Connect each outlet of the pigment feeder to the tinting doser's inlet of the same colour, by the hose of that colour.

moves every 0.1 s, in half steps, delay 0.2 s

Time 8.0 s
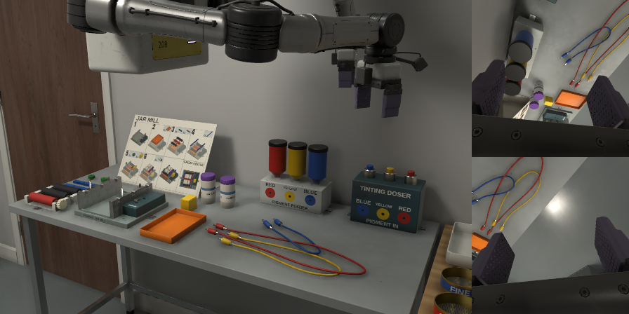C516 R583551515501600503534502406094e510504475 L591551624503600494468495405094e557467562

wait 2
R499506507504500498500
R498512517511502499500
R496520526517504499500
R495524538524506497500
R491528549532506497500e487536491
R489530557538510497500e485540489
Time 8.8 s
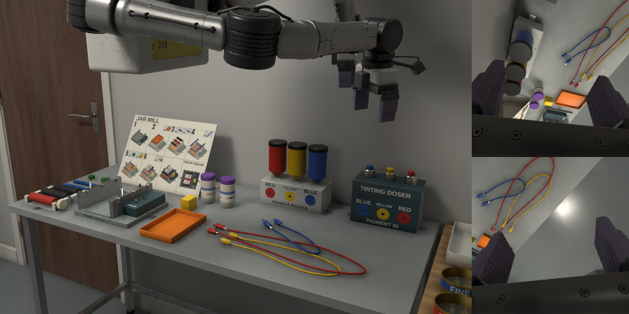C516 R582555521503599515532513406094e509509475 L591551624503600494468495405094e557467562

R489528563545514498500e481550491
R488526570552518499500e476560491
R486518574558522499500e468568490
R485510573562526503500e464572492
R485500567568532505500e460576493
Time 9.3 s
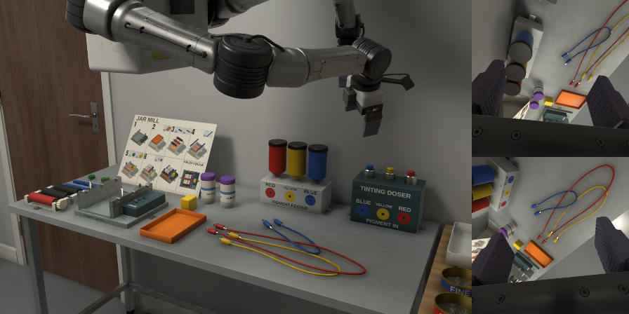C516 R579562539510583555519552417094e503524472 L591551624503600494468495405094e557467562

R489492557571538508500e452580494
R492484544573542512500e445584498
R496478526576546515500e438584500
R497476506579552520500e429584503
R499480480580556525500e421584507
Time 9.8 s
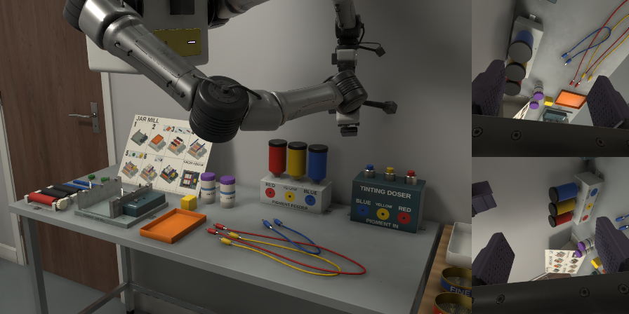C516 R576559552532535588490594466094e490545472 L591551624503600494468496405094e557467562

R499488456579558529500e414582508
R498502434579560532500e409576511
R493516413578562536500e402572516
R484536399577564540500e398566520
R471556387576566542500
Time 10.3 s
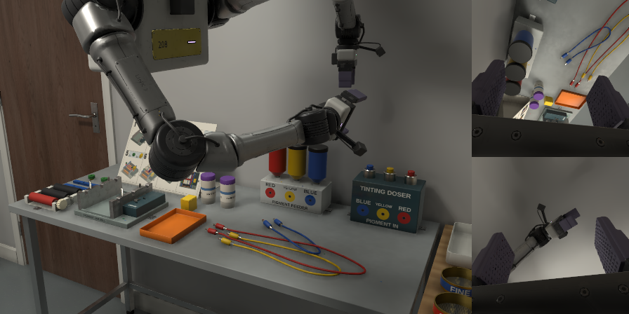C516 R576557539575490566468582548094e467565474 L591551624503600494468495405094e557467562

R455574380573566545500
R438590381569564546500
R421602385563564547500
R403612396560564547500e391526528
R388614409556562546500e394518528
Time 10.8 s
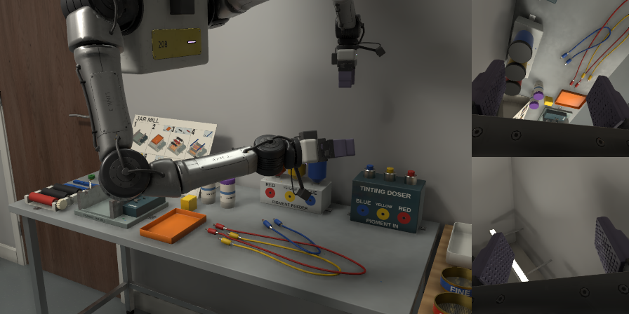C516 R561578508600504506494521598094e438577479 L591551624503600494468495405094e557467562

R375612421550560546500e398510526
R364606436546556547500e402502524
R357596449542552546500e408496521
R357586461536548544500e415492520
R359574474530546541500e422488518
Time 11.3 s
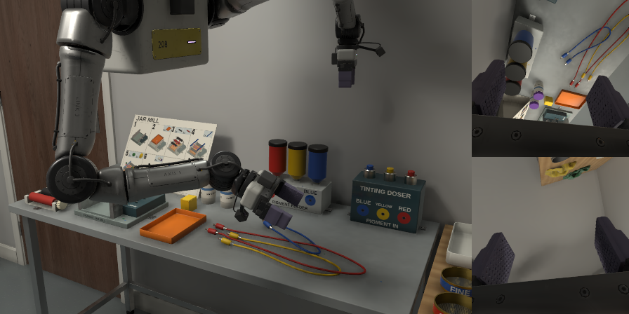C516 R527607488579551468546484587094e410579485 L591551624503600494468495405094e557467562

R363560484526542540500e429486516
R372548492523536537500e437484513
R382538498520532534500e445482512
R395528502516528530500e452482511
R411518503514524526500e459484509
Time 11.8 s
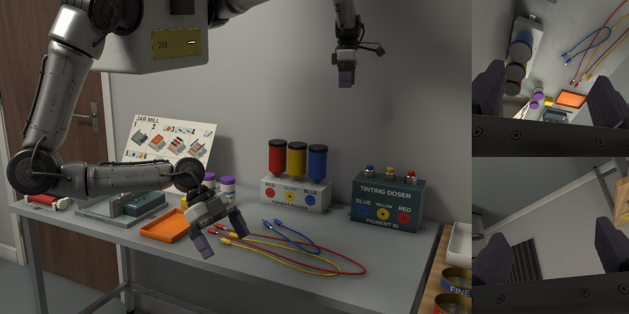C516 R491622484542582462579488560094e391575489 L591551624502600494468495405094e557467562

R427514503511518521500e466488507
R442508504506514517500e475490504
R456506503505510513500
R475502501503506508500
hold
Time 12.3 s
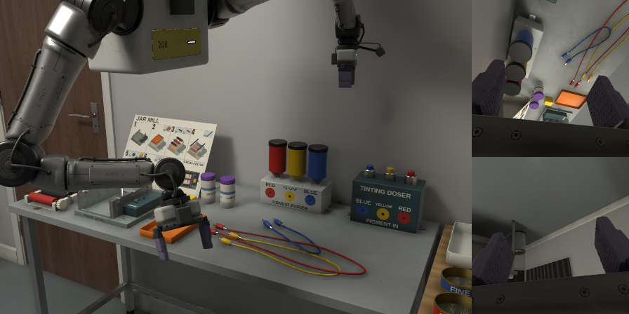C516 R472626485520591465589499546094e383571491 L591551624503600494468495405094e557467562

R500500500
hold
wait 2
B500500498
B500500494
B500500489
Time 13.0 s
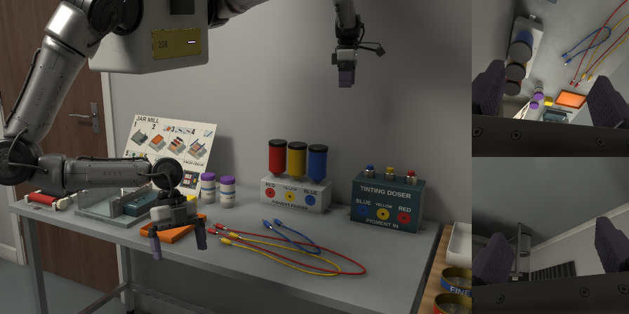C516 R470626485518592465589500545094e382571491 L591551624503600494468496405094e557467561

B500500486
B501500482
B501500478
R500500500 B501500474
B502500471
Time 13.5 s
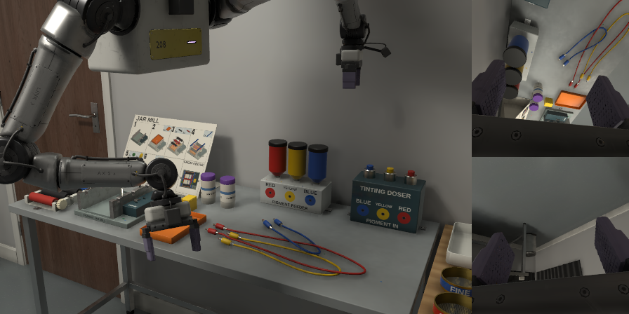C516 R466626484516592464592500539094e378571495 L594551615502600494462496407094e557467555

B502500467
B503501464
B504501460
B505500456
B506501453
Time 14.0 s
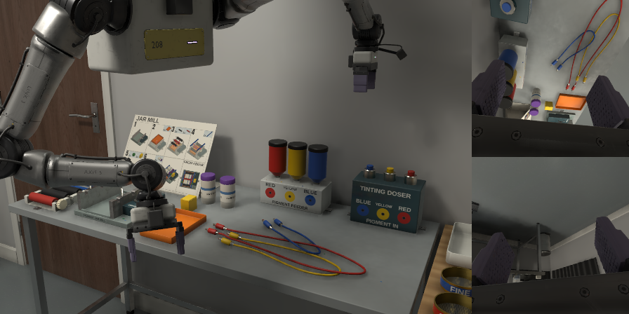C516 R456626482511592462596500527094e370571503 L600551595501600494451496413094e555467540

B508502450
B510503447
B511504444
B512504441
B514505438
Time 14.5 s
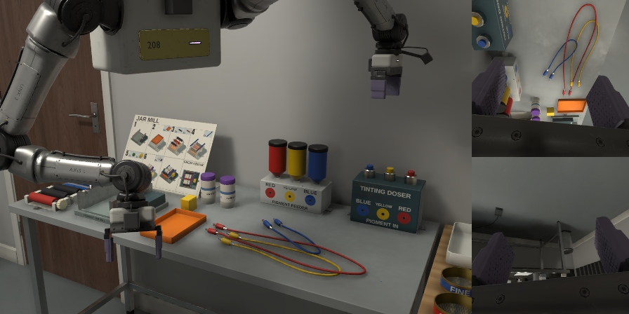C516 R443626479503592461600500508094e363571517 L607551563500600494435496424094e552467518

B516508435
B518510432
B520511430
B521514427
B522517425
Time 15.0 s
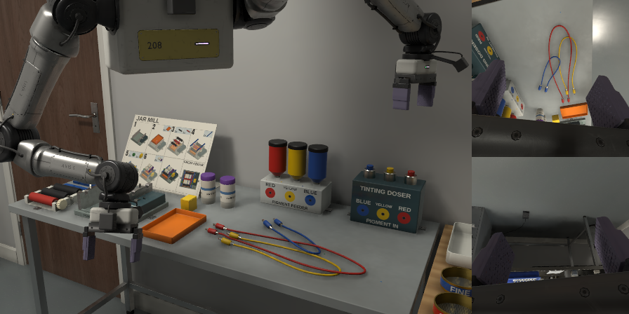C516 R431626479494592461599500484094e362571535 L610551520499600494418496442094e546467489

B523519424
B524522422
B524525420
B524529418
B524532416
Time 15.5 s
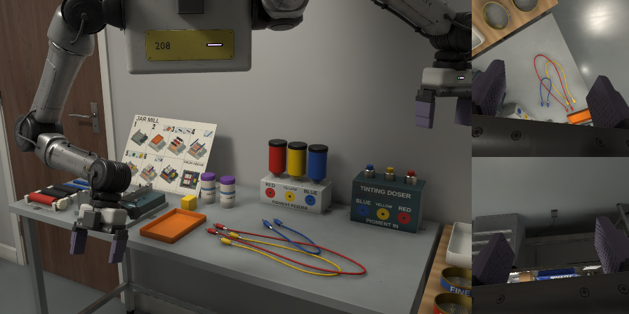C516 R423626483483592465590500456094e374571557 L606551470497600495405496468094e536467460

B524535415
B522538415
B519541414
B517544413
B515546412
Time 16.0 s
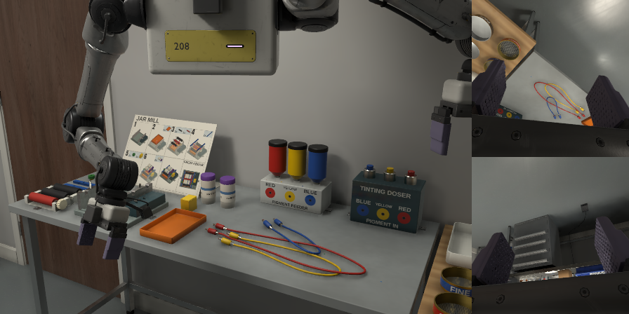C516 R423626492473592472571500430094e400571577 L593551422496600496400496500094e523467434

B513548412
B510549412
B506549411
B502549411
B499549412
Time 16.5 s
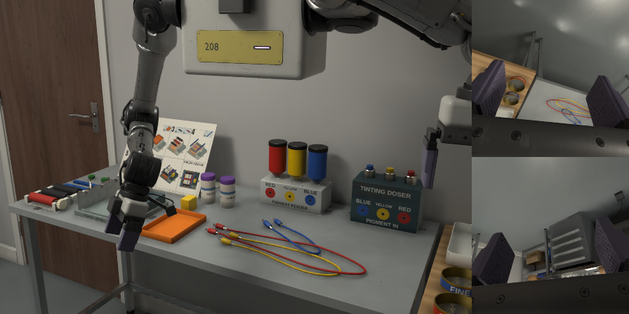C516 R434626504465592482544500410094e440571593 L572551383495600498406496533094e510467417

B496549412
B493547413
B491545414
B488543415
B485541416
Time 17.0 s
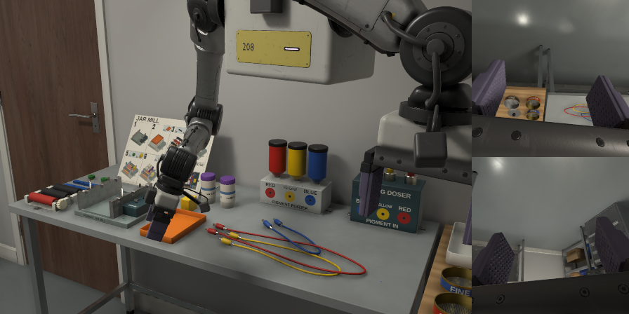C516 R454626520461592495513500401094e488571602 L544551361494600500421496562094e496467413

B483538417
B482534419
B482531420
B481529422
B480525424
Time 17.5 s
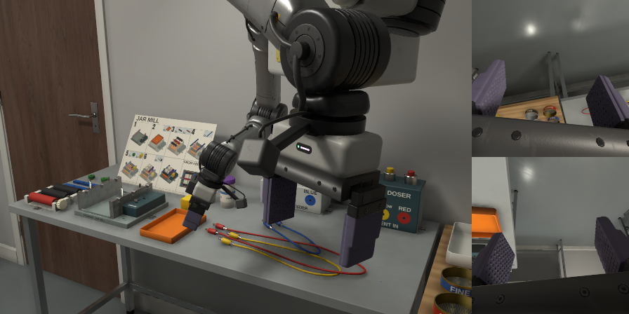C516 R478626536461592507482500402094e536571603 L516551357494600501444496583094e486467421

B481522427
B482519429
B482516430
B483514433
B484512436
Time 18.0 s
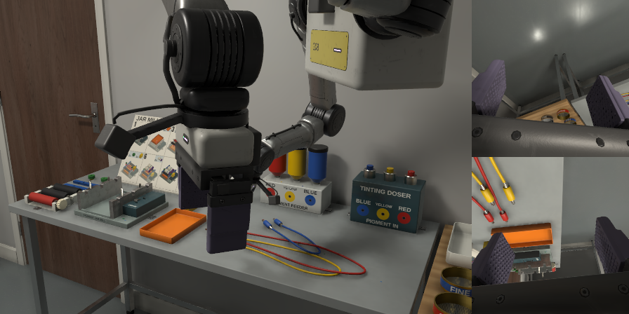C516 R503626550465592517455500410094e577571598 L490551367495600503469496595094e480467437

B486510439
B487508441
B488506444
B490505447
B492504451
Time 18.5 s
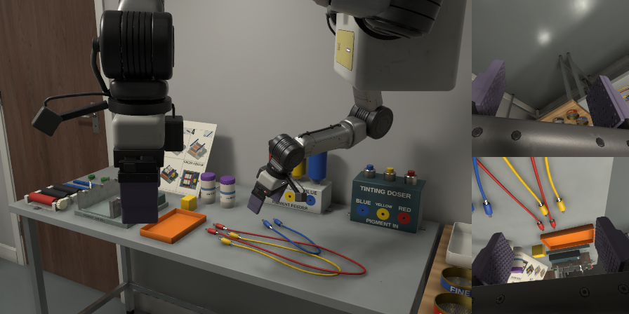C516 R525626560470592525436500423094e608571590 L471551385496600504491496600094e476467455

B493502454
B493502458
B494502461
B496501465
B497501468
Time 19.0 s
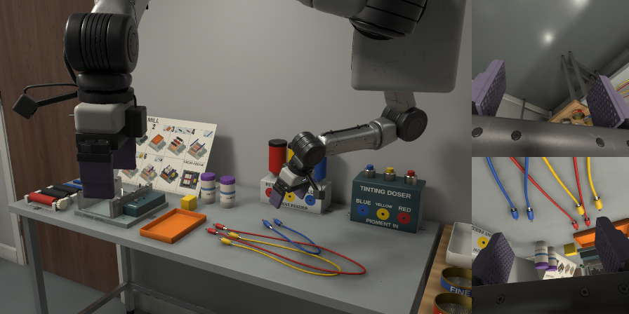C516 R541626566474592530424500435094e628571582 L458551403496600505508496600094e475467471

B497501472
B498500476
B499500479
B499500483
B499500487
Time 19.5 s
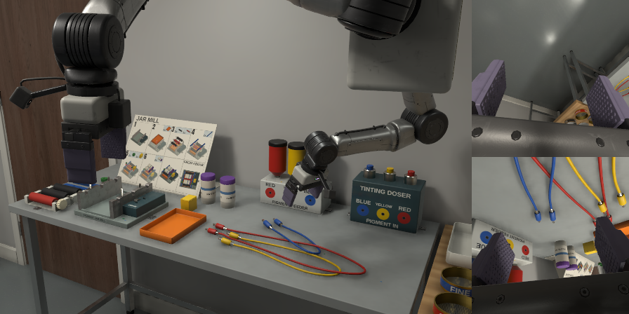C516 R550626570477592532418500443094e638571577 L450551416497600505518496598094e475467482

B499500491
B499500495
hold
hold
hold
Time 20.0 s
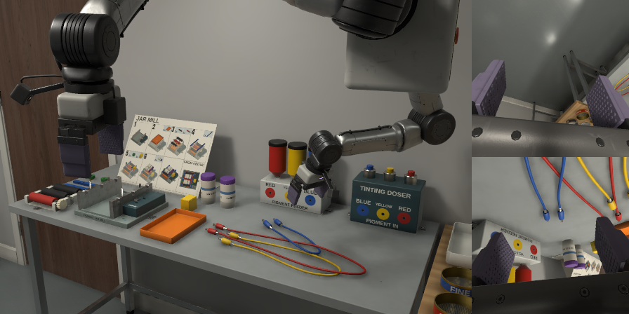C516 R553626571478592533416500445094e641571575 L449551419497600505521496598094e475467485

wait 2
R495496512500500500460
R487496529500500500460
R477510555501502501460
R469530572503504503500
R468550579503506503460
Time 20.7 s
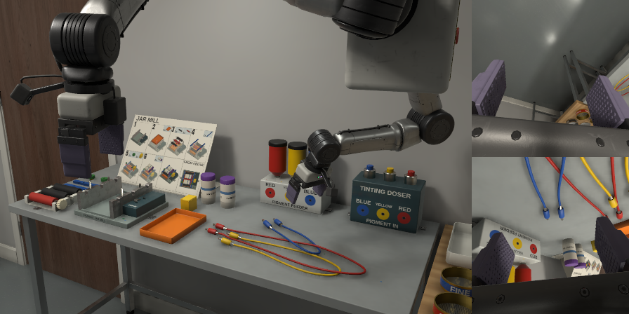C516 R551626575478592533416500445091e639571578 L449551419497600505521495598094e475467485

R470562578506506503460
R471570571506506503468
R473572562504506504500e457512509
R480568552503504503500
R486560539
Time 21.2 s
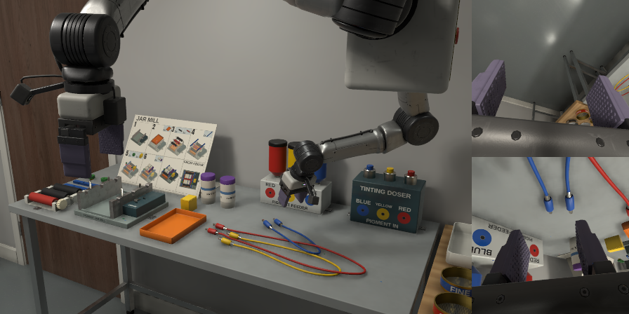C516 R543641595478590538413500450046e629574582 L449551419497600505521496598094e475467485

R491544522
R495526512
R499510504
hold
R499500499
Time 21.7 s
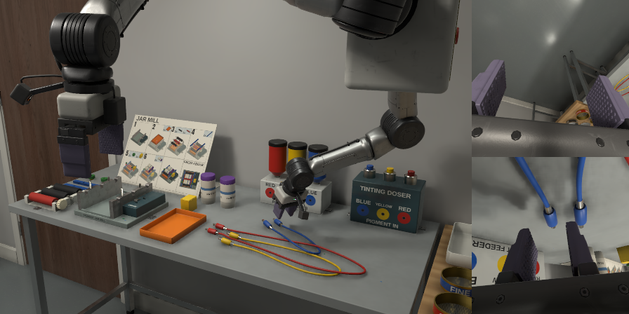C516 R540653603478589539413500451036e623576582 L449551419497600505521496598094e475467485

R500500500
R499500501500502500495
R496506507
R491516513
R491526516
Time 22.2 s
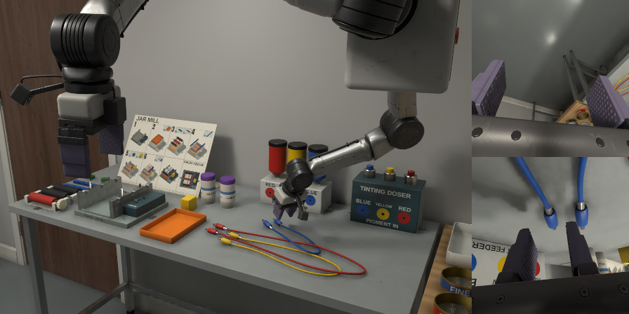C516 R539654603478589539412500452034e622576582 L449551419497600505521496598094e475467485

R494534513499500499500
R495534509
R497528506
R499520501
R499512501
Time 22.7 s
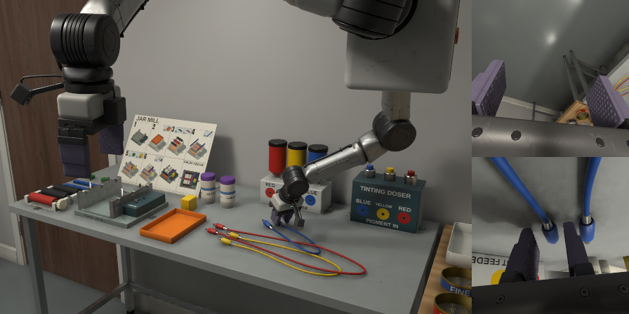C516 R537662607479590539412500452031e616577581 L449551419497600505521496598094e475467485

hold
R501502501500500500469
hold
hold
hold
hold
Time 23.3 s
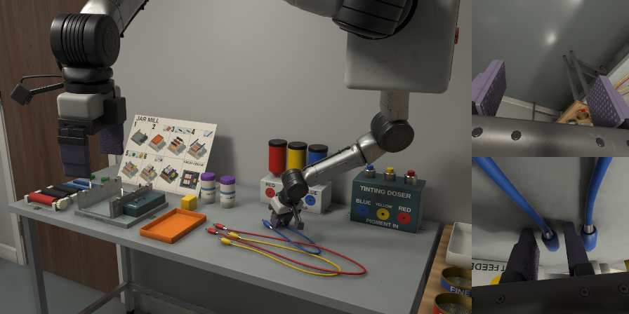C516 R537663607479590539412500452024e616578581 L449551419497600505521495598094e475467485

hold
hold
hold
R501488499
R507472498
R527450495500504500500e546484515
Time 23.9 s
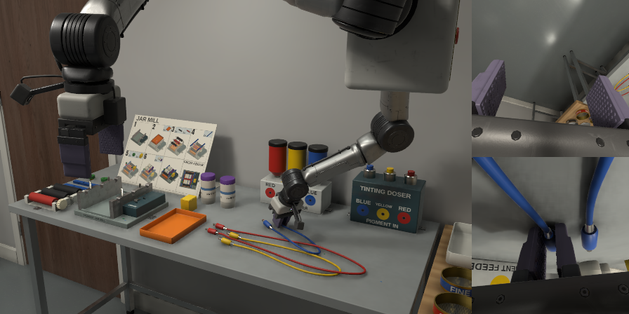C516 R537663607479590539412500452015e616578581 L449551419497600505521495598094e475467485

R546436488500510500500e564478513
R567442483499524499500e571482494
R575456479499536499500e567488474
R578468479499544499500
R577476481499548499500
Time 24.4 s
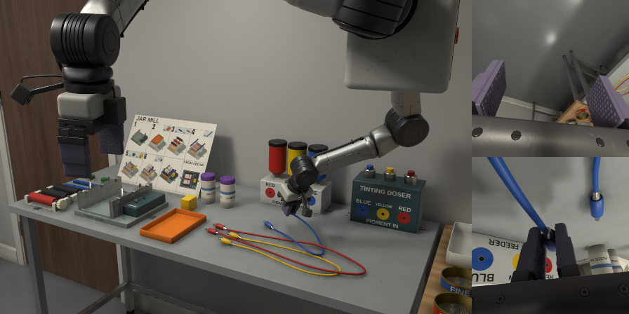C516 R549649604484590540407500463015e632573580 L449551419497600505521495598094e475467485

R577484484497550500500
R577490484497550500500
R580496484499550499500e539492454
R580500484499550499500
R580504486497548500500
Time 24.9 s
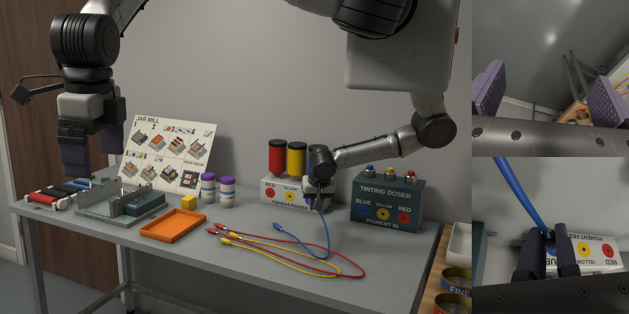C516 R570644599503591541400500507015e644572567 L449551419497600505521495598094e475467485

R582508491497546500500
R585518496499538501500
R582526502499526501500e536480479
R567530510500512500500e527482497
R546530515
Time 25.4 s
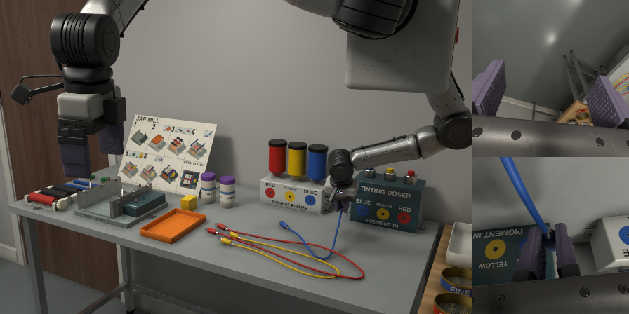C516 R592647596518592535411500546015e654568556 L449551419497600505521495598094e475467485

R525526514
R512518511
R505508507
hold
hold
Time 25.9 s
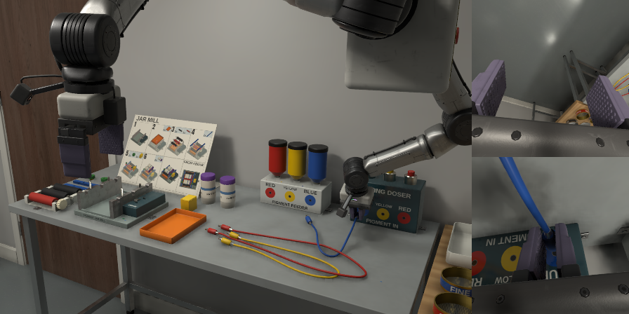C516 R601654599519592535413500549015e656566557 L449551419497600505521495598094e475467485

hold
hold
R505498510497500500500
R509496517
R511496518
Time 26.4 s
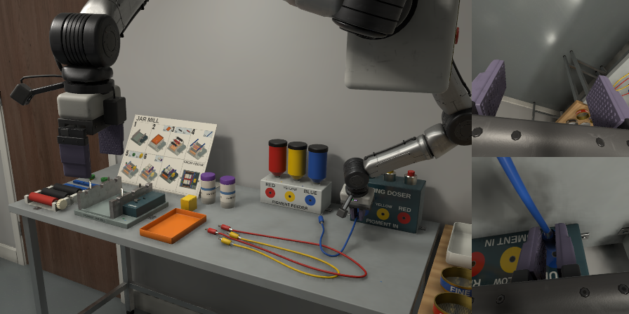C516 R601654599519592535413500548015e656566558 L449551419497600505521496598094e475467485

R509498514
R511500515501500499500
R511498521
R508498515503500500500
hold
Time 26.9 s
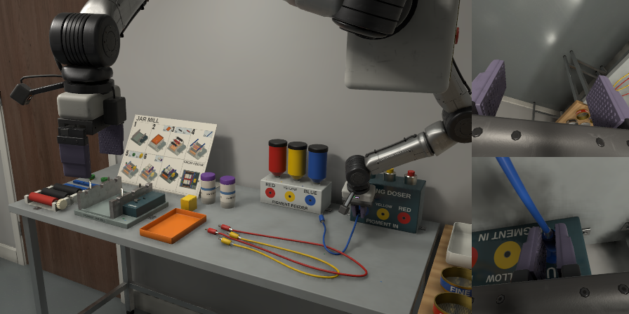C516 R604653604519592534413501549015e657565560 L449551419497600505521496598094e475467485

hold
R511496524506500497500
R517494535508500494500
R522490547511500494500e504494520
R527488557511500494500e505492524
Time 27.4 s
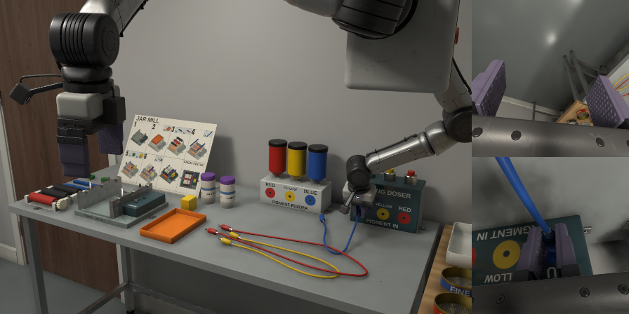C516 R605653605519592534413500549015e657565561 L448551419497600505521496598094e475467485

R528488558511500494500e502494518
hold
R514494532508500497500
R505496515503498500500
R499500501500498500500
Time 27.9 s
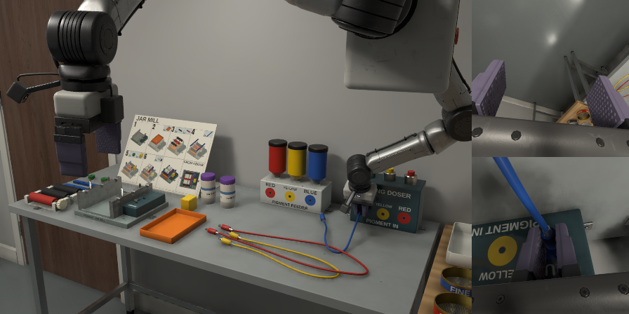C516 R605653606520591535413500549015e658564562 L448550418497600505521496598094e475467485

R494502492497498500500
R494502489
hold
R494502489497500503500
hold
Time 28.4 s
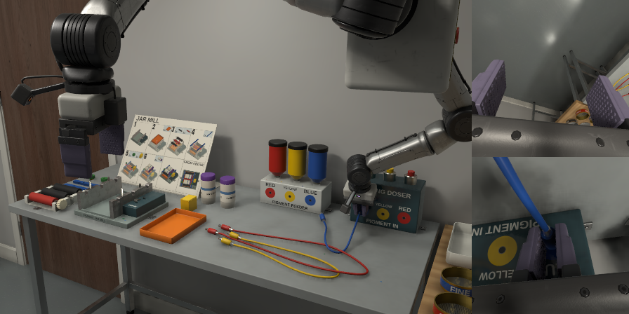C516 R605653606520591535413500549015e657565561 L449551420497600505521495598094e475467485

hold
R497500494500500500500
R499500499503500500510
R499500501503500500506
R499500501501500499500
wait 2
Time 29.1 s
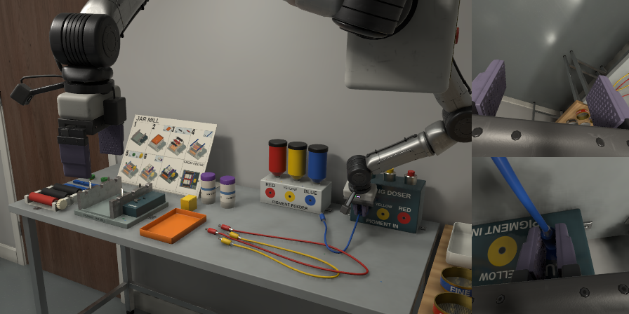C516 R605653606521591537413500549015e657565560 L449551419497600505521496598094e475467485

hold
hold
hold
R499500499
R497506494496500502500
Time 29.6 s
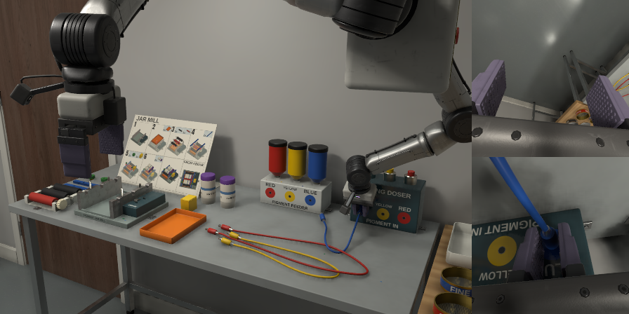C516 R605653606521591537413500549021e657565560 L449551419497600505521495598094e475467485

R495512490493500505500e499500507
hold
R500502497
hold
R499500499500500500479
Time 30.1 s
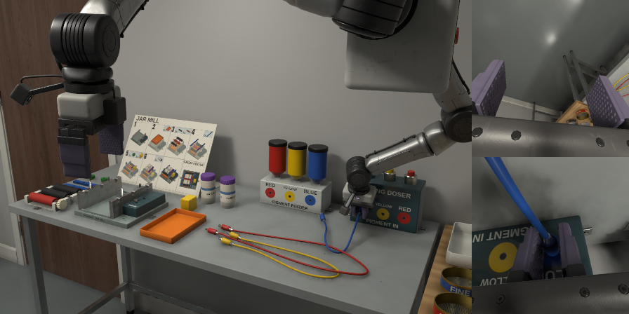C516 R605655605519592534413500549021e656565561 L449551419497600505521495598094e475467485

R500500500
hold
hold
hold
hold
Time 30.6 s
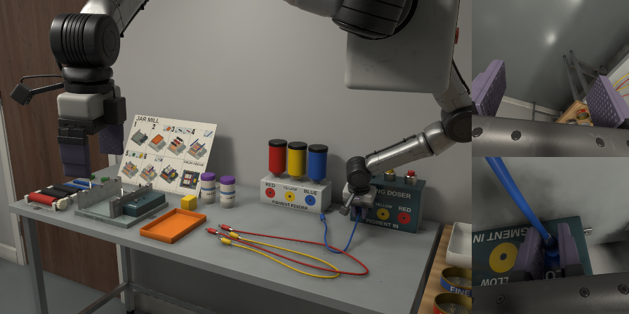C516 R605655605519592534413500549016e656565561 L449551419497600505521496598094e475467485

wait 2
R505496513501500499500
R511492524504498498500
R519490539507498495500
R527488554510500495500
R528486561511500494500
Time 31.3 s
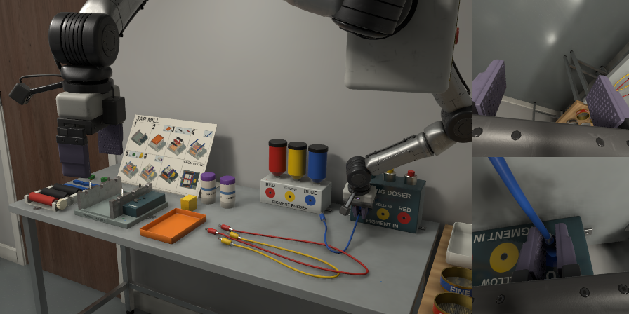C516 R605655605519592534412500548015e657565562 L448551419497600505521496598094e475467485

R527486557
R517490540507498495500
R508494521504498498500e497500503
R502498507501498499500e497502500
R496500496500498500500e499502499
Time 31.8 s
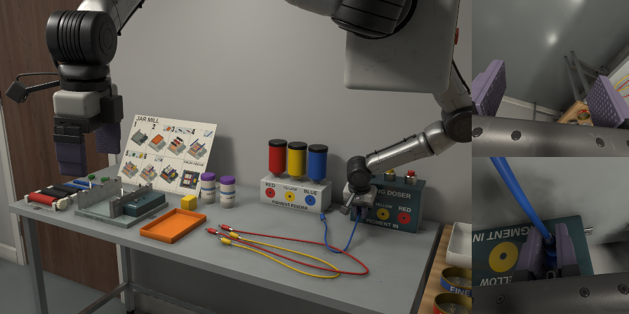C516 R605655605519592533413500549015e657565562 L448551418497600505521496598094e475467485

R495500493e500502497
R495500493499500501500
hold
hold
R499500499500500500500
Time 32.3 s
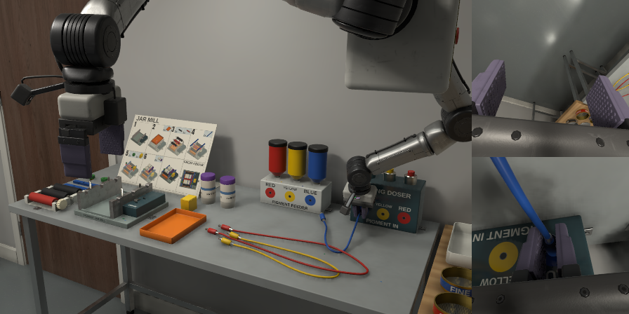C516 R605655605519592534413500549015e657565562 L449551420497600505521495598094e475467485

hold
hold
hold
R499500499500500500512
hold
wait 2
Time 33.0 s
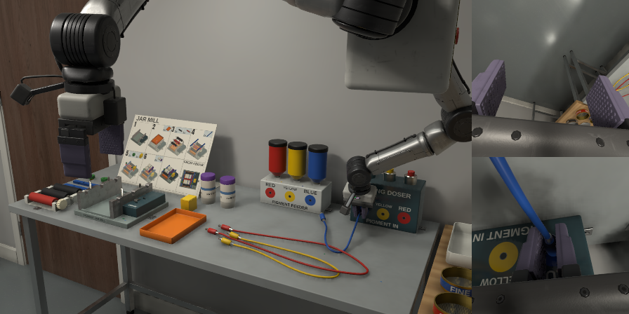C516 R605655605519592534413500549015e657565561 L449551419497600505521495598094e475467485

R499500499500500500510
R495490493499498501500
R488474484
R472454480500492500500
R451442480503482497500
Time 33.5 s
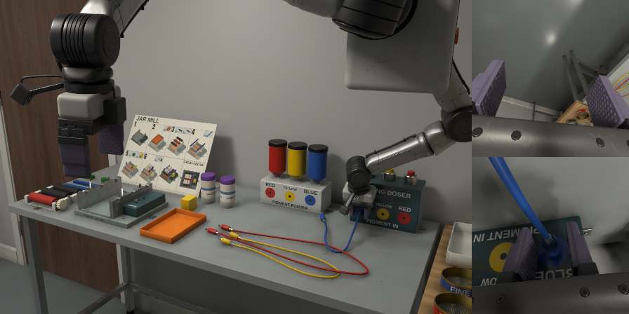C516 R604653604518592533412500548036e658565561 L449551419497600505521496598094e475467485

R433452493506468497500e493500526
R424474506508454497500e481504545
R426498522510446498500e473508554
R429520527510446498500e467510554
R443534530508456500500
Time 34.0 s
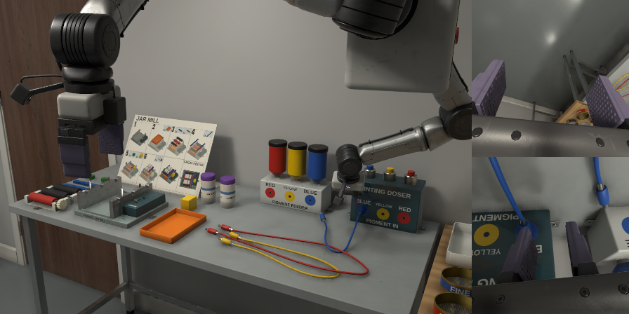C516 R588643602510590542402500522036e655565568 L449551419497600505521495598094e475467485

R456542528506468503500
R474540520501482501500
R488530513
R496516507
R501504501500500500500
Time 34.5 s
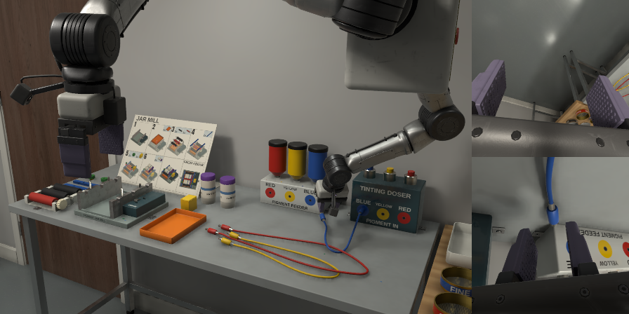C516 R576652609496588547400500491036e646568575 L449551419497600505521496598094e475467485

R501500499
hold
R499500501500500500496
R500504508503502500500
R499510518504506501500
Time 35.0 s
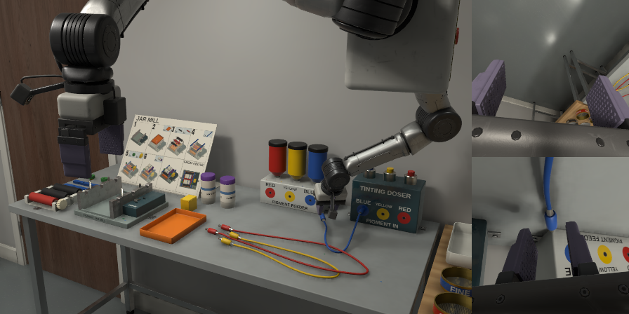C516 R576653610496588547400500491036e646569575 L449551419497600505521496598094e475467485

R498520523507510501500
R497530524509512502500
R498534517507508501500
R499532510
R500522506e485506505
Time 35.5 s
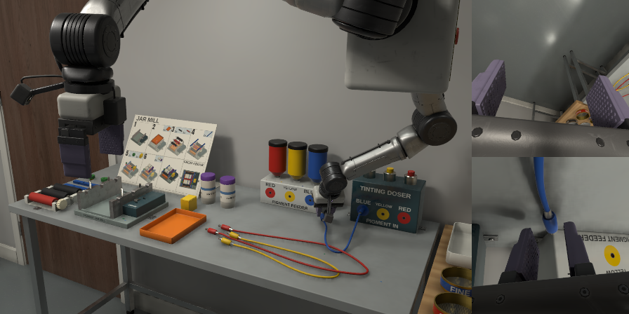C516 R576659615499585552400499498032e640572573 L449551419497600505521496598094e475467485

R500514503
R500506503
hold
R499502499500500500468
hold
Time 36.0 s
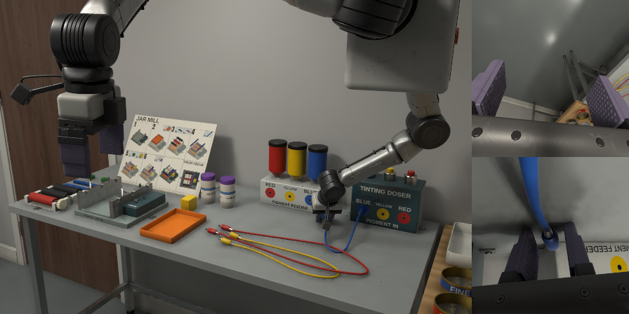C516 R576663616499585553400500499032e638573573 L449551419497600505521495598094e475467485

hold
hold
hold
hold
hold
hold
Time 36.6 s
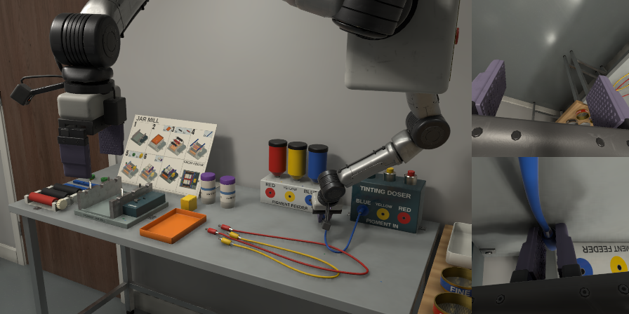C516 R576663616499585553400500499015e638573573 L449551419497600505521495598094e475467485

R499488499
R496472499499504501500
R487456502494516500500
R478448504492530500500
R465452503489540501500
R460464502487544502500e454520494
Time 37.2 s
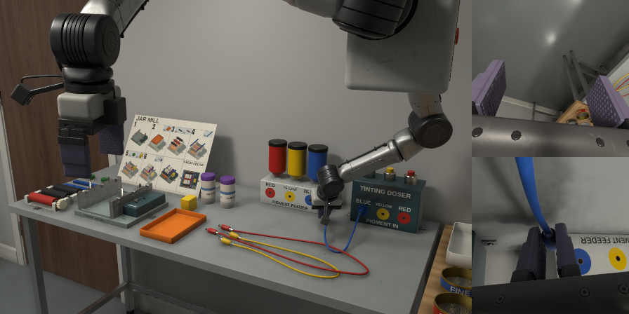C516 R574656616503586551400500507015e639573573 L449551419497600505521495598094e475467485

R455478508486544503500e443522497
R455492513487542505500e435522497
R463508520492530503500
R476520524496518502500
R490520523
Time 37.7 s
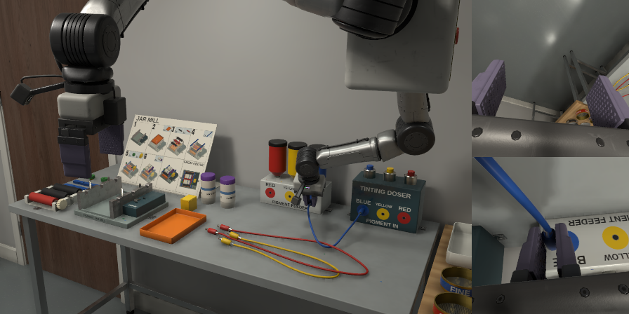C516 R563649618517592536410500544015e624579572 L449551419497600505521496598094e475467485

R498516514
R503510506
hold
hold
hold
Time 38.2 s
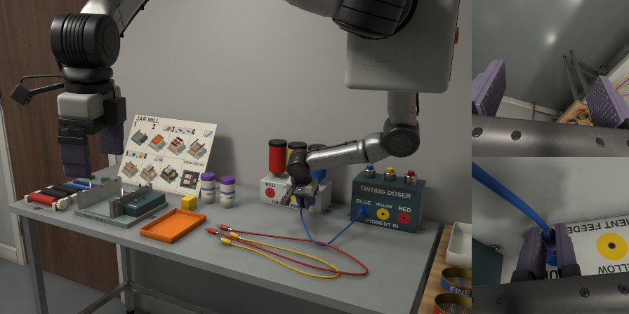C516 R561654622519592535413500548015e620579573 L449551419497600505521496598094e475467485

R505498510
R509496517500502500500
R509496519
R508498515
R509498517
R511498521501500499500
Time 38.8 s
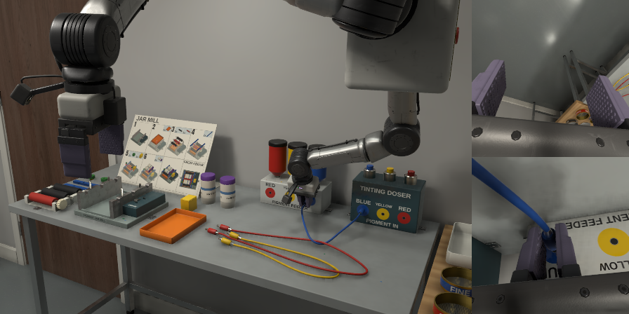C516 R563653625519592534413500549015e621579575 L449551419497600505521495598094e475467485

R509498517
hold
hold
R512494525506502497500
R519492536510502495500
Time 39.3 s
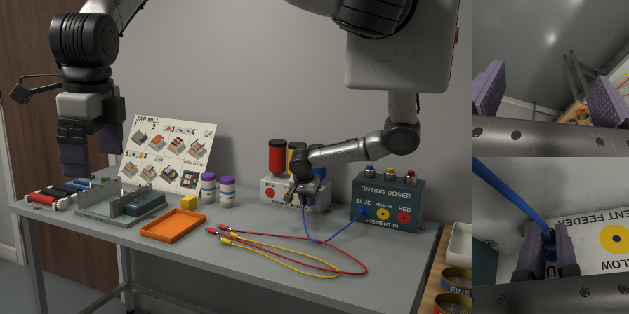C516 R564653627519592534413500549015e621578576 L448551419497600505521496598094e475467485

R523490546511500494500
R531488558512500492500
R533488562
hold
R517492535507502498500
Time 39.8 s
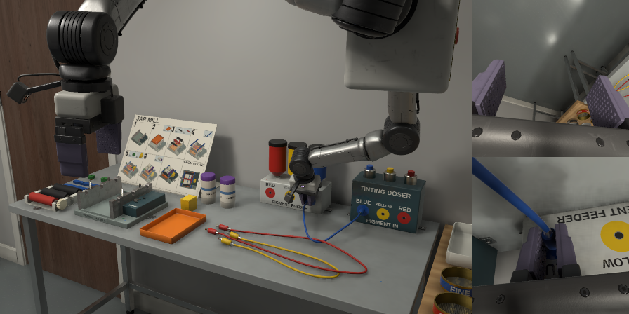C516 R565653629520591536413500549015e622577577 L448550418497600505521496598094e475467485

R506496517503500500500e500500503
R502498504499500501500
R497500494497500503500
R495502493
R497502492
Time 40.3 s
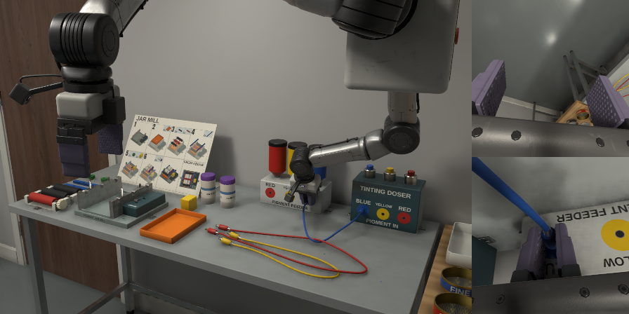C516 R565653629520591535413500549015e621578577 L448551419497600505521496598094e475467485

hold
hold
R499500499500500500500
hold
hold
hold
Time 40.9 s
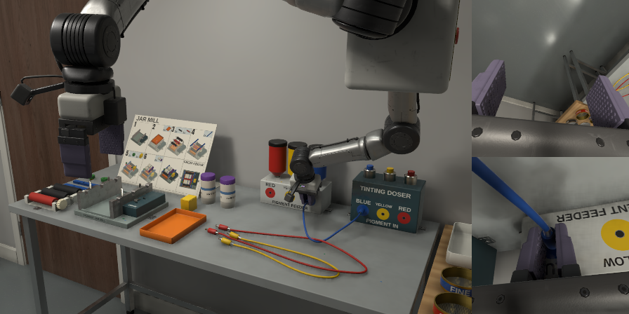C516 R565653629520591536413500549015e621578577 L449551419497600505521495598094e475467485

R497500497500500500512
hold
hold
hold
R500500500
hold
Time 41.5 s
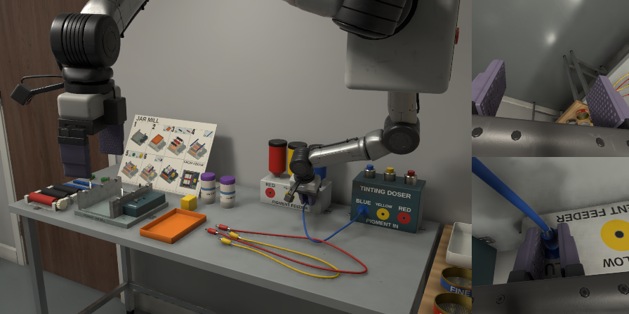C516 R565653629520591536413500549027e621578577 L449551419497600505521496598094e475467485

R498496496499500501509
R491486486496500502500
R478472474
R457460461
R437456451500494500500
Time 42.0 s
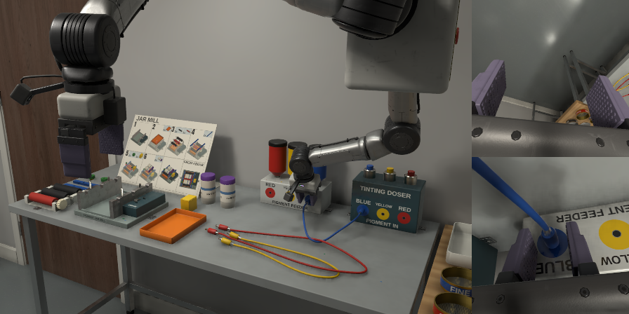C516 R563651627519592534413500549036e621578575 L449551419497600505521495598094e475467485

R424464453501478499500
R423478457501462499500
R433488466503452500500e484498518
R442494472503446500500
R448498477503444500500
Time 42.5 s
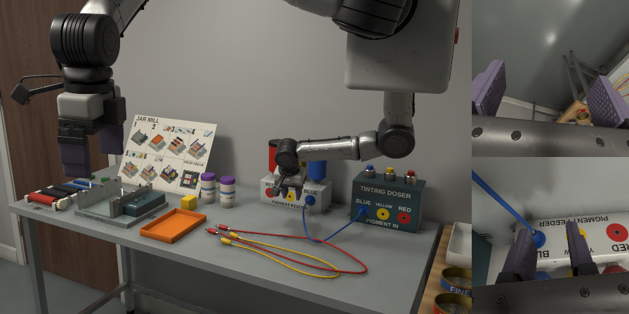C516 R545642615513592538405500531036e615580575 L449551419497600505521496598094e475467485

R446500476501444501500
R445500477501444501500
R445502477501444501500
R446504476501444501500
R446506476501444501500e482488532
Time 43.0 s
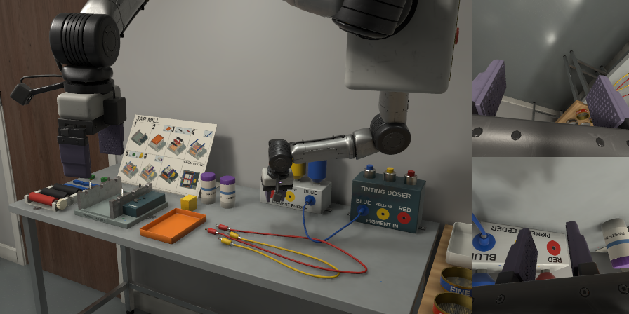C516 R531641608491591541402500479036e613578581 L449551419497600505521496598094e475467485

R448508477501444501500e478488534
R446508476501444501500e475488531
R446510476501446501500
R444512476501446501500
R439518475501446501500
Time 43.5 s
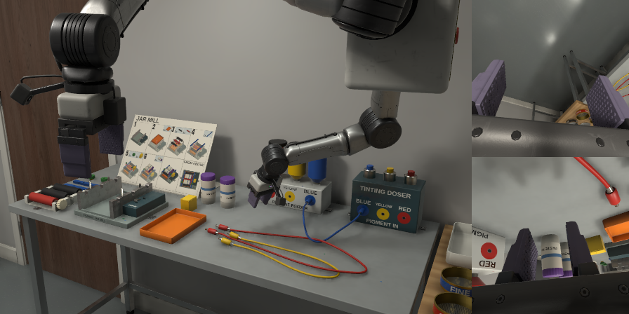C516 R516644602471590533426500433036e606575589 L449551419497600505521496598094e475467485

R435524473500454503500
R437530475499470501500
R450532481500484500500
R468528490
R486520498
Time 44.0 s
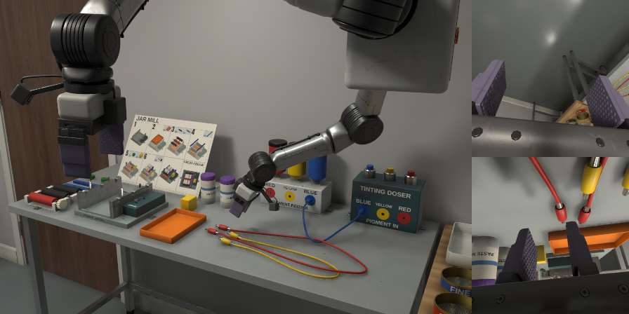C516 R499650595459589520457500410036e591575589 L449551419497600505521496598094e475467485

hold
hold
R500500500
hold
R496502502499500501494
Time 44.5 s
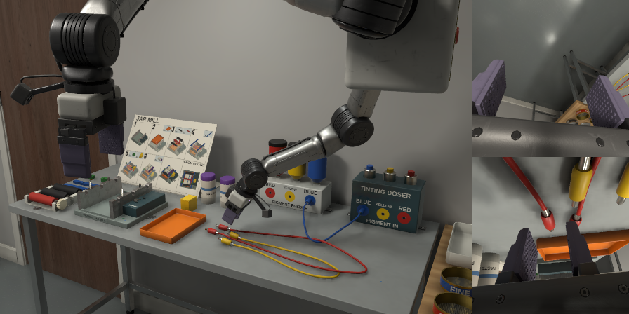C516 R497653595459589519459501409036e588575588 L449551419497600505521496598094e475467485

R490508508
R485516513500500503500
R484526512502500504500
R486534509
R492534506
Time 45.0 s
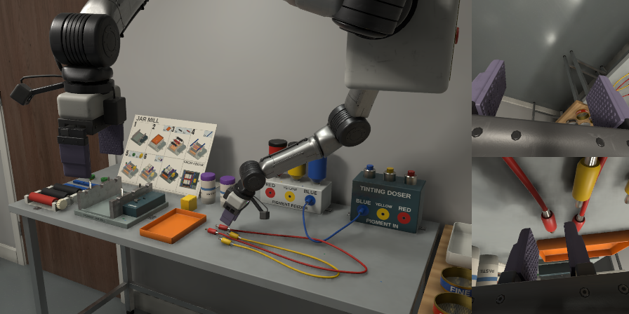C516 R494657597457588519459500409030e584575587 L449551419497600505521495598094e475467485

R495526506
R497516503
R499510501
hold
hold
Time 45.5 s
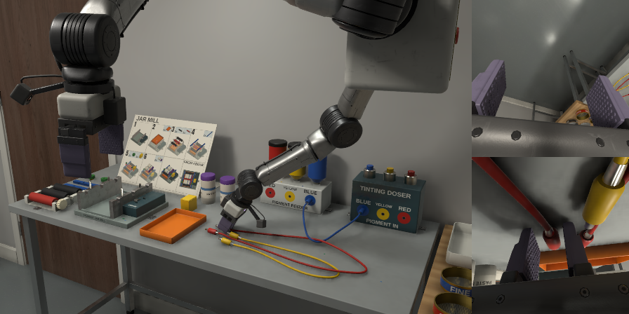C516 R492663598457588519459500409030e579575584 L449551419497600505521496598094e475467485

R500502500500500500470
hold
hold
hold
hold
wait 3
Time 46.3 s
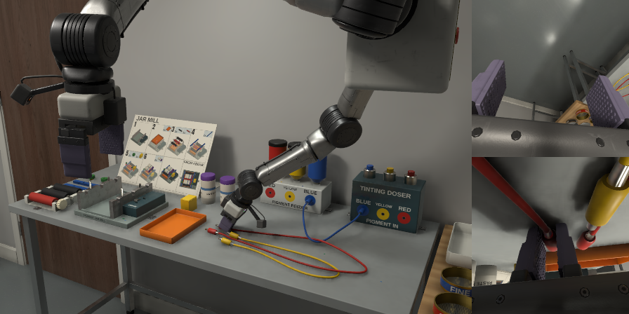C516 R492663598457588520459500409015e578575584 L449551419497600505521495598094e475467485

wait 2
R501486499
R506468503500502500500
R517444520500512500500
R527432538499526499500e554494536
R533442544499542499500e543498521
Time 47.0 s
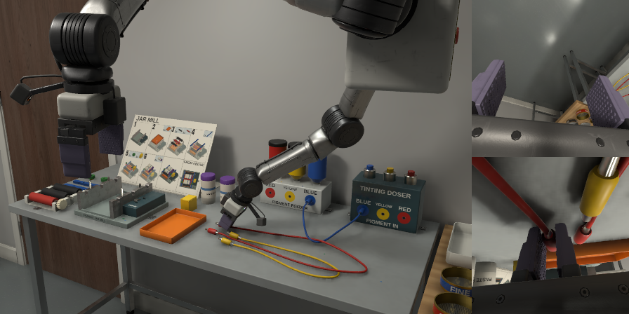C516 R493658599457588520457500410015e584575587 L449551419497600505521496598094e475467485

R533460544499554499500
R532476540497560497500
R533482541498560496500
R533486541500560497500
R534490539499560499500
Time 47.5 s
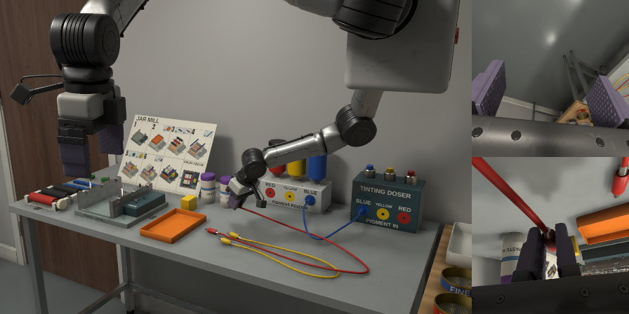C516 R502646610471589534422499437015e591576587 L449551419497600505521495598094e475467485

R534494539497562497500
R536496541497562497500
R533498541497560500500e484500494
R534502539497560500500e483498498
R534504539497560500500
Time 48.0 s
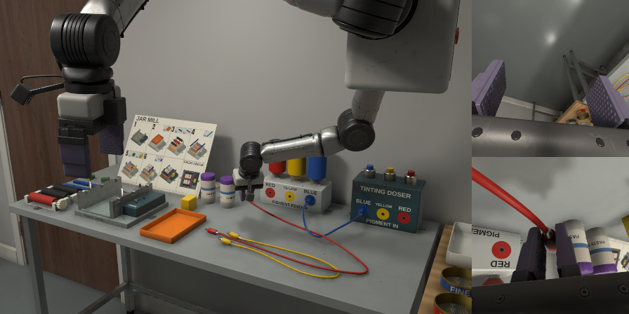C516 R511644621495591542401500489015e589577583 L449551419497600505521496598094e475467485

R534508539497558500500
R538516545497554500500
R539522552497548500500
R536528552497530500500
R530532544500512500500
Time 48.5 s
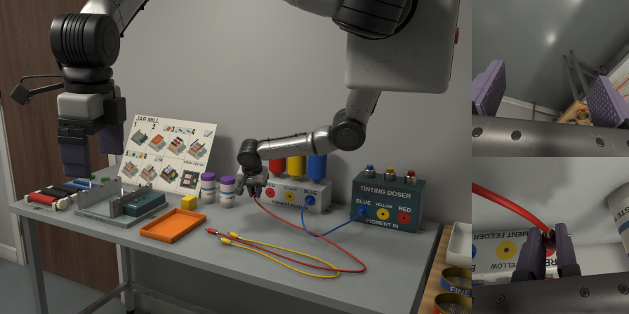C516 R521647632516592536409500541015e582576583 L449551419497600505521496598094e475467485

R521526530
R511518518
R503508508
hold
hold
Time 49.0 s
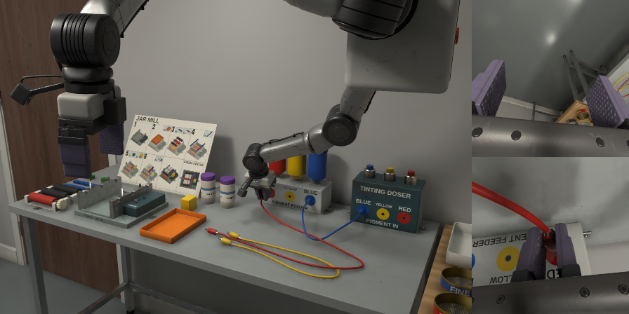C516 R527654641520592534413500550015e580574587 L449551419497600505521495598094e475467485

R503498508
R508498518499500501500
R509498519
R508498515
R509498517501500499500
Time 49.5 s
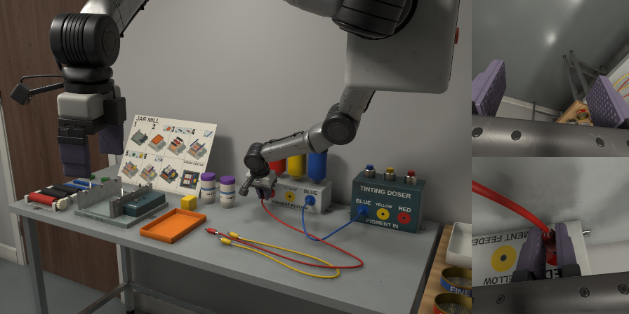C516 R529653644519592534413500550015e580573588 L449551419497600505521495598094e475467485

R511498521
R509498517
hold
hold
hold
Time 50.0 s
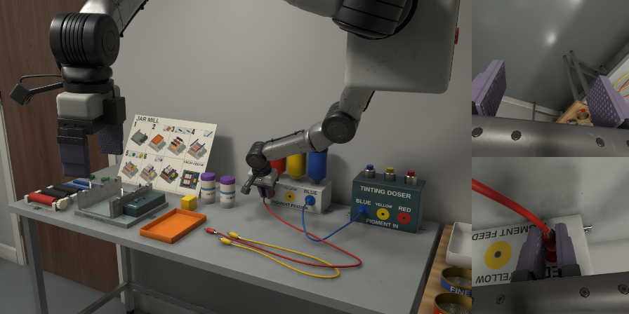C516 R530653646519592534413500550015e581573589 L449551419497600505521496598094e475467485

R511496521506502497500
R519494533507502495500
R526490545508502494500
R534488558510502495500
R534488555511502494500
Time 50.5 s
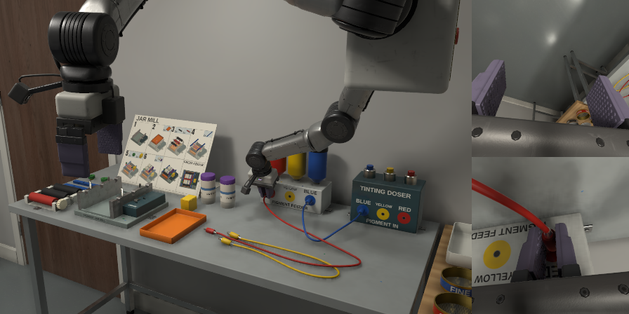C516 R531653648520592534414500550015e580572591 L448551418497600505521496598094e475467485

R532488554511500494500
R520492534506500497500
R508496515503502500500
R500498503500502500500
R495500493499502501500
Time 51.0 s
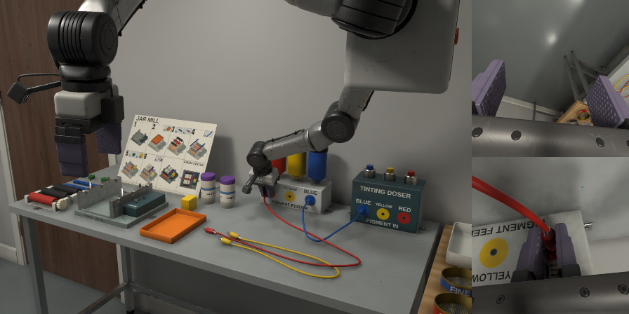C516 R531653648520592534413500550015e580572590 L448551419497600505521496598094e475467485

R497502492
R497502492
R497502492497500500500
hold
hold
R499500499500500500500
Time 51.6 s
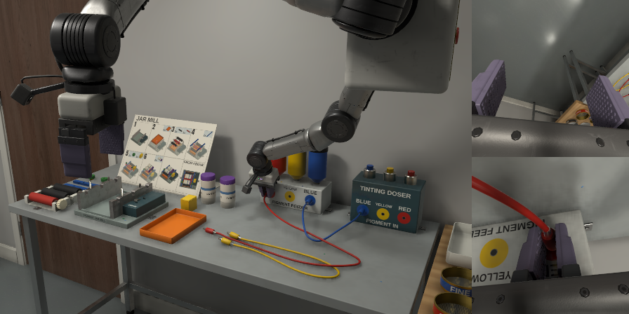C516 R531653648520592534413500550015e580572590 L449551420497600505521495598094e475467485

hold
R497500497
hold
R500500500
hold
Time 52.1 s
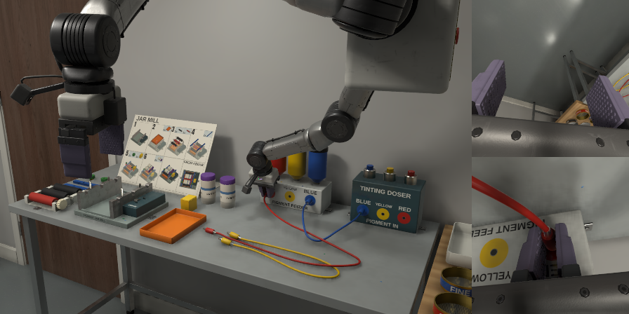C516 R531653648520592534413500550015e580572590 L449551419497600505521495598094e475467485

hold
hold
R499500499500500500512
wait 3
R500500500
hold
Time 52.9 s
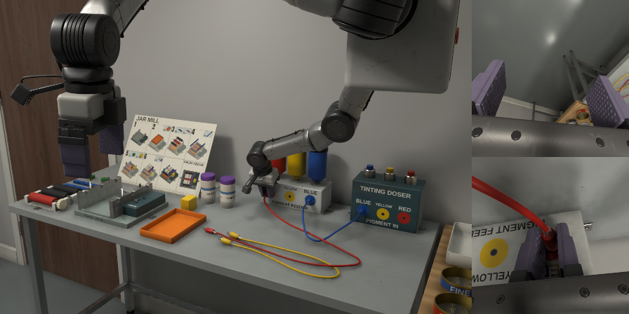C516 R531653648520592534413500550027e580572590 L449551419497600505521496598094e475467485

R501500501500500500509
R497492492499500501500
R491482481
R478468461497500500500
R463456442
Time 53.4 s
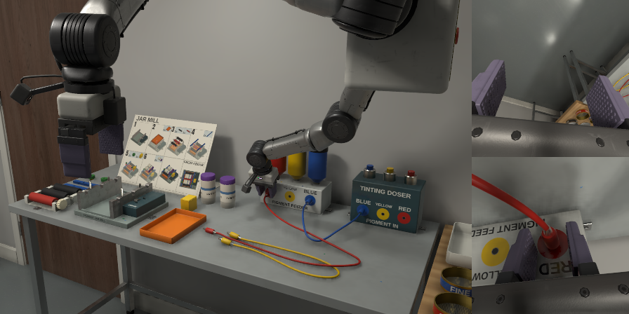C516 R530651646519592534413500550036e582573589 L449551419497600505521495598094e475467485

R453456427500490500500
R448466420500474500500
R451478429500460500500
R455486440500450500500
R459492447500446500500e517504499
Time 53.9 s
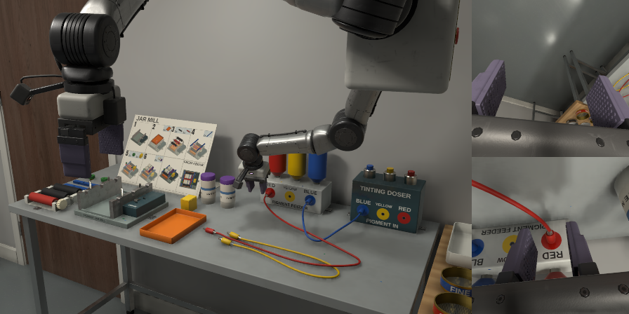C516 R518642628513593536406500534036e585577581 L449551419497600505521496598094e475467485

R461496448500444500500
R461498448500442500500
R459500447499442501500
R461502448499444499500
R461504448499444499500
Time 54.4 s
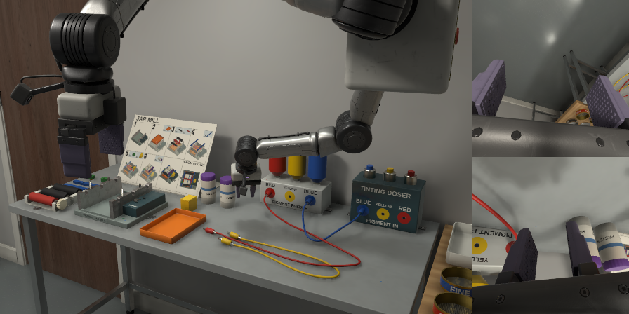C516 R507640614493592537402500482036e588578581 L449551419497600505521496598094e475467485

R459506447499444501500
R459508447499444501500
R458512445500446500500
R453516441500448500500e472492504
R452526440500460500500
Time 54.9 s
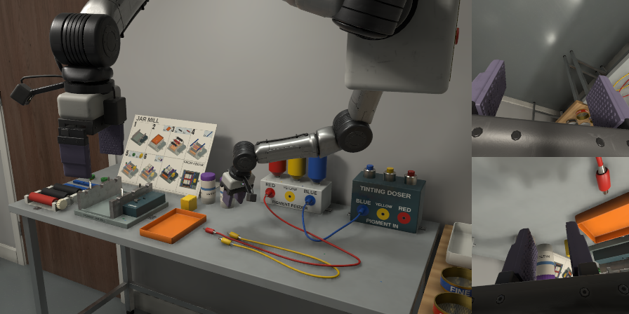C516 R496642600476593529424500435036e586577582 L449551419497600505521496598094e475467485

R455532448500476500500
R466532463499488501500
R481526482
R491516498
hold
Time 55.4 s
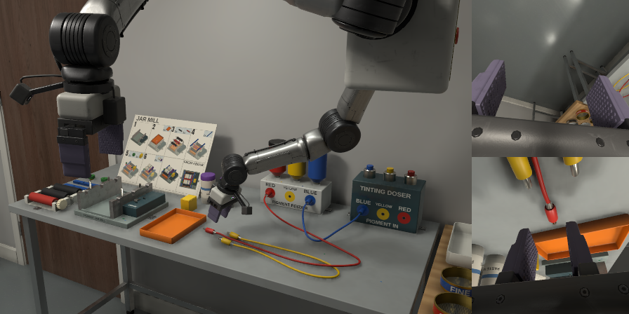C516 R486650588470593523440500420036e576577577 L449551419497600505521496598094e475467485

hold
hold
R501502501500500500496
R493510507
R487520515
R482532516
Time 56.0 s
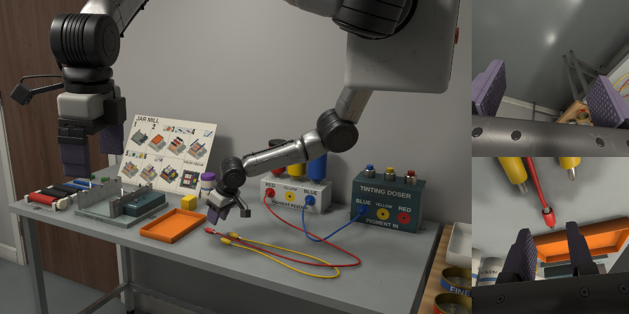C516 R485652589470593523440500420036e574576577 L449551419497600505521496598094e475467485

R485542513501498501500
R491542510
R495536506
R497524503
R499514501
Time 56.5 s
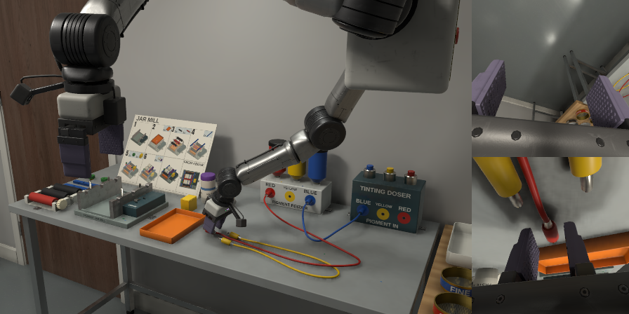C516 R482662592469592523440500420032e563573574 L449551419497600505521496598094e475467485

hold
R500502500
hold
R501502499500500500468
hold
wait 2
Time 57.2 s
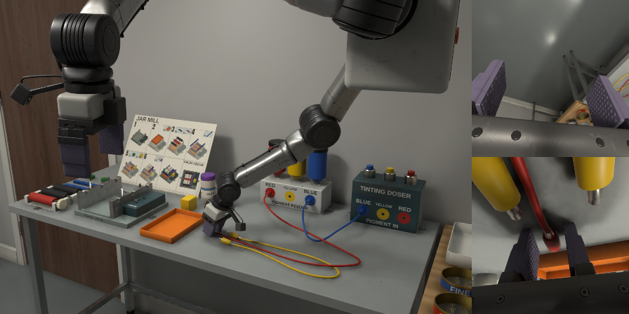C516 R482663592469592523440500420032e561573573 L449551419497600505521495598094e475467485

hold
R500502500
hold
hold
R506488500
R515472498
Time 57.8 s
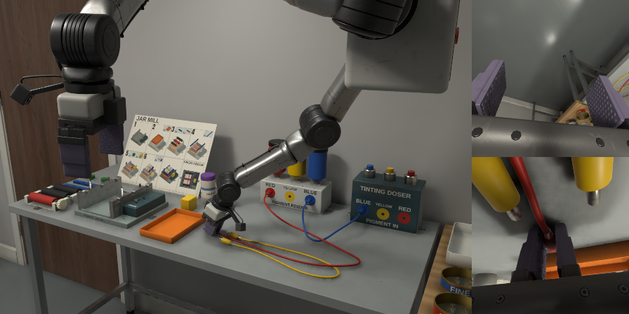C516 R482663592469592523440500420015e561573573 L449551419497600505521495598094e475467485

R544458497
R569452493
R591456489500504500500e620520531
R604464487500510500500e621512524
R613472486500518500500e618508510
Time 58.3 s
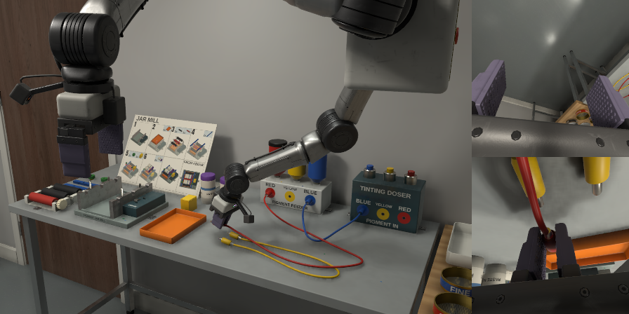C516 R492654591469592523440500420015e584578579 L449551419497600505521495598094e475467485

R615476486500526500500
R613482489500536500500
R610486489500542500500
R609488491501546499500
R609490491501548499500e583494462
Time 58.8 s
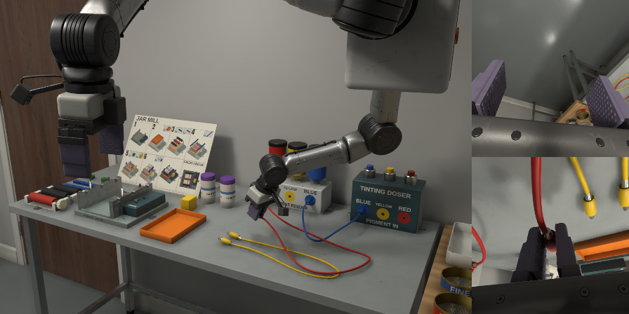C516 R522647587475592530423500436015e614579577 L449551419497600505521495598094e475467485

R607494489500548500500
R607494489500548500500
R607496489499548499500
R609498491500546500500e571480454
R609498491501546499500e569476454
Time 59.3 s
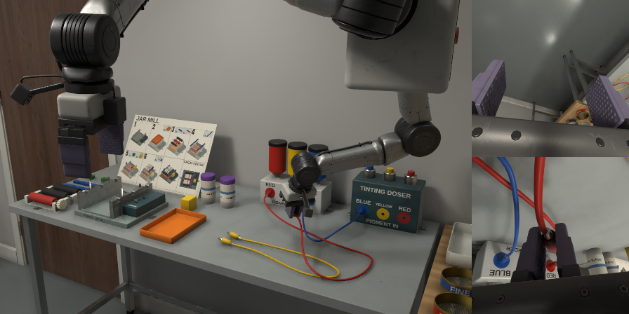C516 R551645584490592537403500475015e635577564 L449551419497600505521495598094e475467485

R609498491501546499500e566474452
R607500489500548500500e561470448
R607502492500546500500e558468448
R612506493500544500500e554464452
R613508492500540500500e555460458
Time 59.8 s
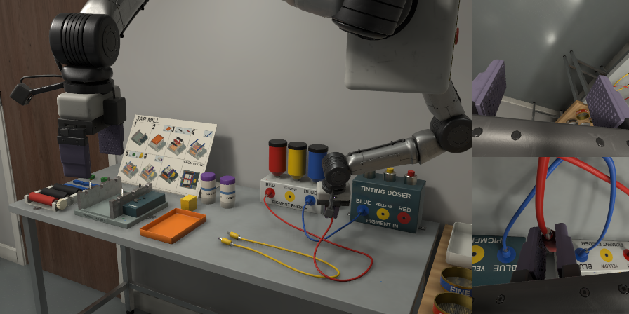C516 R580644582507592538402500519015e653569551 L449551419497600505521495598094e475467485

R614508493500532500500
R614512496499522499500
R610516500499514499500e550450486
R605520504e545452498
R587524509e533464506
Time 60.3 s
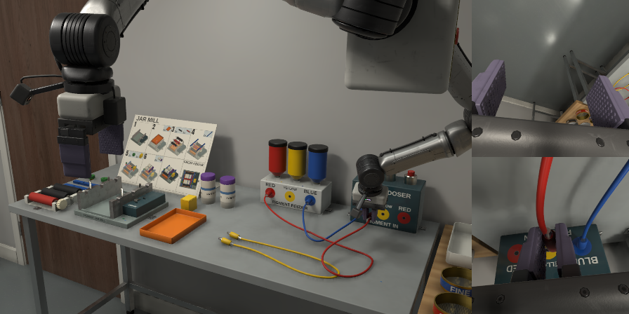C516 R611647580518593533412500548015e668557542 L449551419497600505521495598094e475467485

R567526512e519480509
R540522512e508492510
R520516510e500500508
R507510507e497502506
Re499502501
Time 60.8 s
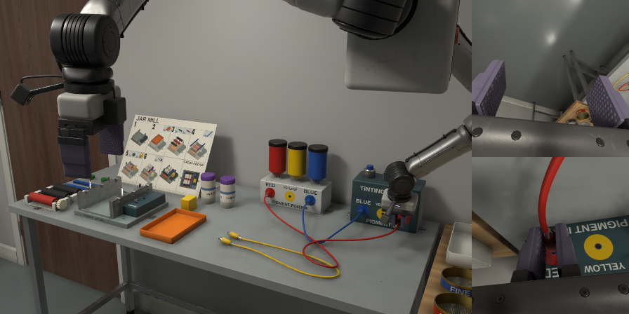C516 R630653583519593533413500549015e673551544 L449551419497600505521495598094e475467485

hold
hold
R503496508503500500500
R508496515
R508496515
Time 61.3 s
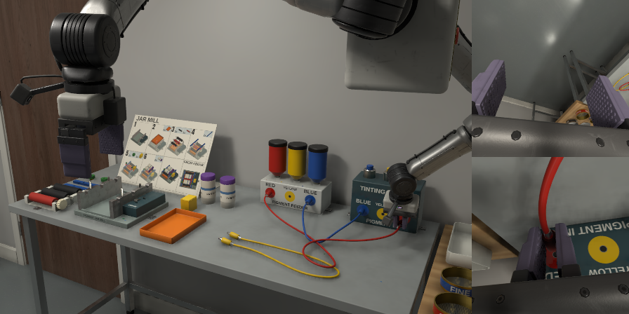C516 R630654584519592534413500549015e672551544 L449551419497600505521496598094e475467485

R508498515501500499500
R509500517
R511500518503500500500
R508498518
R506496514e502498510
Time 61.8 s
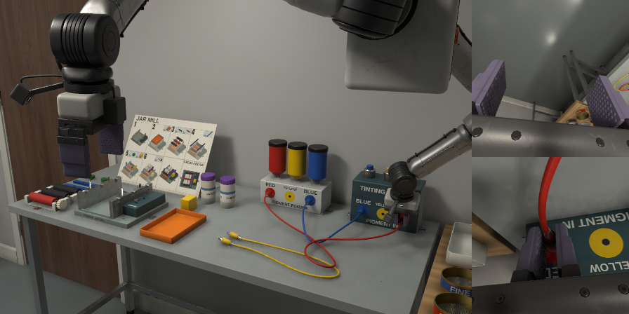C516 R633653587519592534413500549015e673551546 L448551419497600505521496598094e475467485

R505496513503500497500
hold
hold
R511494524506498497500
R517492535508498497500
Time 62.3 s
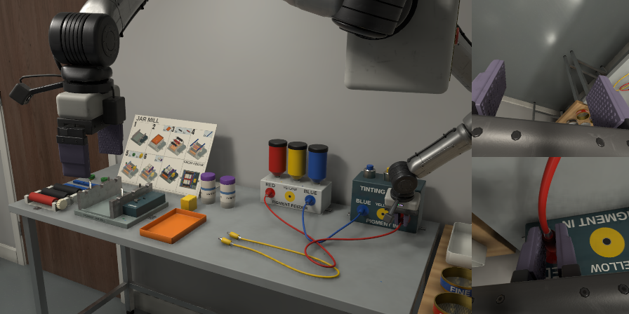C516 R633653587519592534413500549015e673551547 L448551419497600505521496598094e475467485

R522490547510500495500
R527490557512500492500
R530488559
R525490553
R514494532506500497500
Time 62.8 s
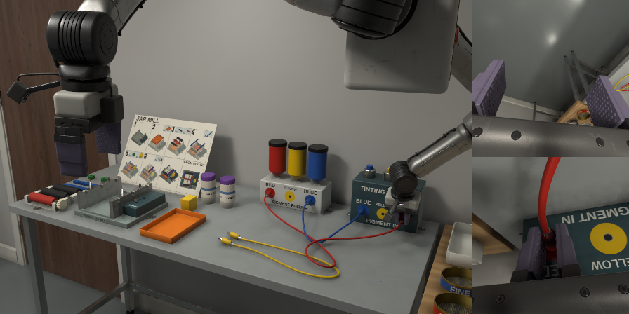C516 R634653590520591536413500549015e674550549 L448550418497600505521496598094e475467485

R505496513501500499500e499500504
R500500500499500501500
R494502489496500502500
R492502488
hold
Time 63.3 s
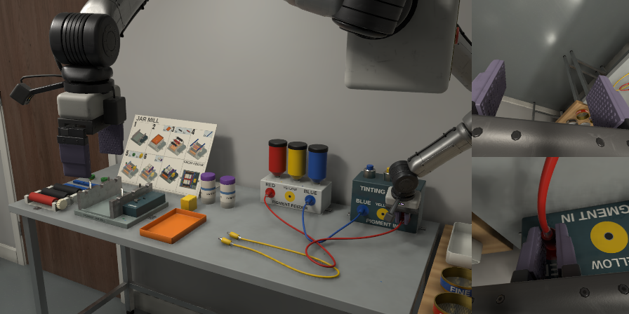C516 R634653590520591536413500549015e673550548 L449551420497600505521495598094e475467485

hold
R498502496500500500500
hold
hold
hold
R500500500500500500500
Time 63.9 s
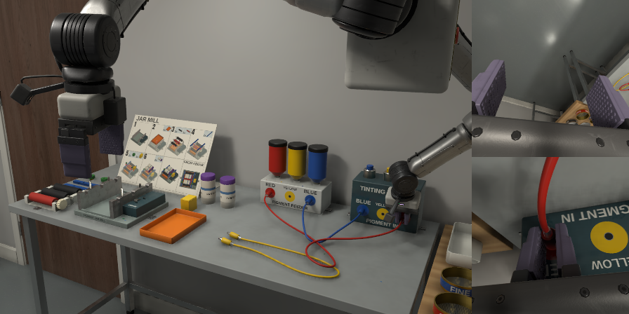C516 R634653590521591536413500549015e673551548 L449551419497600505521495598094e475467485

hold
hold
hold
R500500500500500500512
hold
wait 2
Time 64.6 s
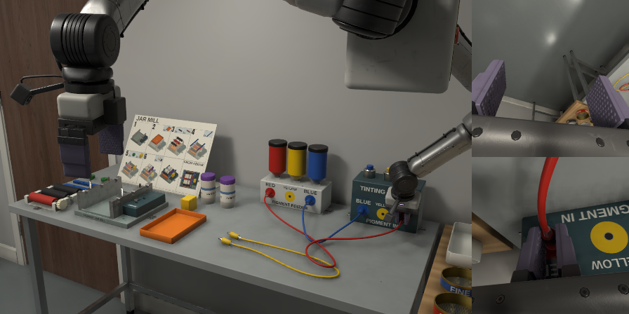C516 R634653590521591536413500549015e673551548 L449551419497600505521495598094e475467485

hold
hold
R497498497499500501509
R488488486494500503500
R473476476
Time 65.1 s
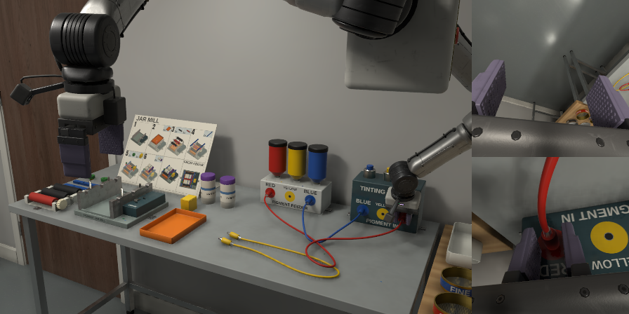C516 R634653590520591536413500549031e673550548 L449551419497600505521495598094e475467485

R446466473
R421462474e485518487
R401466478e471534493
R394476482500496500500e457546496
R392484485500486500500e451550504
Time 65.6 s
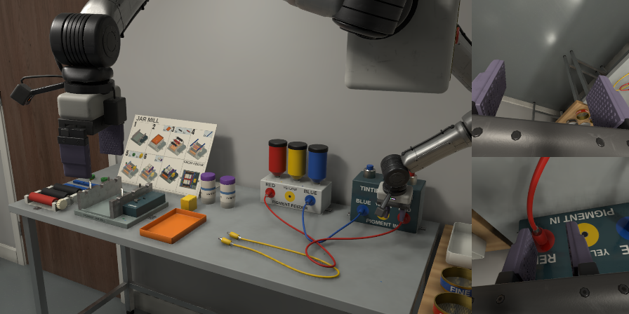C516 R620645584519592534413500549036e670554545 L449551419497600505521496598094e475467485

R390488490501476499500e450548514
R393492492503466500500e452542526
R398496493503458500500e455536535
R405498495503452500500e457530542
R406500496503450500500e457528544
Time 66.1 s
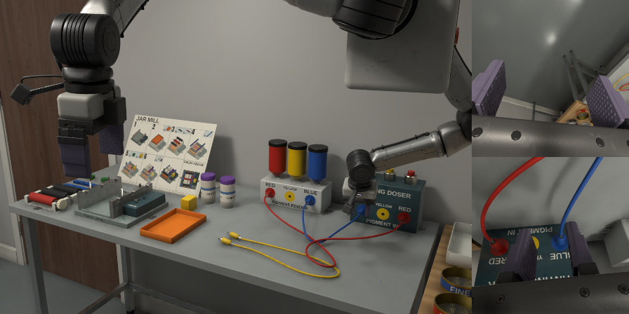C516 R591642581512592539405500530036e657566550 L449551419497600505521496598094e475467485

R406500496503450500500e454526545
R405502495503450500500e450526546
R405504495504450501500e447522546
R406504496503450503500e445520545
R408506494501450501500e444518544
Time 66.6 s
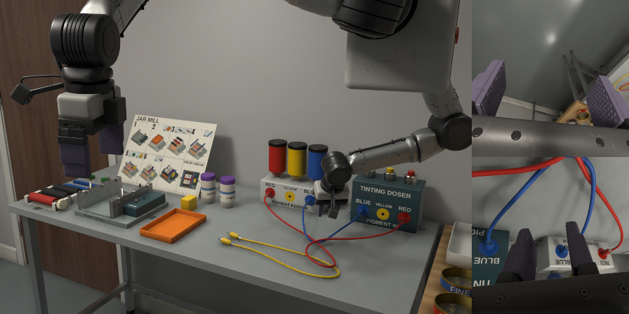C516 R566642580493590543401500484036e644573562 L449551419497600505521496598094e475467485

R405508495501450501500e440516545
R405508495503450503500e437514545
R406508496503450503500
R405512495501452501500
R399514495500456503500
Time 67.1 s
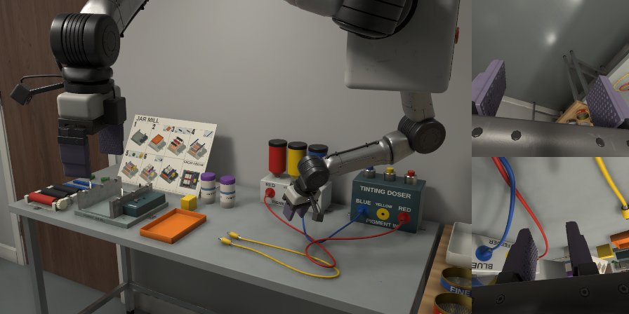C516 R540644578473589538419500441036e628577574 L449551419497600505521496598094e475467485

R395518496500466503500
R398522499500476503500
R412524498499486501500e415508501
R432524500500494500500e428504496
R458522502
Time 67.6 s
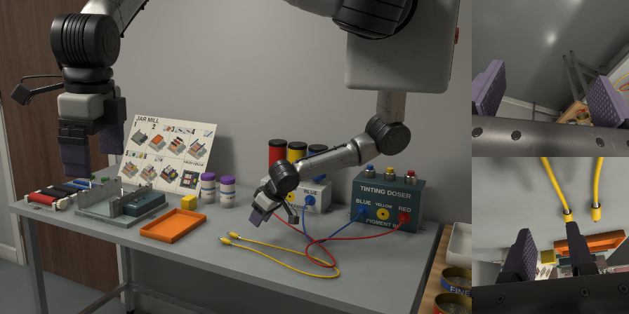C516 R513649578460587528443500418036e605580578 L449551419497600505521496598094e475467485

R477518501
R493510502
hold
hold
R501502501500500500496
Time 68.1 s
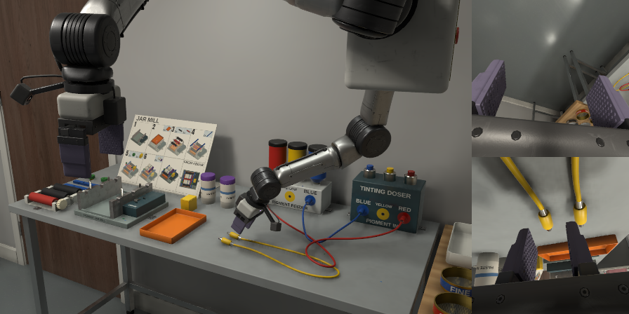C516 R504653578460588527444500417036e597580576 L449551419497600505521496598094e475467485

R495506509
R489512515501500501500
R485522516
R489534515501502501500
R491534510
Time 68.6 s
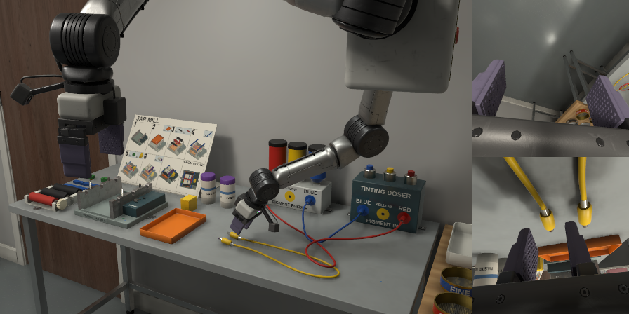C516 R503656581460587528444500417032e595580576 L449551419497600505521495598094e475467485

R495528506500500503500
R497520503
R500512503
R500504500
R500502500500500500468
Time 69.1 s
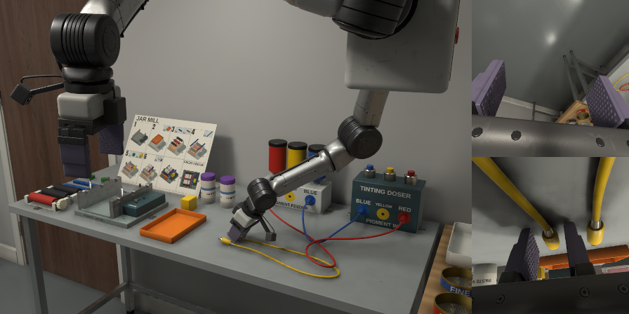C516 R501663583458586528443500418032e590581574 L449551419497600505521496598094e475467485

hold
hold
hold
R499502499500500500500
hold
R499502499
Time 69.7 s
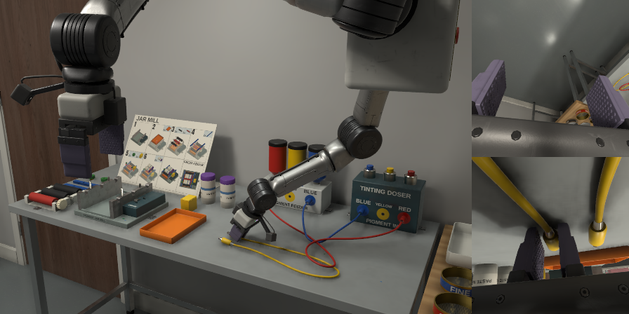C516 R502663583459587528443500418016e590581574 L449551419497600505521495598094e475467485

hold
hold
R501486501
R506468505
R519446523500506500500
R532434540499516499500
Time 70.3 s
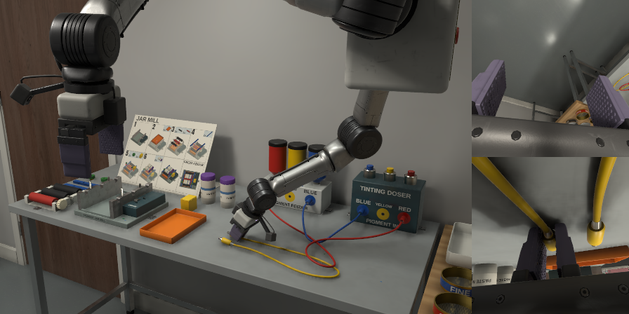C516 R502661583459587528443500418015e593580575 L449551419497600505521496598094e475467485

R543442550497532497500e545492525
R545458552497548497500e534498507
R543472550497556497500
R542482546497556497500
R543486548497556497500
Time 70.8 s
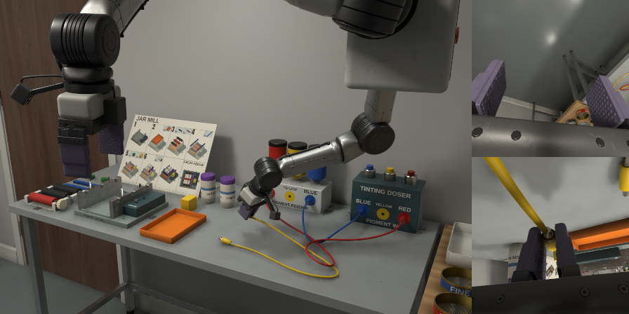C516 R511647594469588536423499436015e603580579 L449551419497600505521495598094e475467485

R543490548497558497500
R542494546497558497500
R542498546497556497500
R542500546496556499500e493502493
R542502546496556499500e490500496
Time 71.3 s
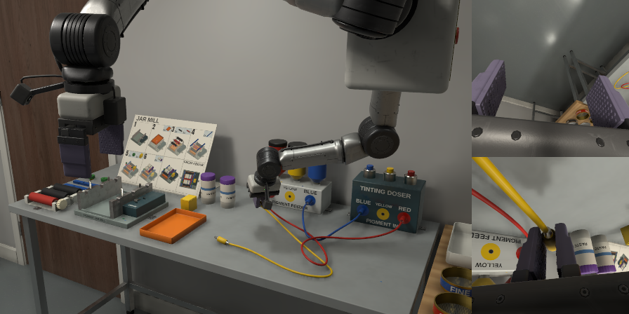C516 R523644607493590544401500485015e604581574 L449551419497600505521495598094e475467485

R540504548496556502500e487502496
R543510548496556502500e487502496
R548518554497548500500e492498506
R548522560497536500500
R542528557499520501500
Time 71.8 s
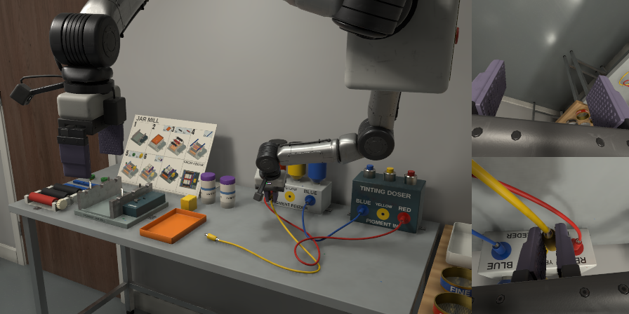C516 R535646619514591538407500536015e601581574 L449551419497600505521496598094e475467485

R532530545500508500500
R520526529
R509516517
R505506507
R501502501
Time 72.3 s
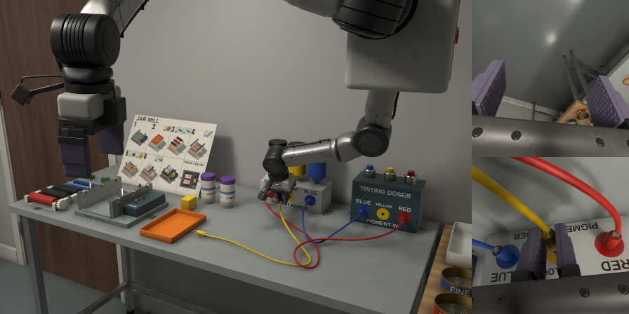C516 R544653631519592535413500548015e600580578 L449551419497600505521495598094e475467485

hold
hold
R503498508
R508496518499500501500
R509498519
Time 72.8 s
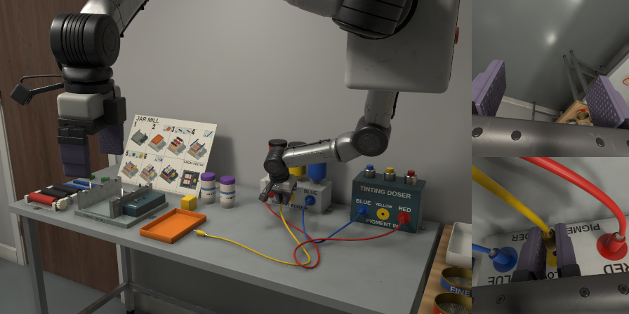C516 R544654632519592535412500548015e601580578 L449551419497600505521496598094e475467485

R508500515
R509500514501500499500
R511496521
R509496517503500500500
hold
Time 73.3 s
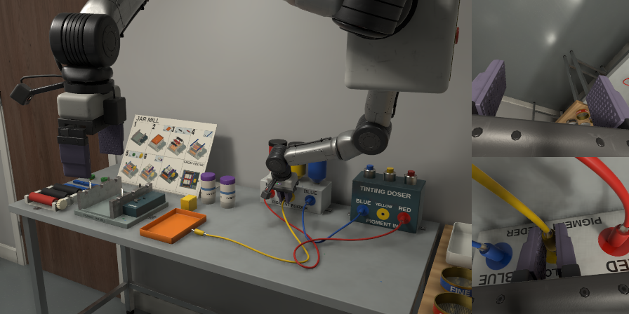C516 R546653636519592534412500548015e601579580 L449551419497600505521496598094e475467485

hold
R512494525504502498500
R519492536506502497500
R525490547508500494500
R533488559512500492500
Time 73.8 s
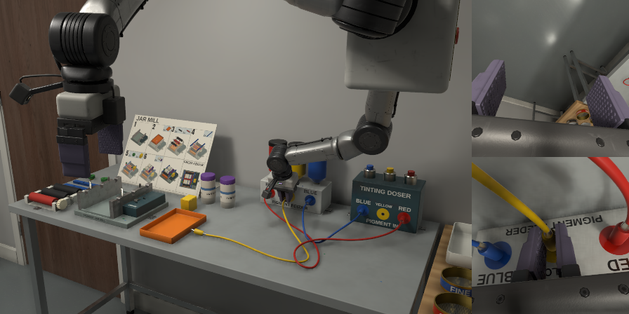C516 R547653637519592534413499549015e602579581 L448551419497600505521496598094e475467485

R533488562
hold
R517492535507500498500
R506496517503500500500
R500500503501500501500
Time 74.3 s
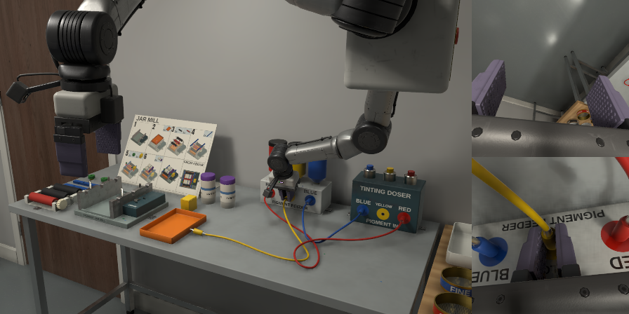C516 R548653639519592534412500548015e602578582 L448550418497600505521496598094e475467485

R495502493499500501500e501500499
R495502490
hold
hold
R498500496500500500500 B500500500
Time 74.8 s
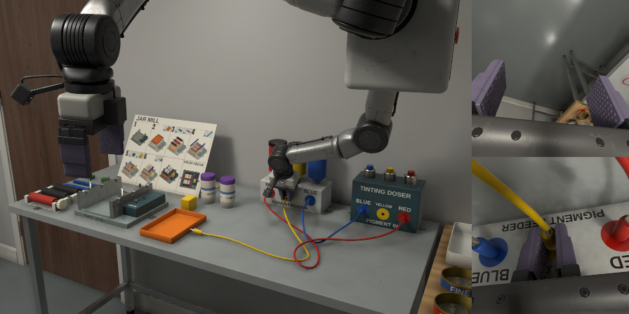C516 R548653639519592534413500549015e602579582 L449551420497600505521495598094e475467485

hold
hold
hold
R500500500
hold
hold
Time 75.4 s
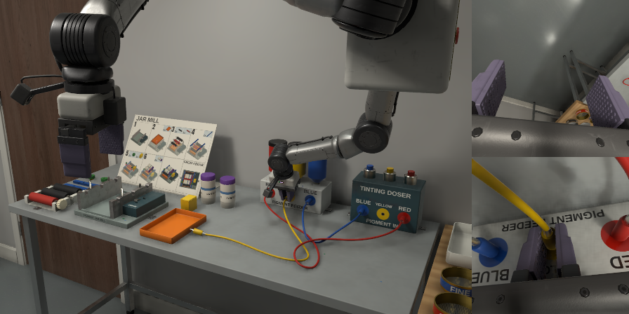C516 R548653639519592535413500548015e602579582 L449551420497600505521495598094e475467485

hold
R500500500500500500513
hold
hold
hold
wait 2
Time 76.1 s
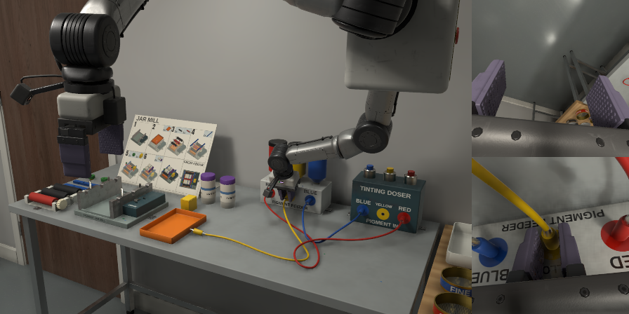C516 R548653639519592535413500548028e602579582 L448551420497600505521495598094e475467485

R498498496500500500508
R489488485497500500500
R479474470
R460462452499500501500
R446456437500496500500
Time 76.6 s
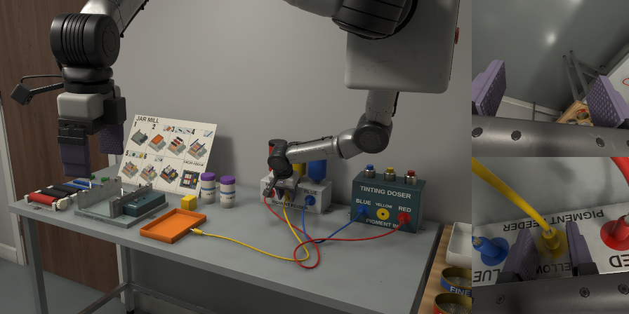C516 R546651637519592534413500549036e602579580 L449551420497600505521495598094e475467485

R434464429501482499500
R432476432504466498500
R439486442504452498500e496502496
R447492452506444500500e505498507
R453496460506442500500e506496511
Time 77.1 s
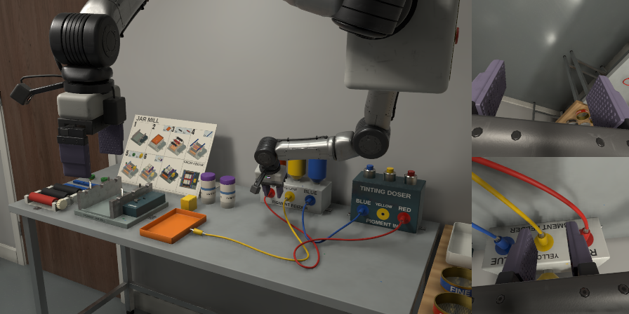C516 R531642620513592538405500532036e599581574 L448551420497600505521496598094e475467485

R451500458506442500500e505496513
R450500460506440500500
R451500461506440503500
R451502458506442503500
R451506458506442503500
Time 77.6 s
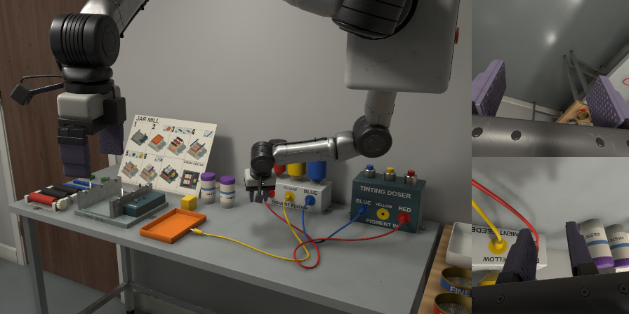C516 R517641608490589544403500478036e600580578 L448551420497600505521496598094e475467485

R450506457504440504500
R453508457503440503500
R451510458504442504500
R450512457503442506500
R444516452502444504500e463488523
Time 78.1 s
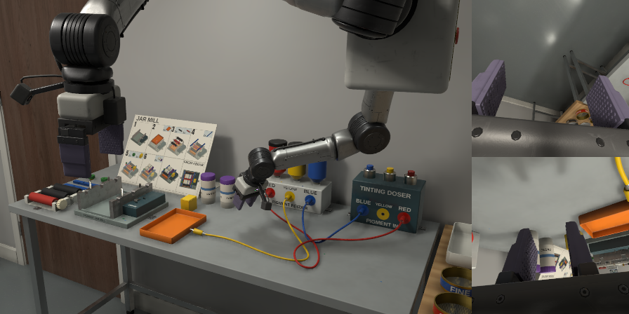C516 R504643597465587536429500430036e597578582 L449551420497600505521496598094e475467485

R441522449502450504500e450490514
R440528453502466504500
R449532459500482503500
R465528473500492500500
R483522489
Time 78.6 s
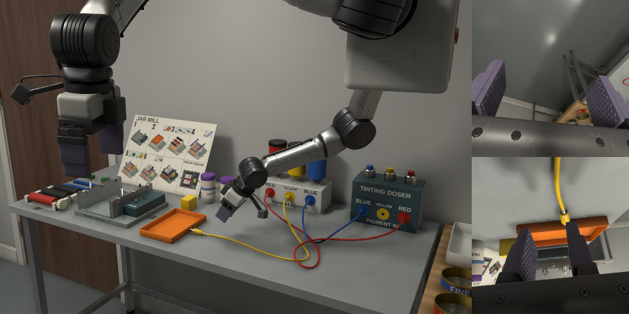C516 R489649584450584520464500407036e584577582 L448551420497600505521496598094e475467485

hold
R500504500
hold
hold
B502500500
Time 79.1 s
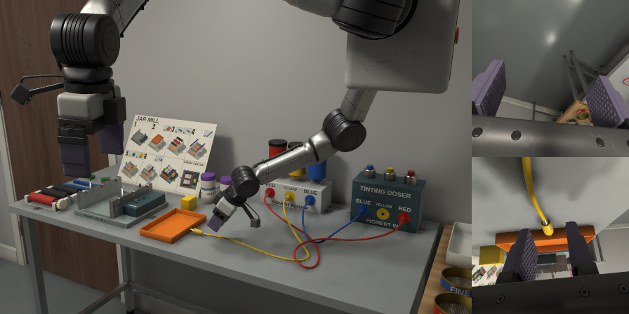C516 R485653582450584519466501406036e581577580 L448551420497600505521496598094e475467485

B510499500
B521498500
B528497500
B523498500
hold
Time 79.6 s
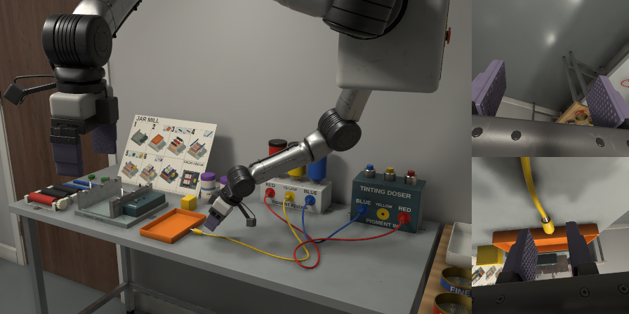C516 R478653586449584519466500406036e574577584 L442551423497600505521495598094e468467489

hold
hold
hold
hold
hold
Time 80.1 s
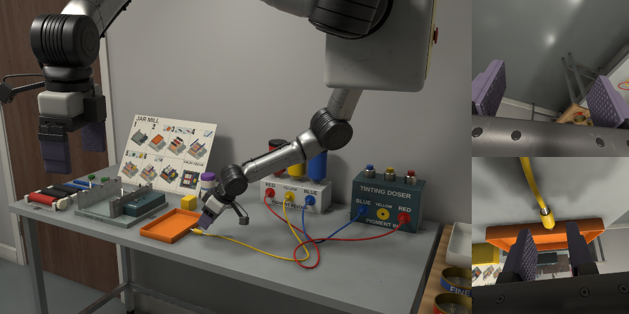C516 R476653587450584519466501406036e572577585 L440551424497600505521495598094e466467490

hold
hold
R493506505500500500496
R486514509
R484524512500500503500
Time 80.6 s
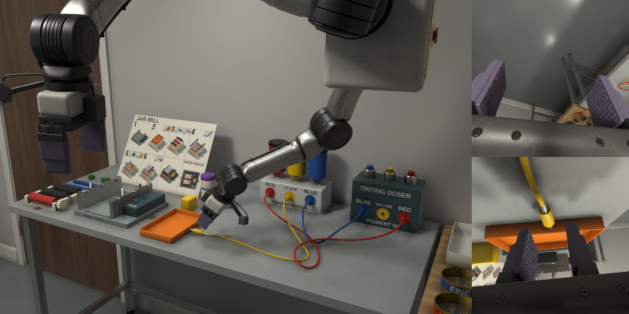C516 R476654587450584519466501406036e571577585 L440551424497600505521495598094e466467490

R485530511
R492532506
R493528502
R496520502
R499512501
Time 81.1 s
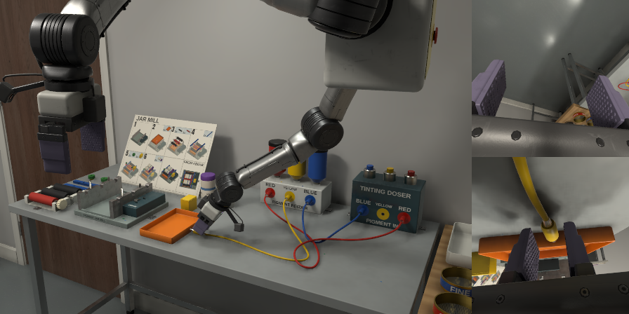C516 R472661589449584519466500406032e563576581 L440551424497600505521496598094e466467490

hold
R500502500
hold
R500500500500500500468
hold
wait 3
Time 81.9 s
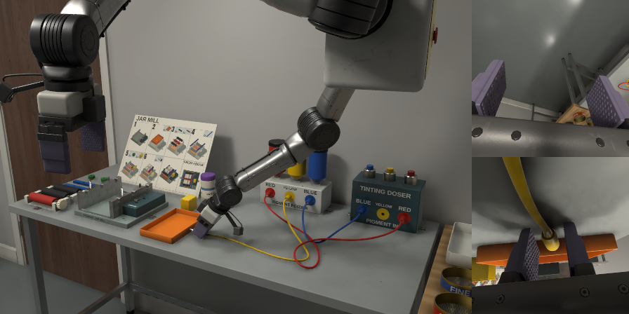C516 R472663589449584519466500406029e562576580 L440551424497600505521495598094e466467490

hold
hold
hold
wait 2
R506486500
R514470499
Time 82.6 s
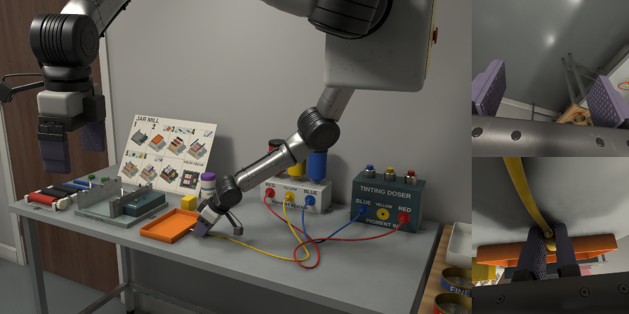C516 R472663589449584519466500406015e562576580 L440551424497600505521495598094e466467490

R544458499
R571452497
R595456494500506500500
R602464495500512500500e613502522
R605472495499522499500
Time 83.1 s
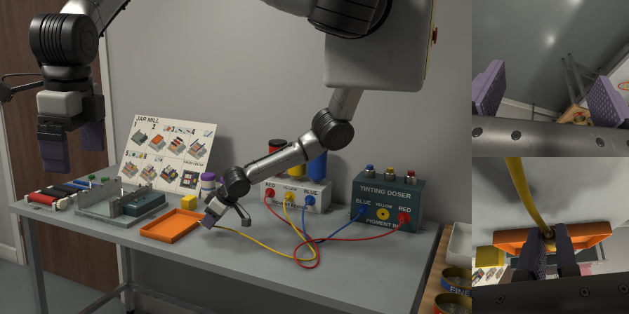C516 R483653589449584519466500406015e583578587 L440551424497600505521495598094e466467490

R605478498499532499500
R603484497498540496500
R599488498498546496500
R595490500497550497500
R593492498496552496500e564500453
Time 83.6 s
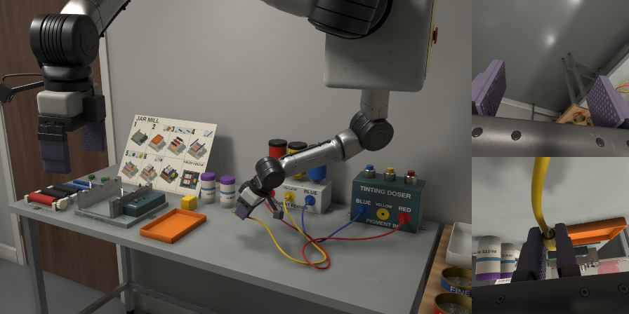C516 R511646588457585530442500419015e608578582 L440551424497600505521495598094e466467490

R595494497496550496500e560496455
R593494498496550496500e559494453
R595496497496550496500e556492451
R593498498497550497500e553488448
R593498498497550497500e551486449
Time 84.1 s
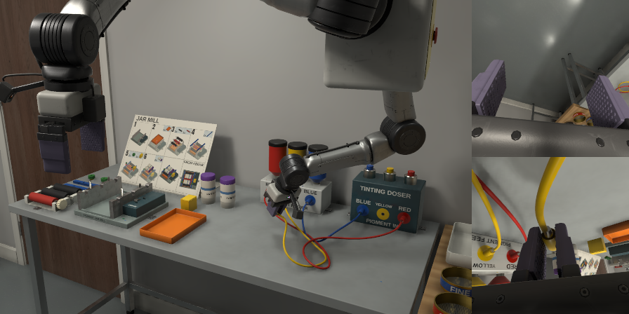C516 R536644587478588542411499454015e625577570 L440551424497600505521495598094e466468490

R593500498496550499500e549484450
R592500497496550499500e547482451
R592500497496550499500
R592502497494550500500
R593504498494548500500
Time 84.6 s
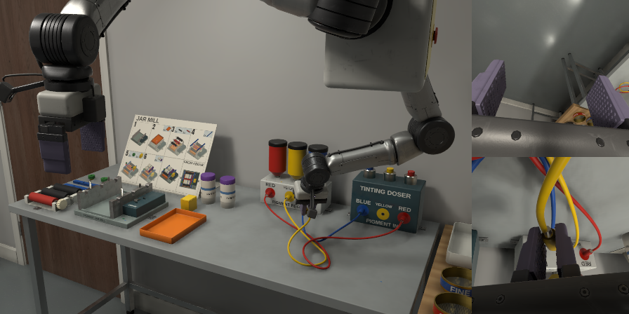C516 R561644587500590544400500500015e639572556 L440551424497600505521495598094e466467490

R598506500494546500500e543470461
R600506500496542502500e545466468
R606510502497532500500e550460475
R608514503497524500500e552458482
R604518508e549456493
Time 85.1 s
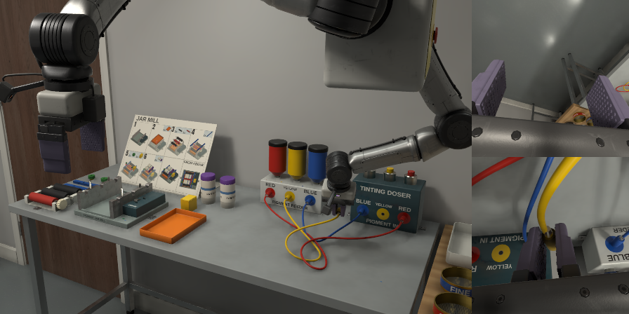C516 R588645587516592536409500541015e651564546 L440551424497600505521495598094e466467490

R594520513500504500500e544460502
R576524515e530470508
R556524516
R533520514
R517514511
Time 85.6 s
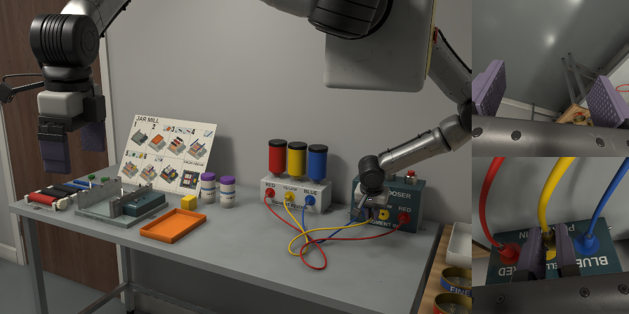C516 R612650589519592534413500549015e660555546 L440551424497600505521495598094e466467490

R506508505
hold
R500500500
hold
R500500503
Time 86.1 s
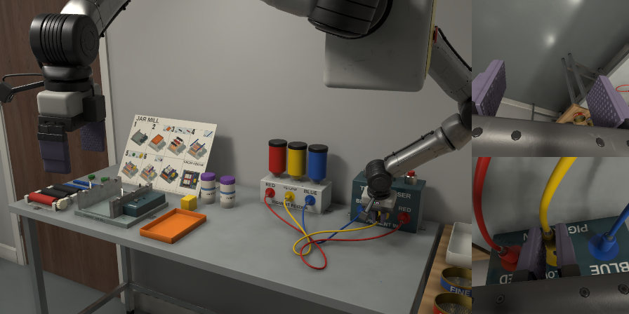C516 R616653591519592534413500549015e660555547 L440551424497600505521495598094e466467490

R503500508500502500500
R508498515
R509498517500502500500
R509498517
R511500518501500499500
R512498519
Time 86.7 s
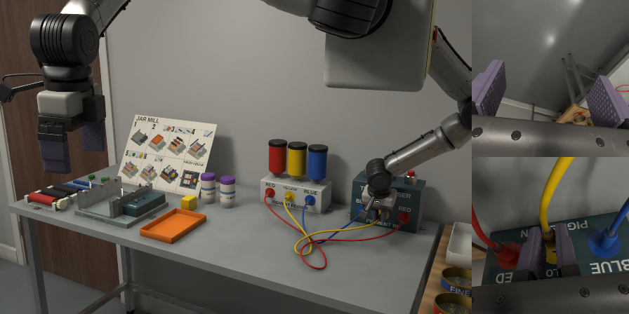C516 R617653594519592534414500550015e661555549 L440551424497600505521495598094e466467490

R508498515
hold
hold
hold
R511496521507498495500
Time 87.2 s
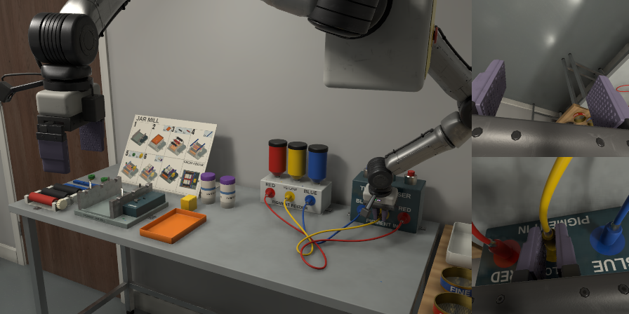C516 R619653596519592533414500550015e661554550 L440551424497600505521496598094e466467490

R517494532510498495500e502498510
R522492544511498494500e504496517
R530488557512498492500e502498518
R530488557e501500514
Re499500510
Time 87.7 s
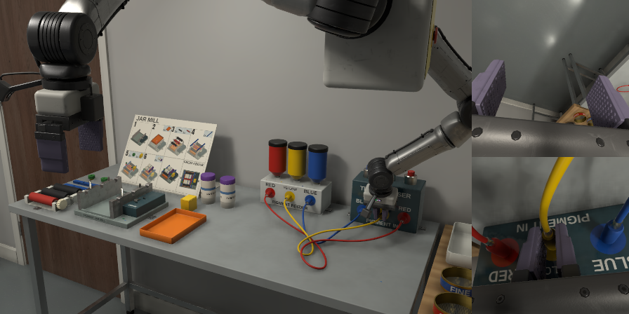C516 R619653598520591535413500550015e662554552 L439551423497600505521496598094e466467490

R517494532506500497500
R506498514501500499500
R501500501499500501500
R497502492497500503500
R494502489
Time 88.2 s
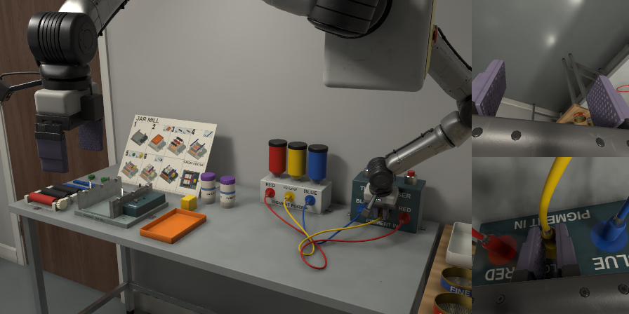C516 R620653598520591536413500549015e661554551 L440551424497600505521496598094e466467490

R494502489496500502500
hold
hold
R498500496500500500500
hold
hold
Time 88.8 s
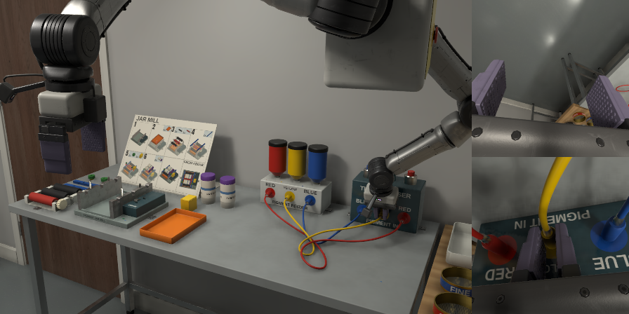C516 R620653598520591536413500549015e661555550 L440551425497600505521495598094e466467490

hold
R500500500500500500500
hold
hold
hold
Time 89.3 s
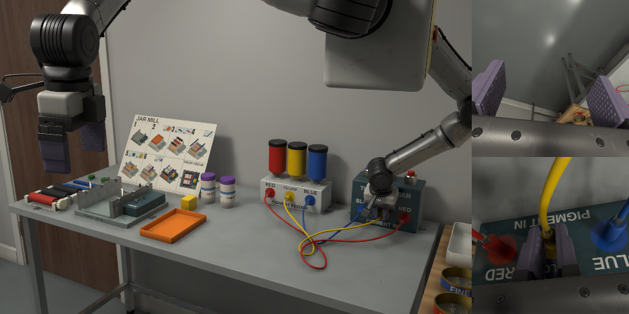C516 R620653598521591536413500549015e661555550 L440551424497600505521495598094e466467490

R500500500500500500512
hold
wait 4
R500500500500500500529
R497494492496500502500
R491482483
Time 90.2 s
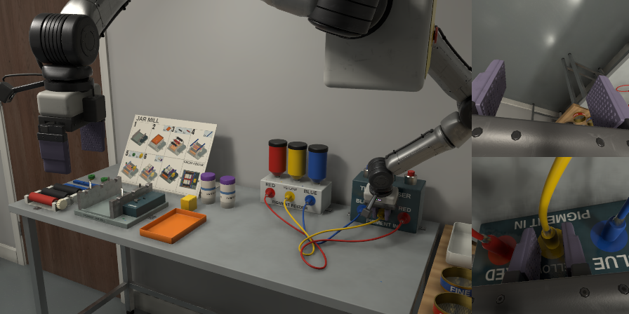C516 R620653598521591536413500549031e661555550 L440551424497600505521495598094e466467490

R486462474499500501500
R481442464
R477428457e523470472
R472424453
R469428448
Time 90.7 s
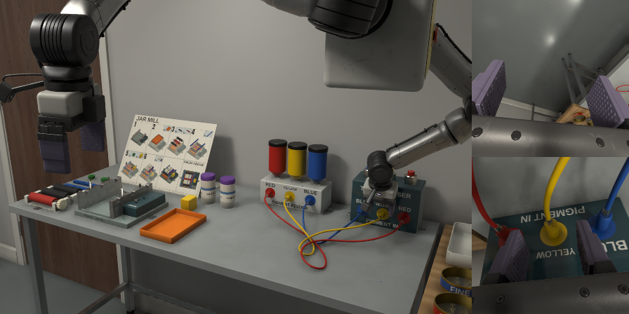C516 R616643592520592534413500549056e665549545 L440551424497600505521496598094e466467490

R467432441
R470440443e505484462
R474450452
R479464464
R485478475
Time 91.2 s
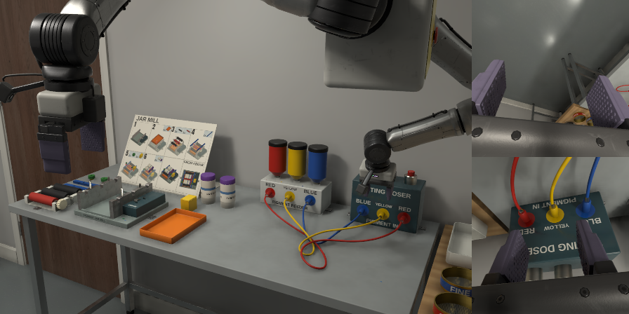C516 R608625578519592534413500549056e667544535 L440551424497600505521496598094e466467490

R492490488
hold
hold
R500500500
hold
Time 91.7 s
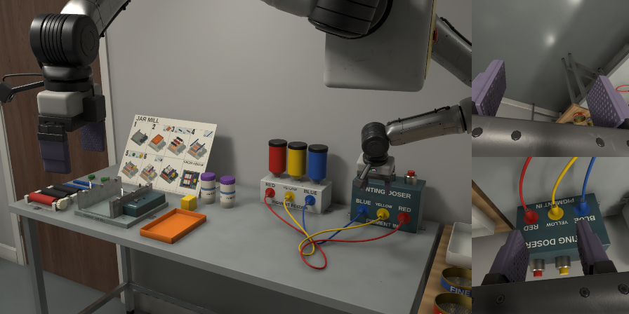C516 R606621573520592534413500549056e666544532 L440551424497600505521495598094e466467490

hold
hold
hold
hold
hold
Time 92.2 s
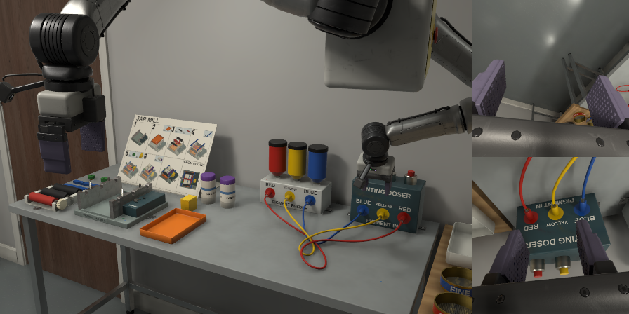C516 R606621573520592534413500549056e666544532 L440551424497600505521495598094e466467490

hold
hold
hold
hold
hold
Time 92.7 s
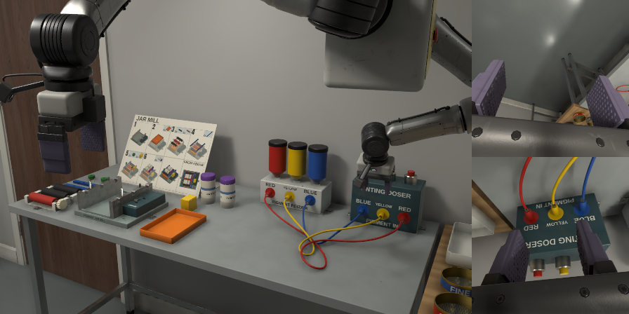C516 R606621573520592534413500549056e666544532 L440551424497600505521495598094e466467490

done
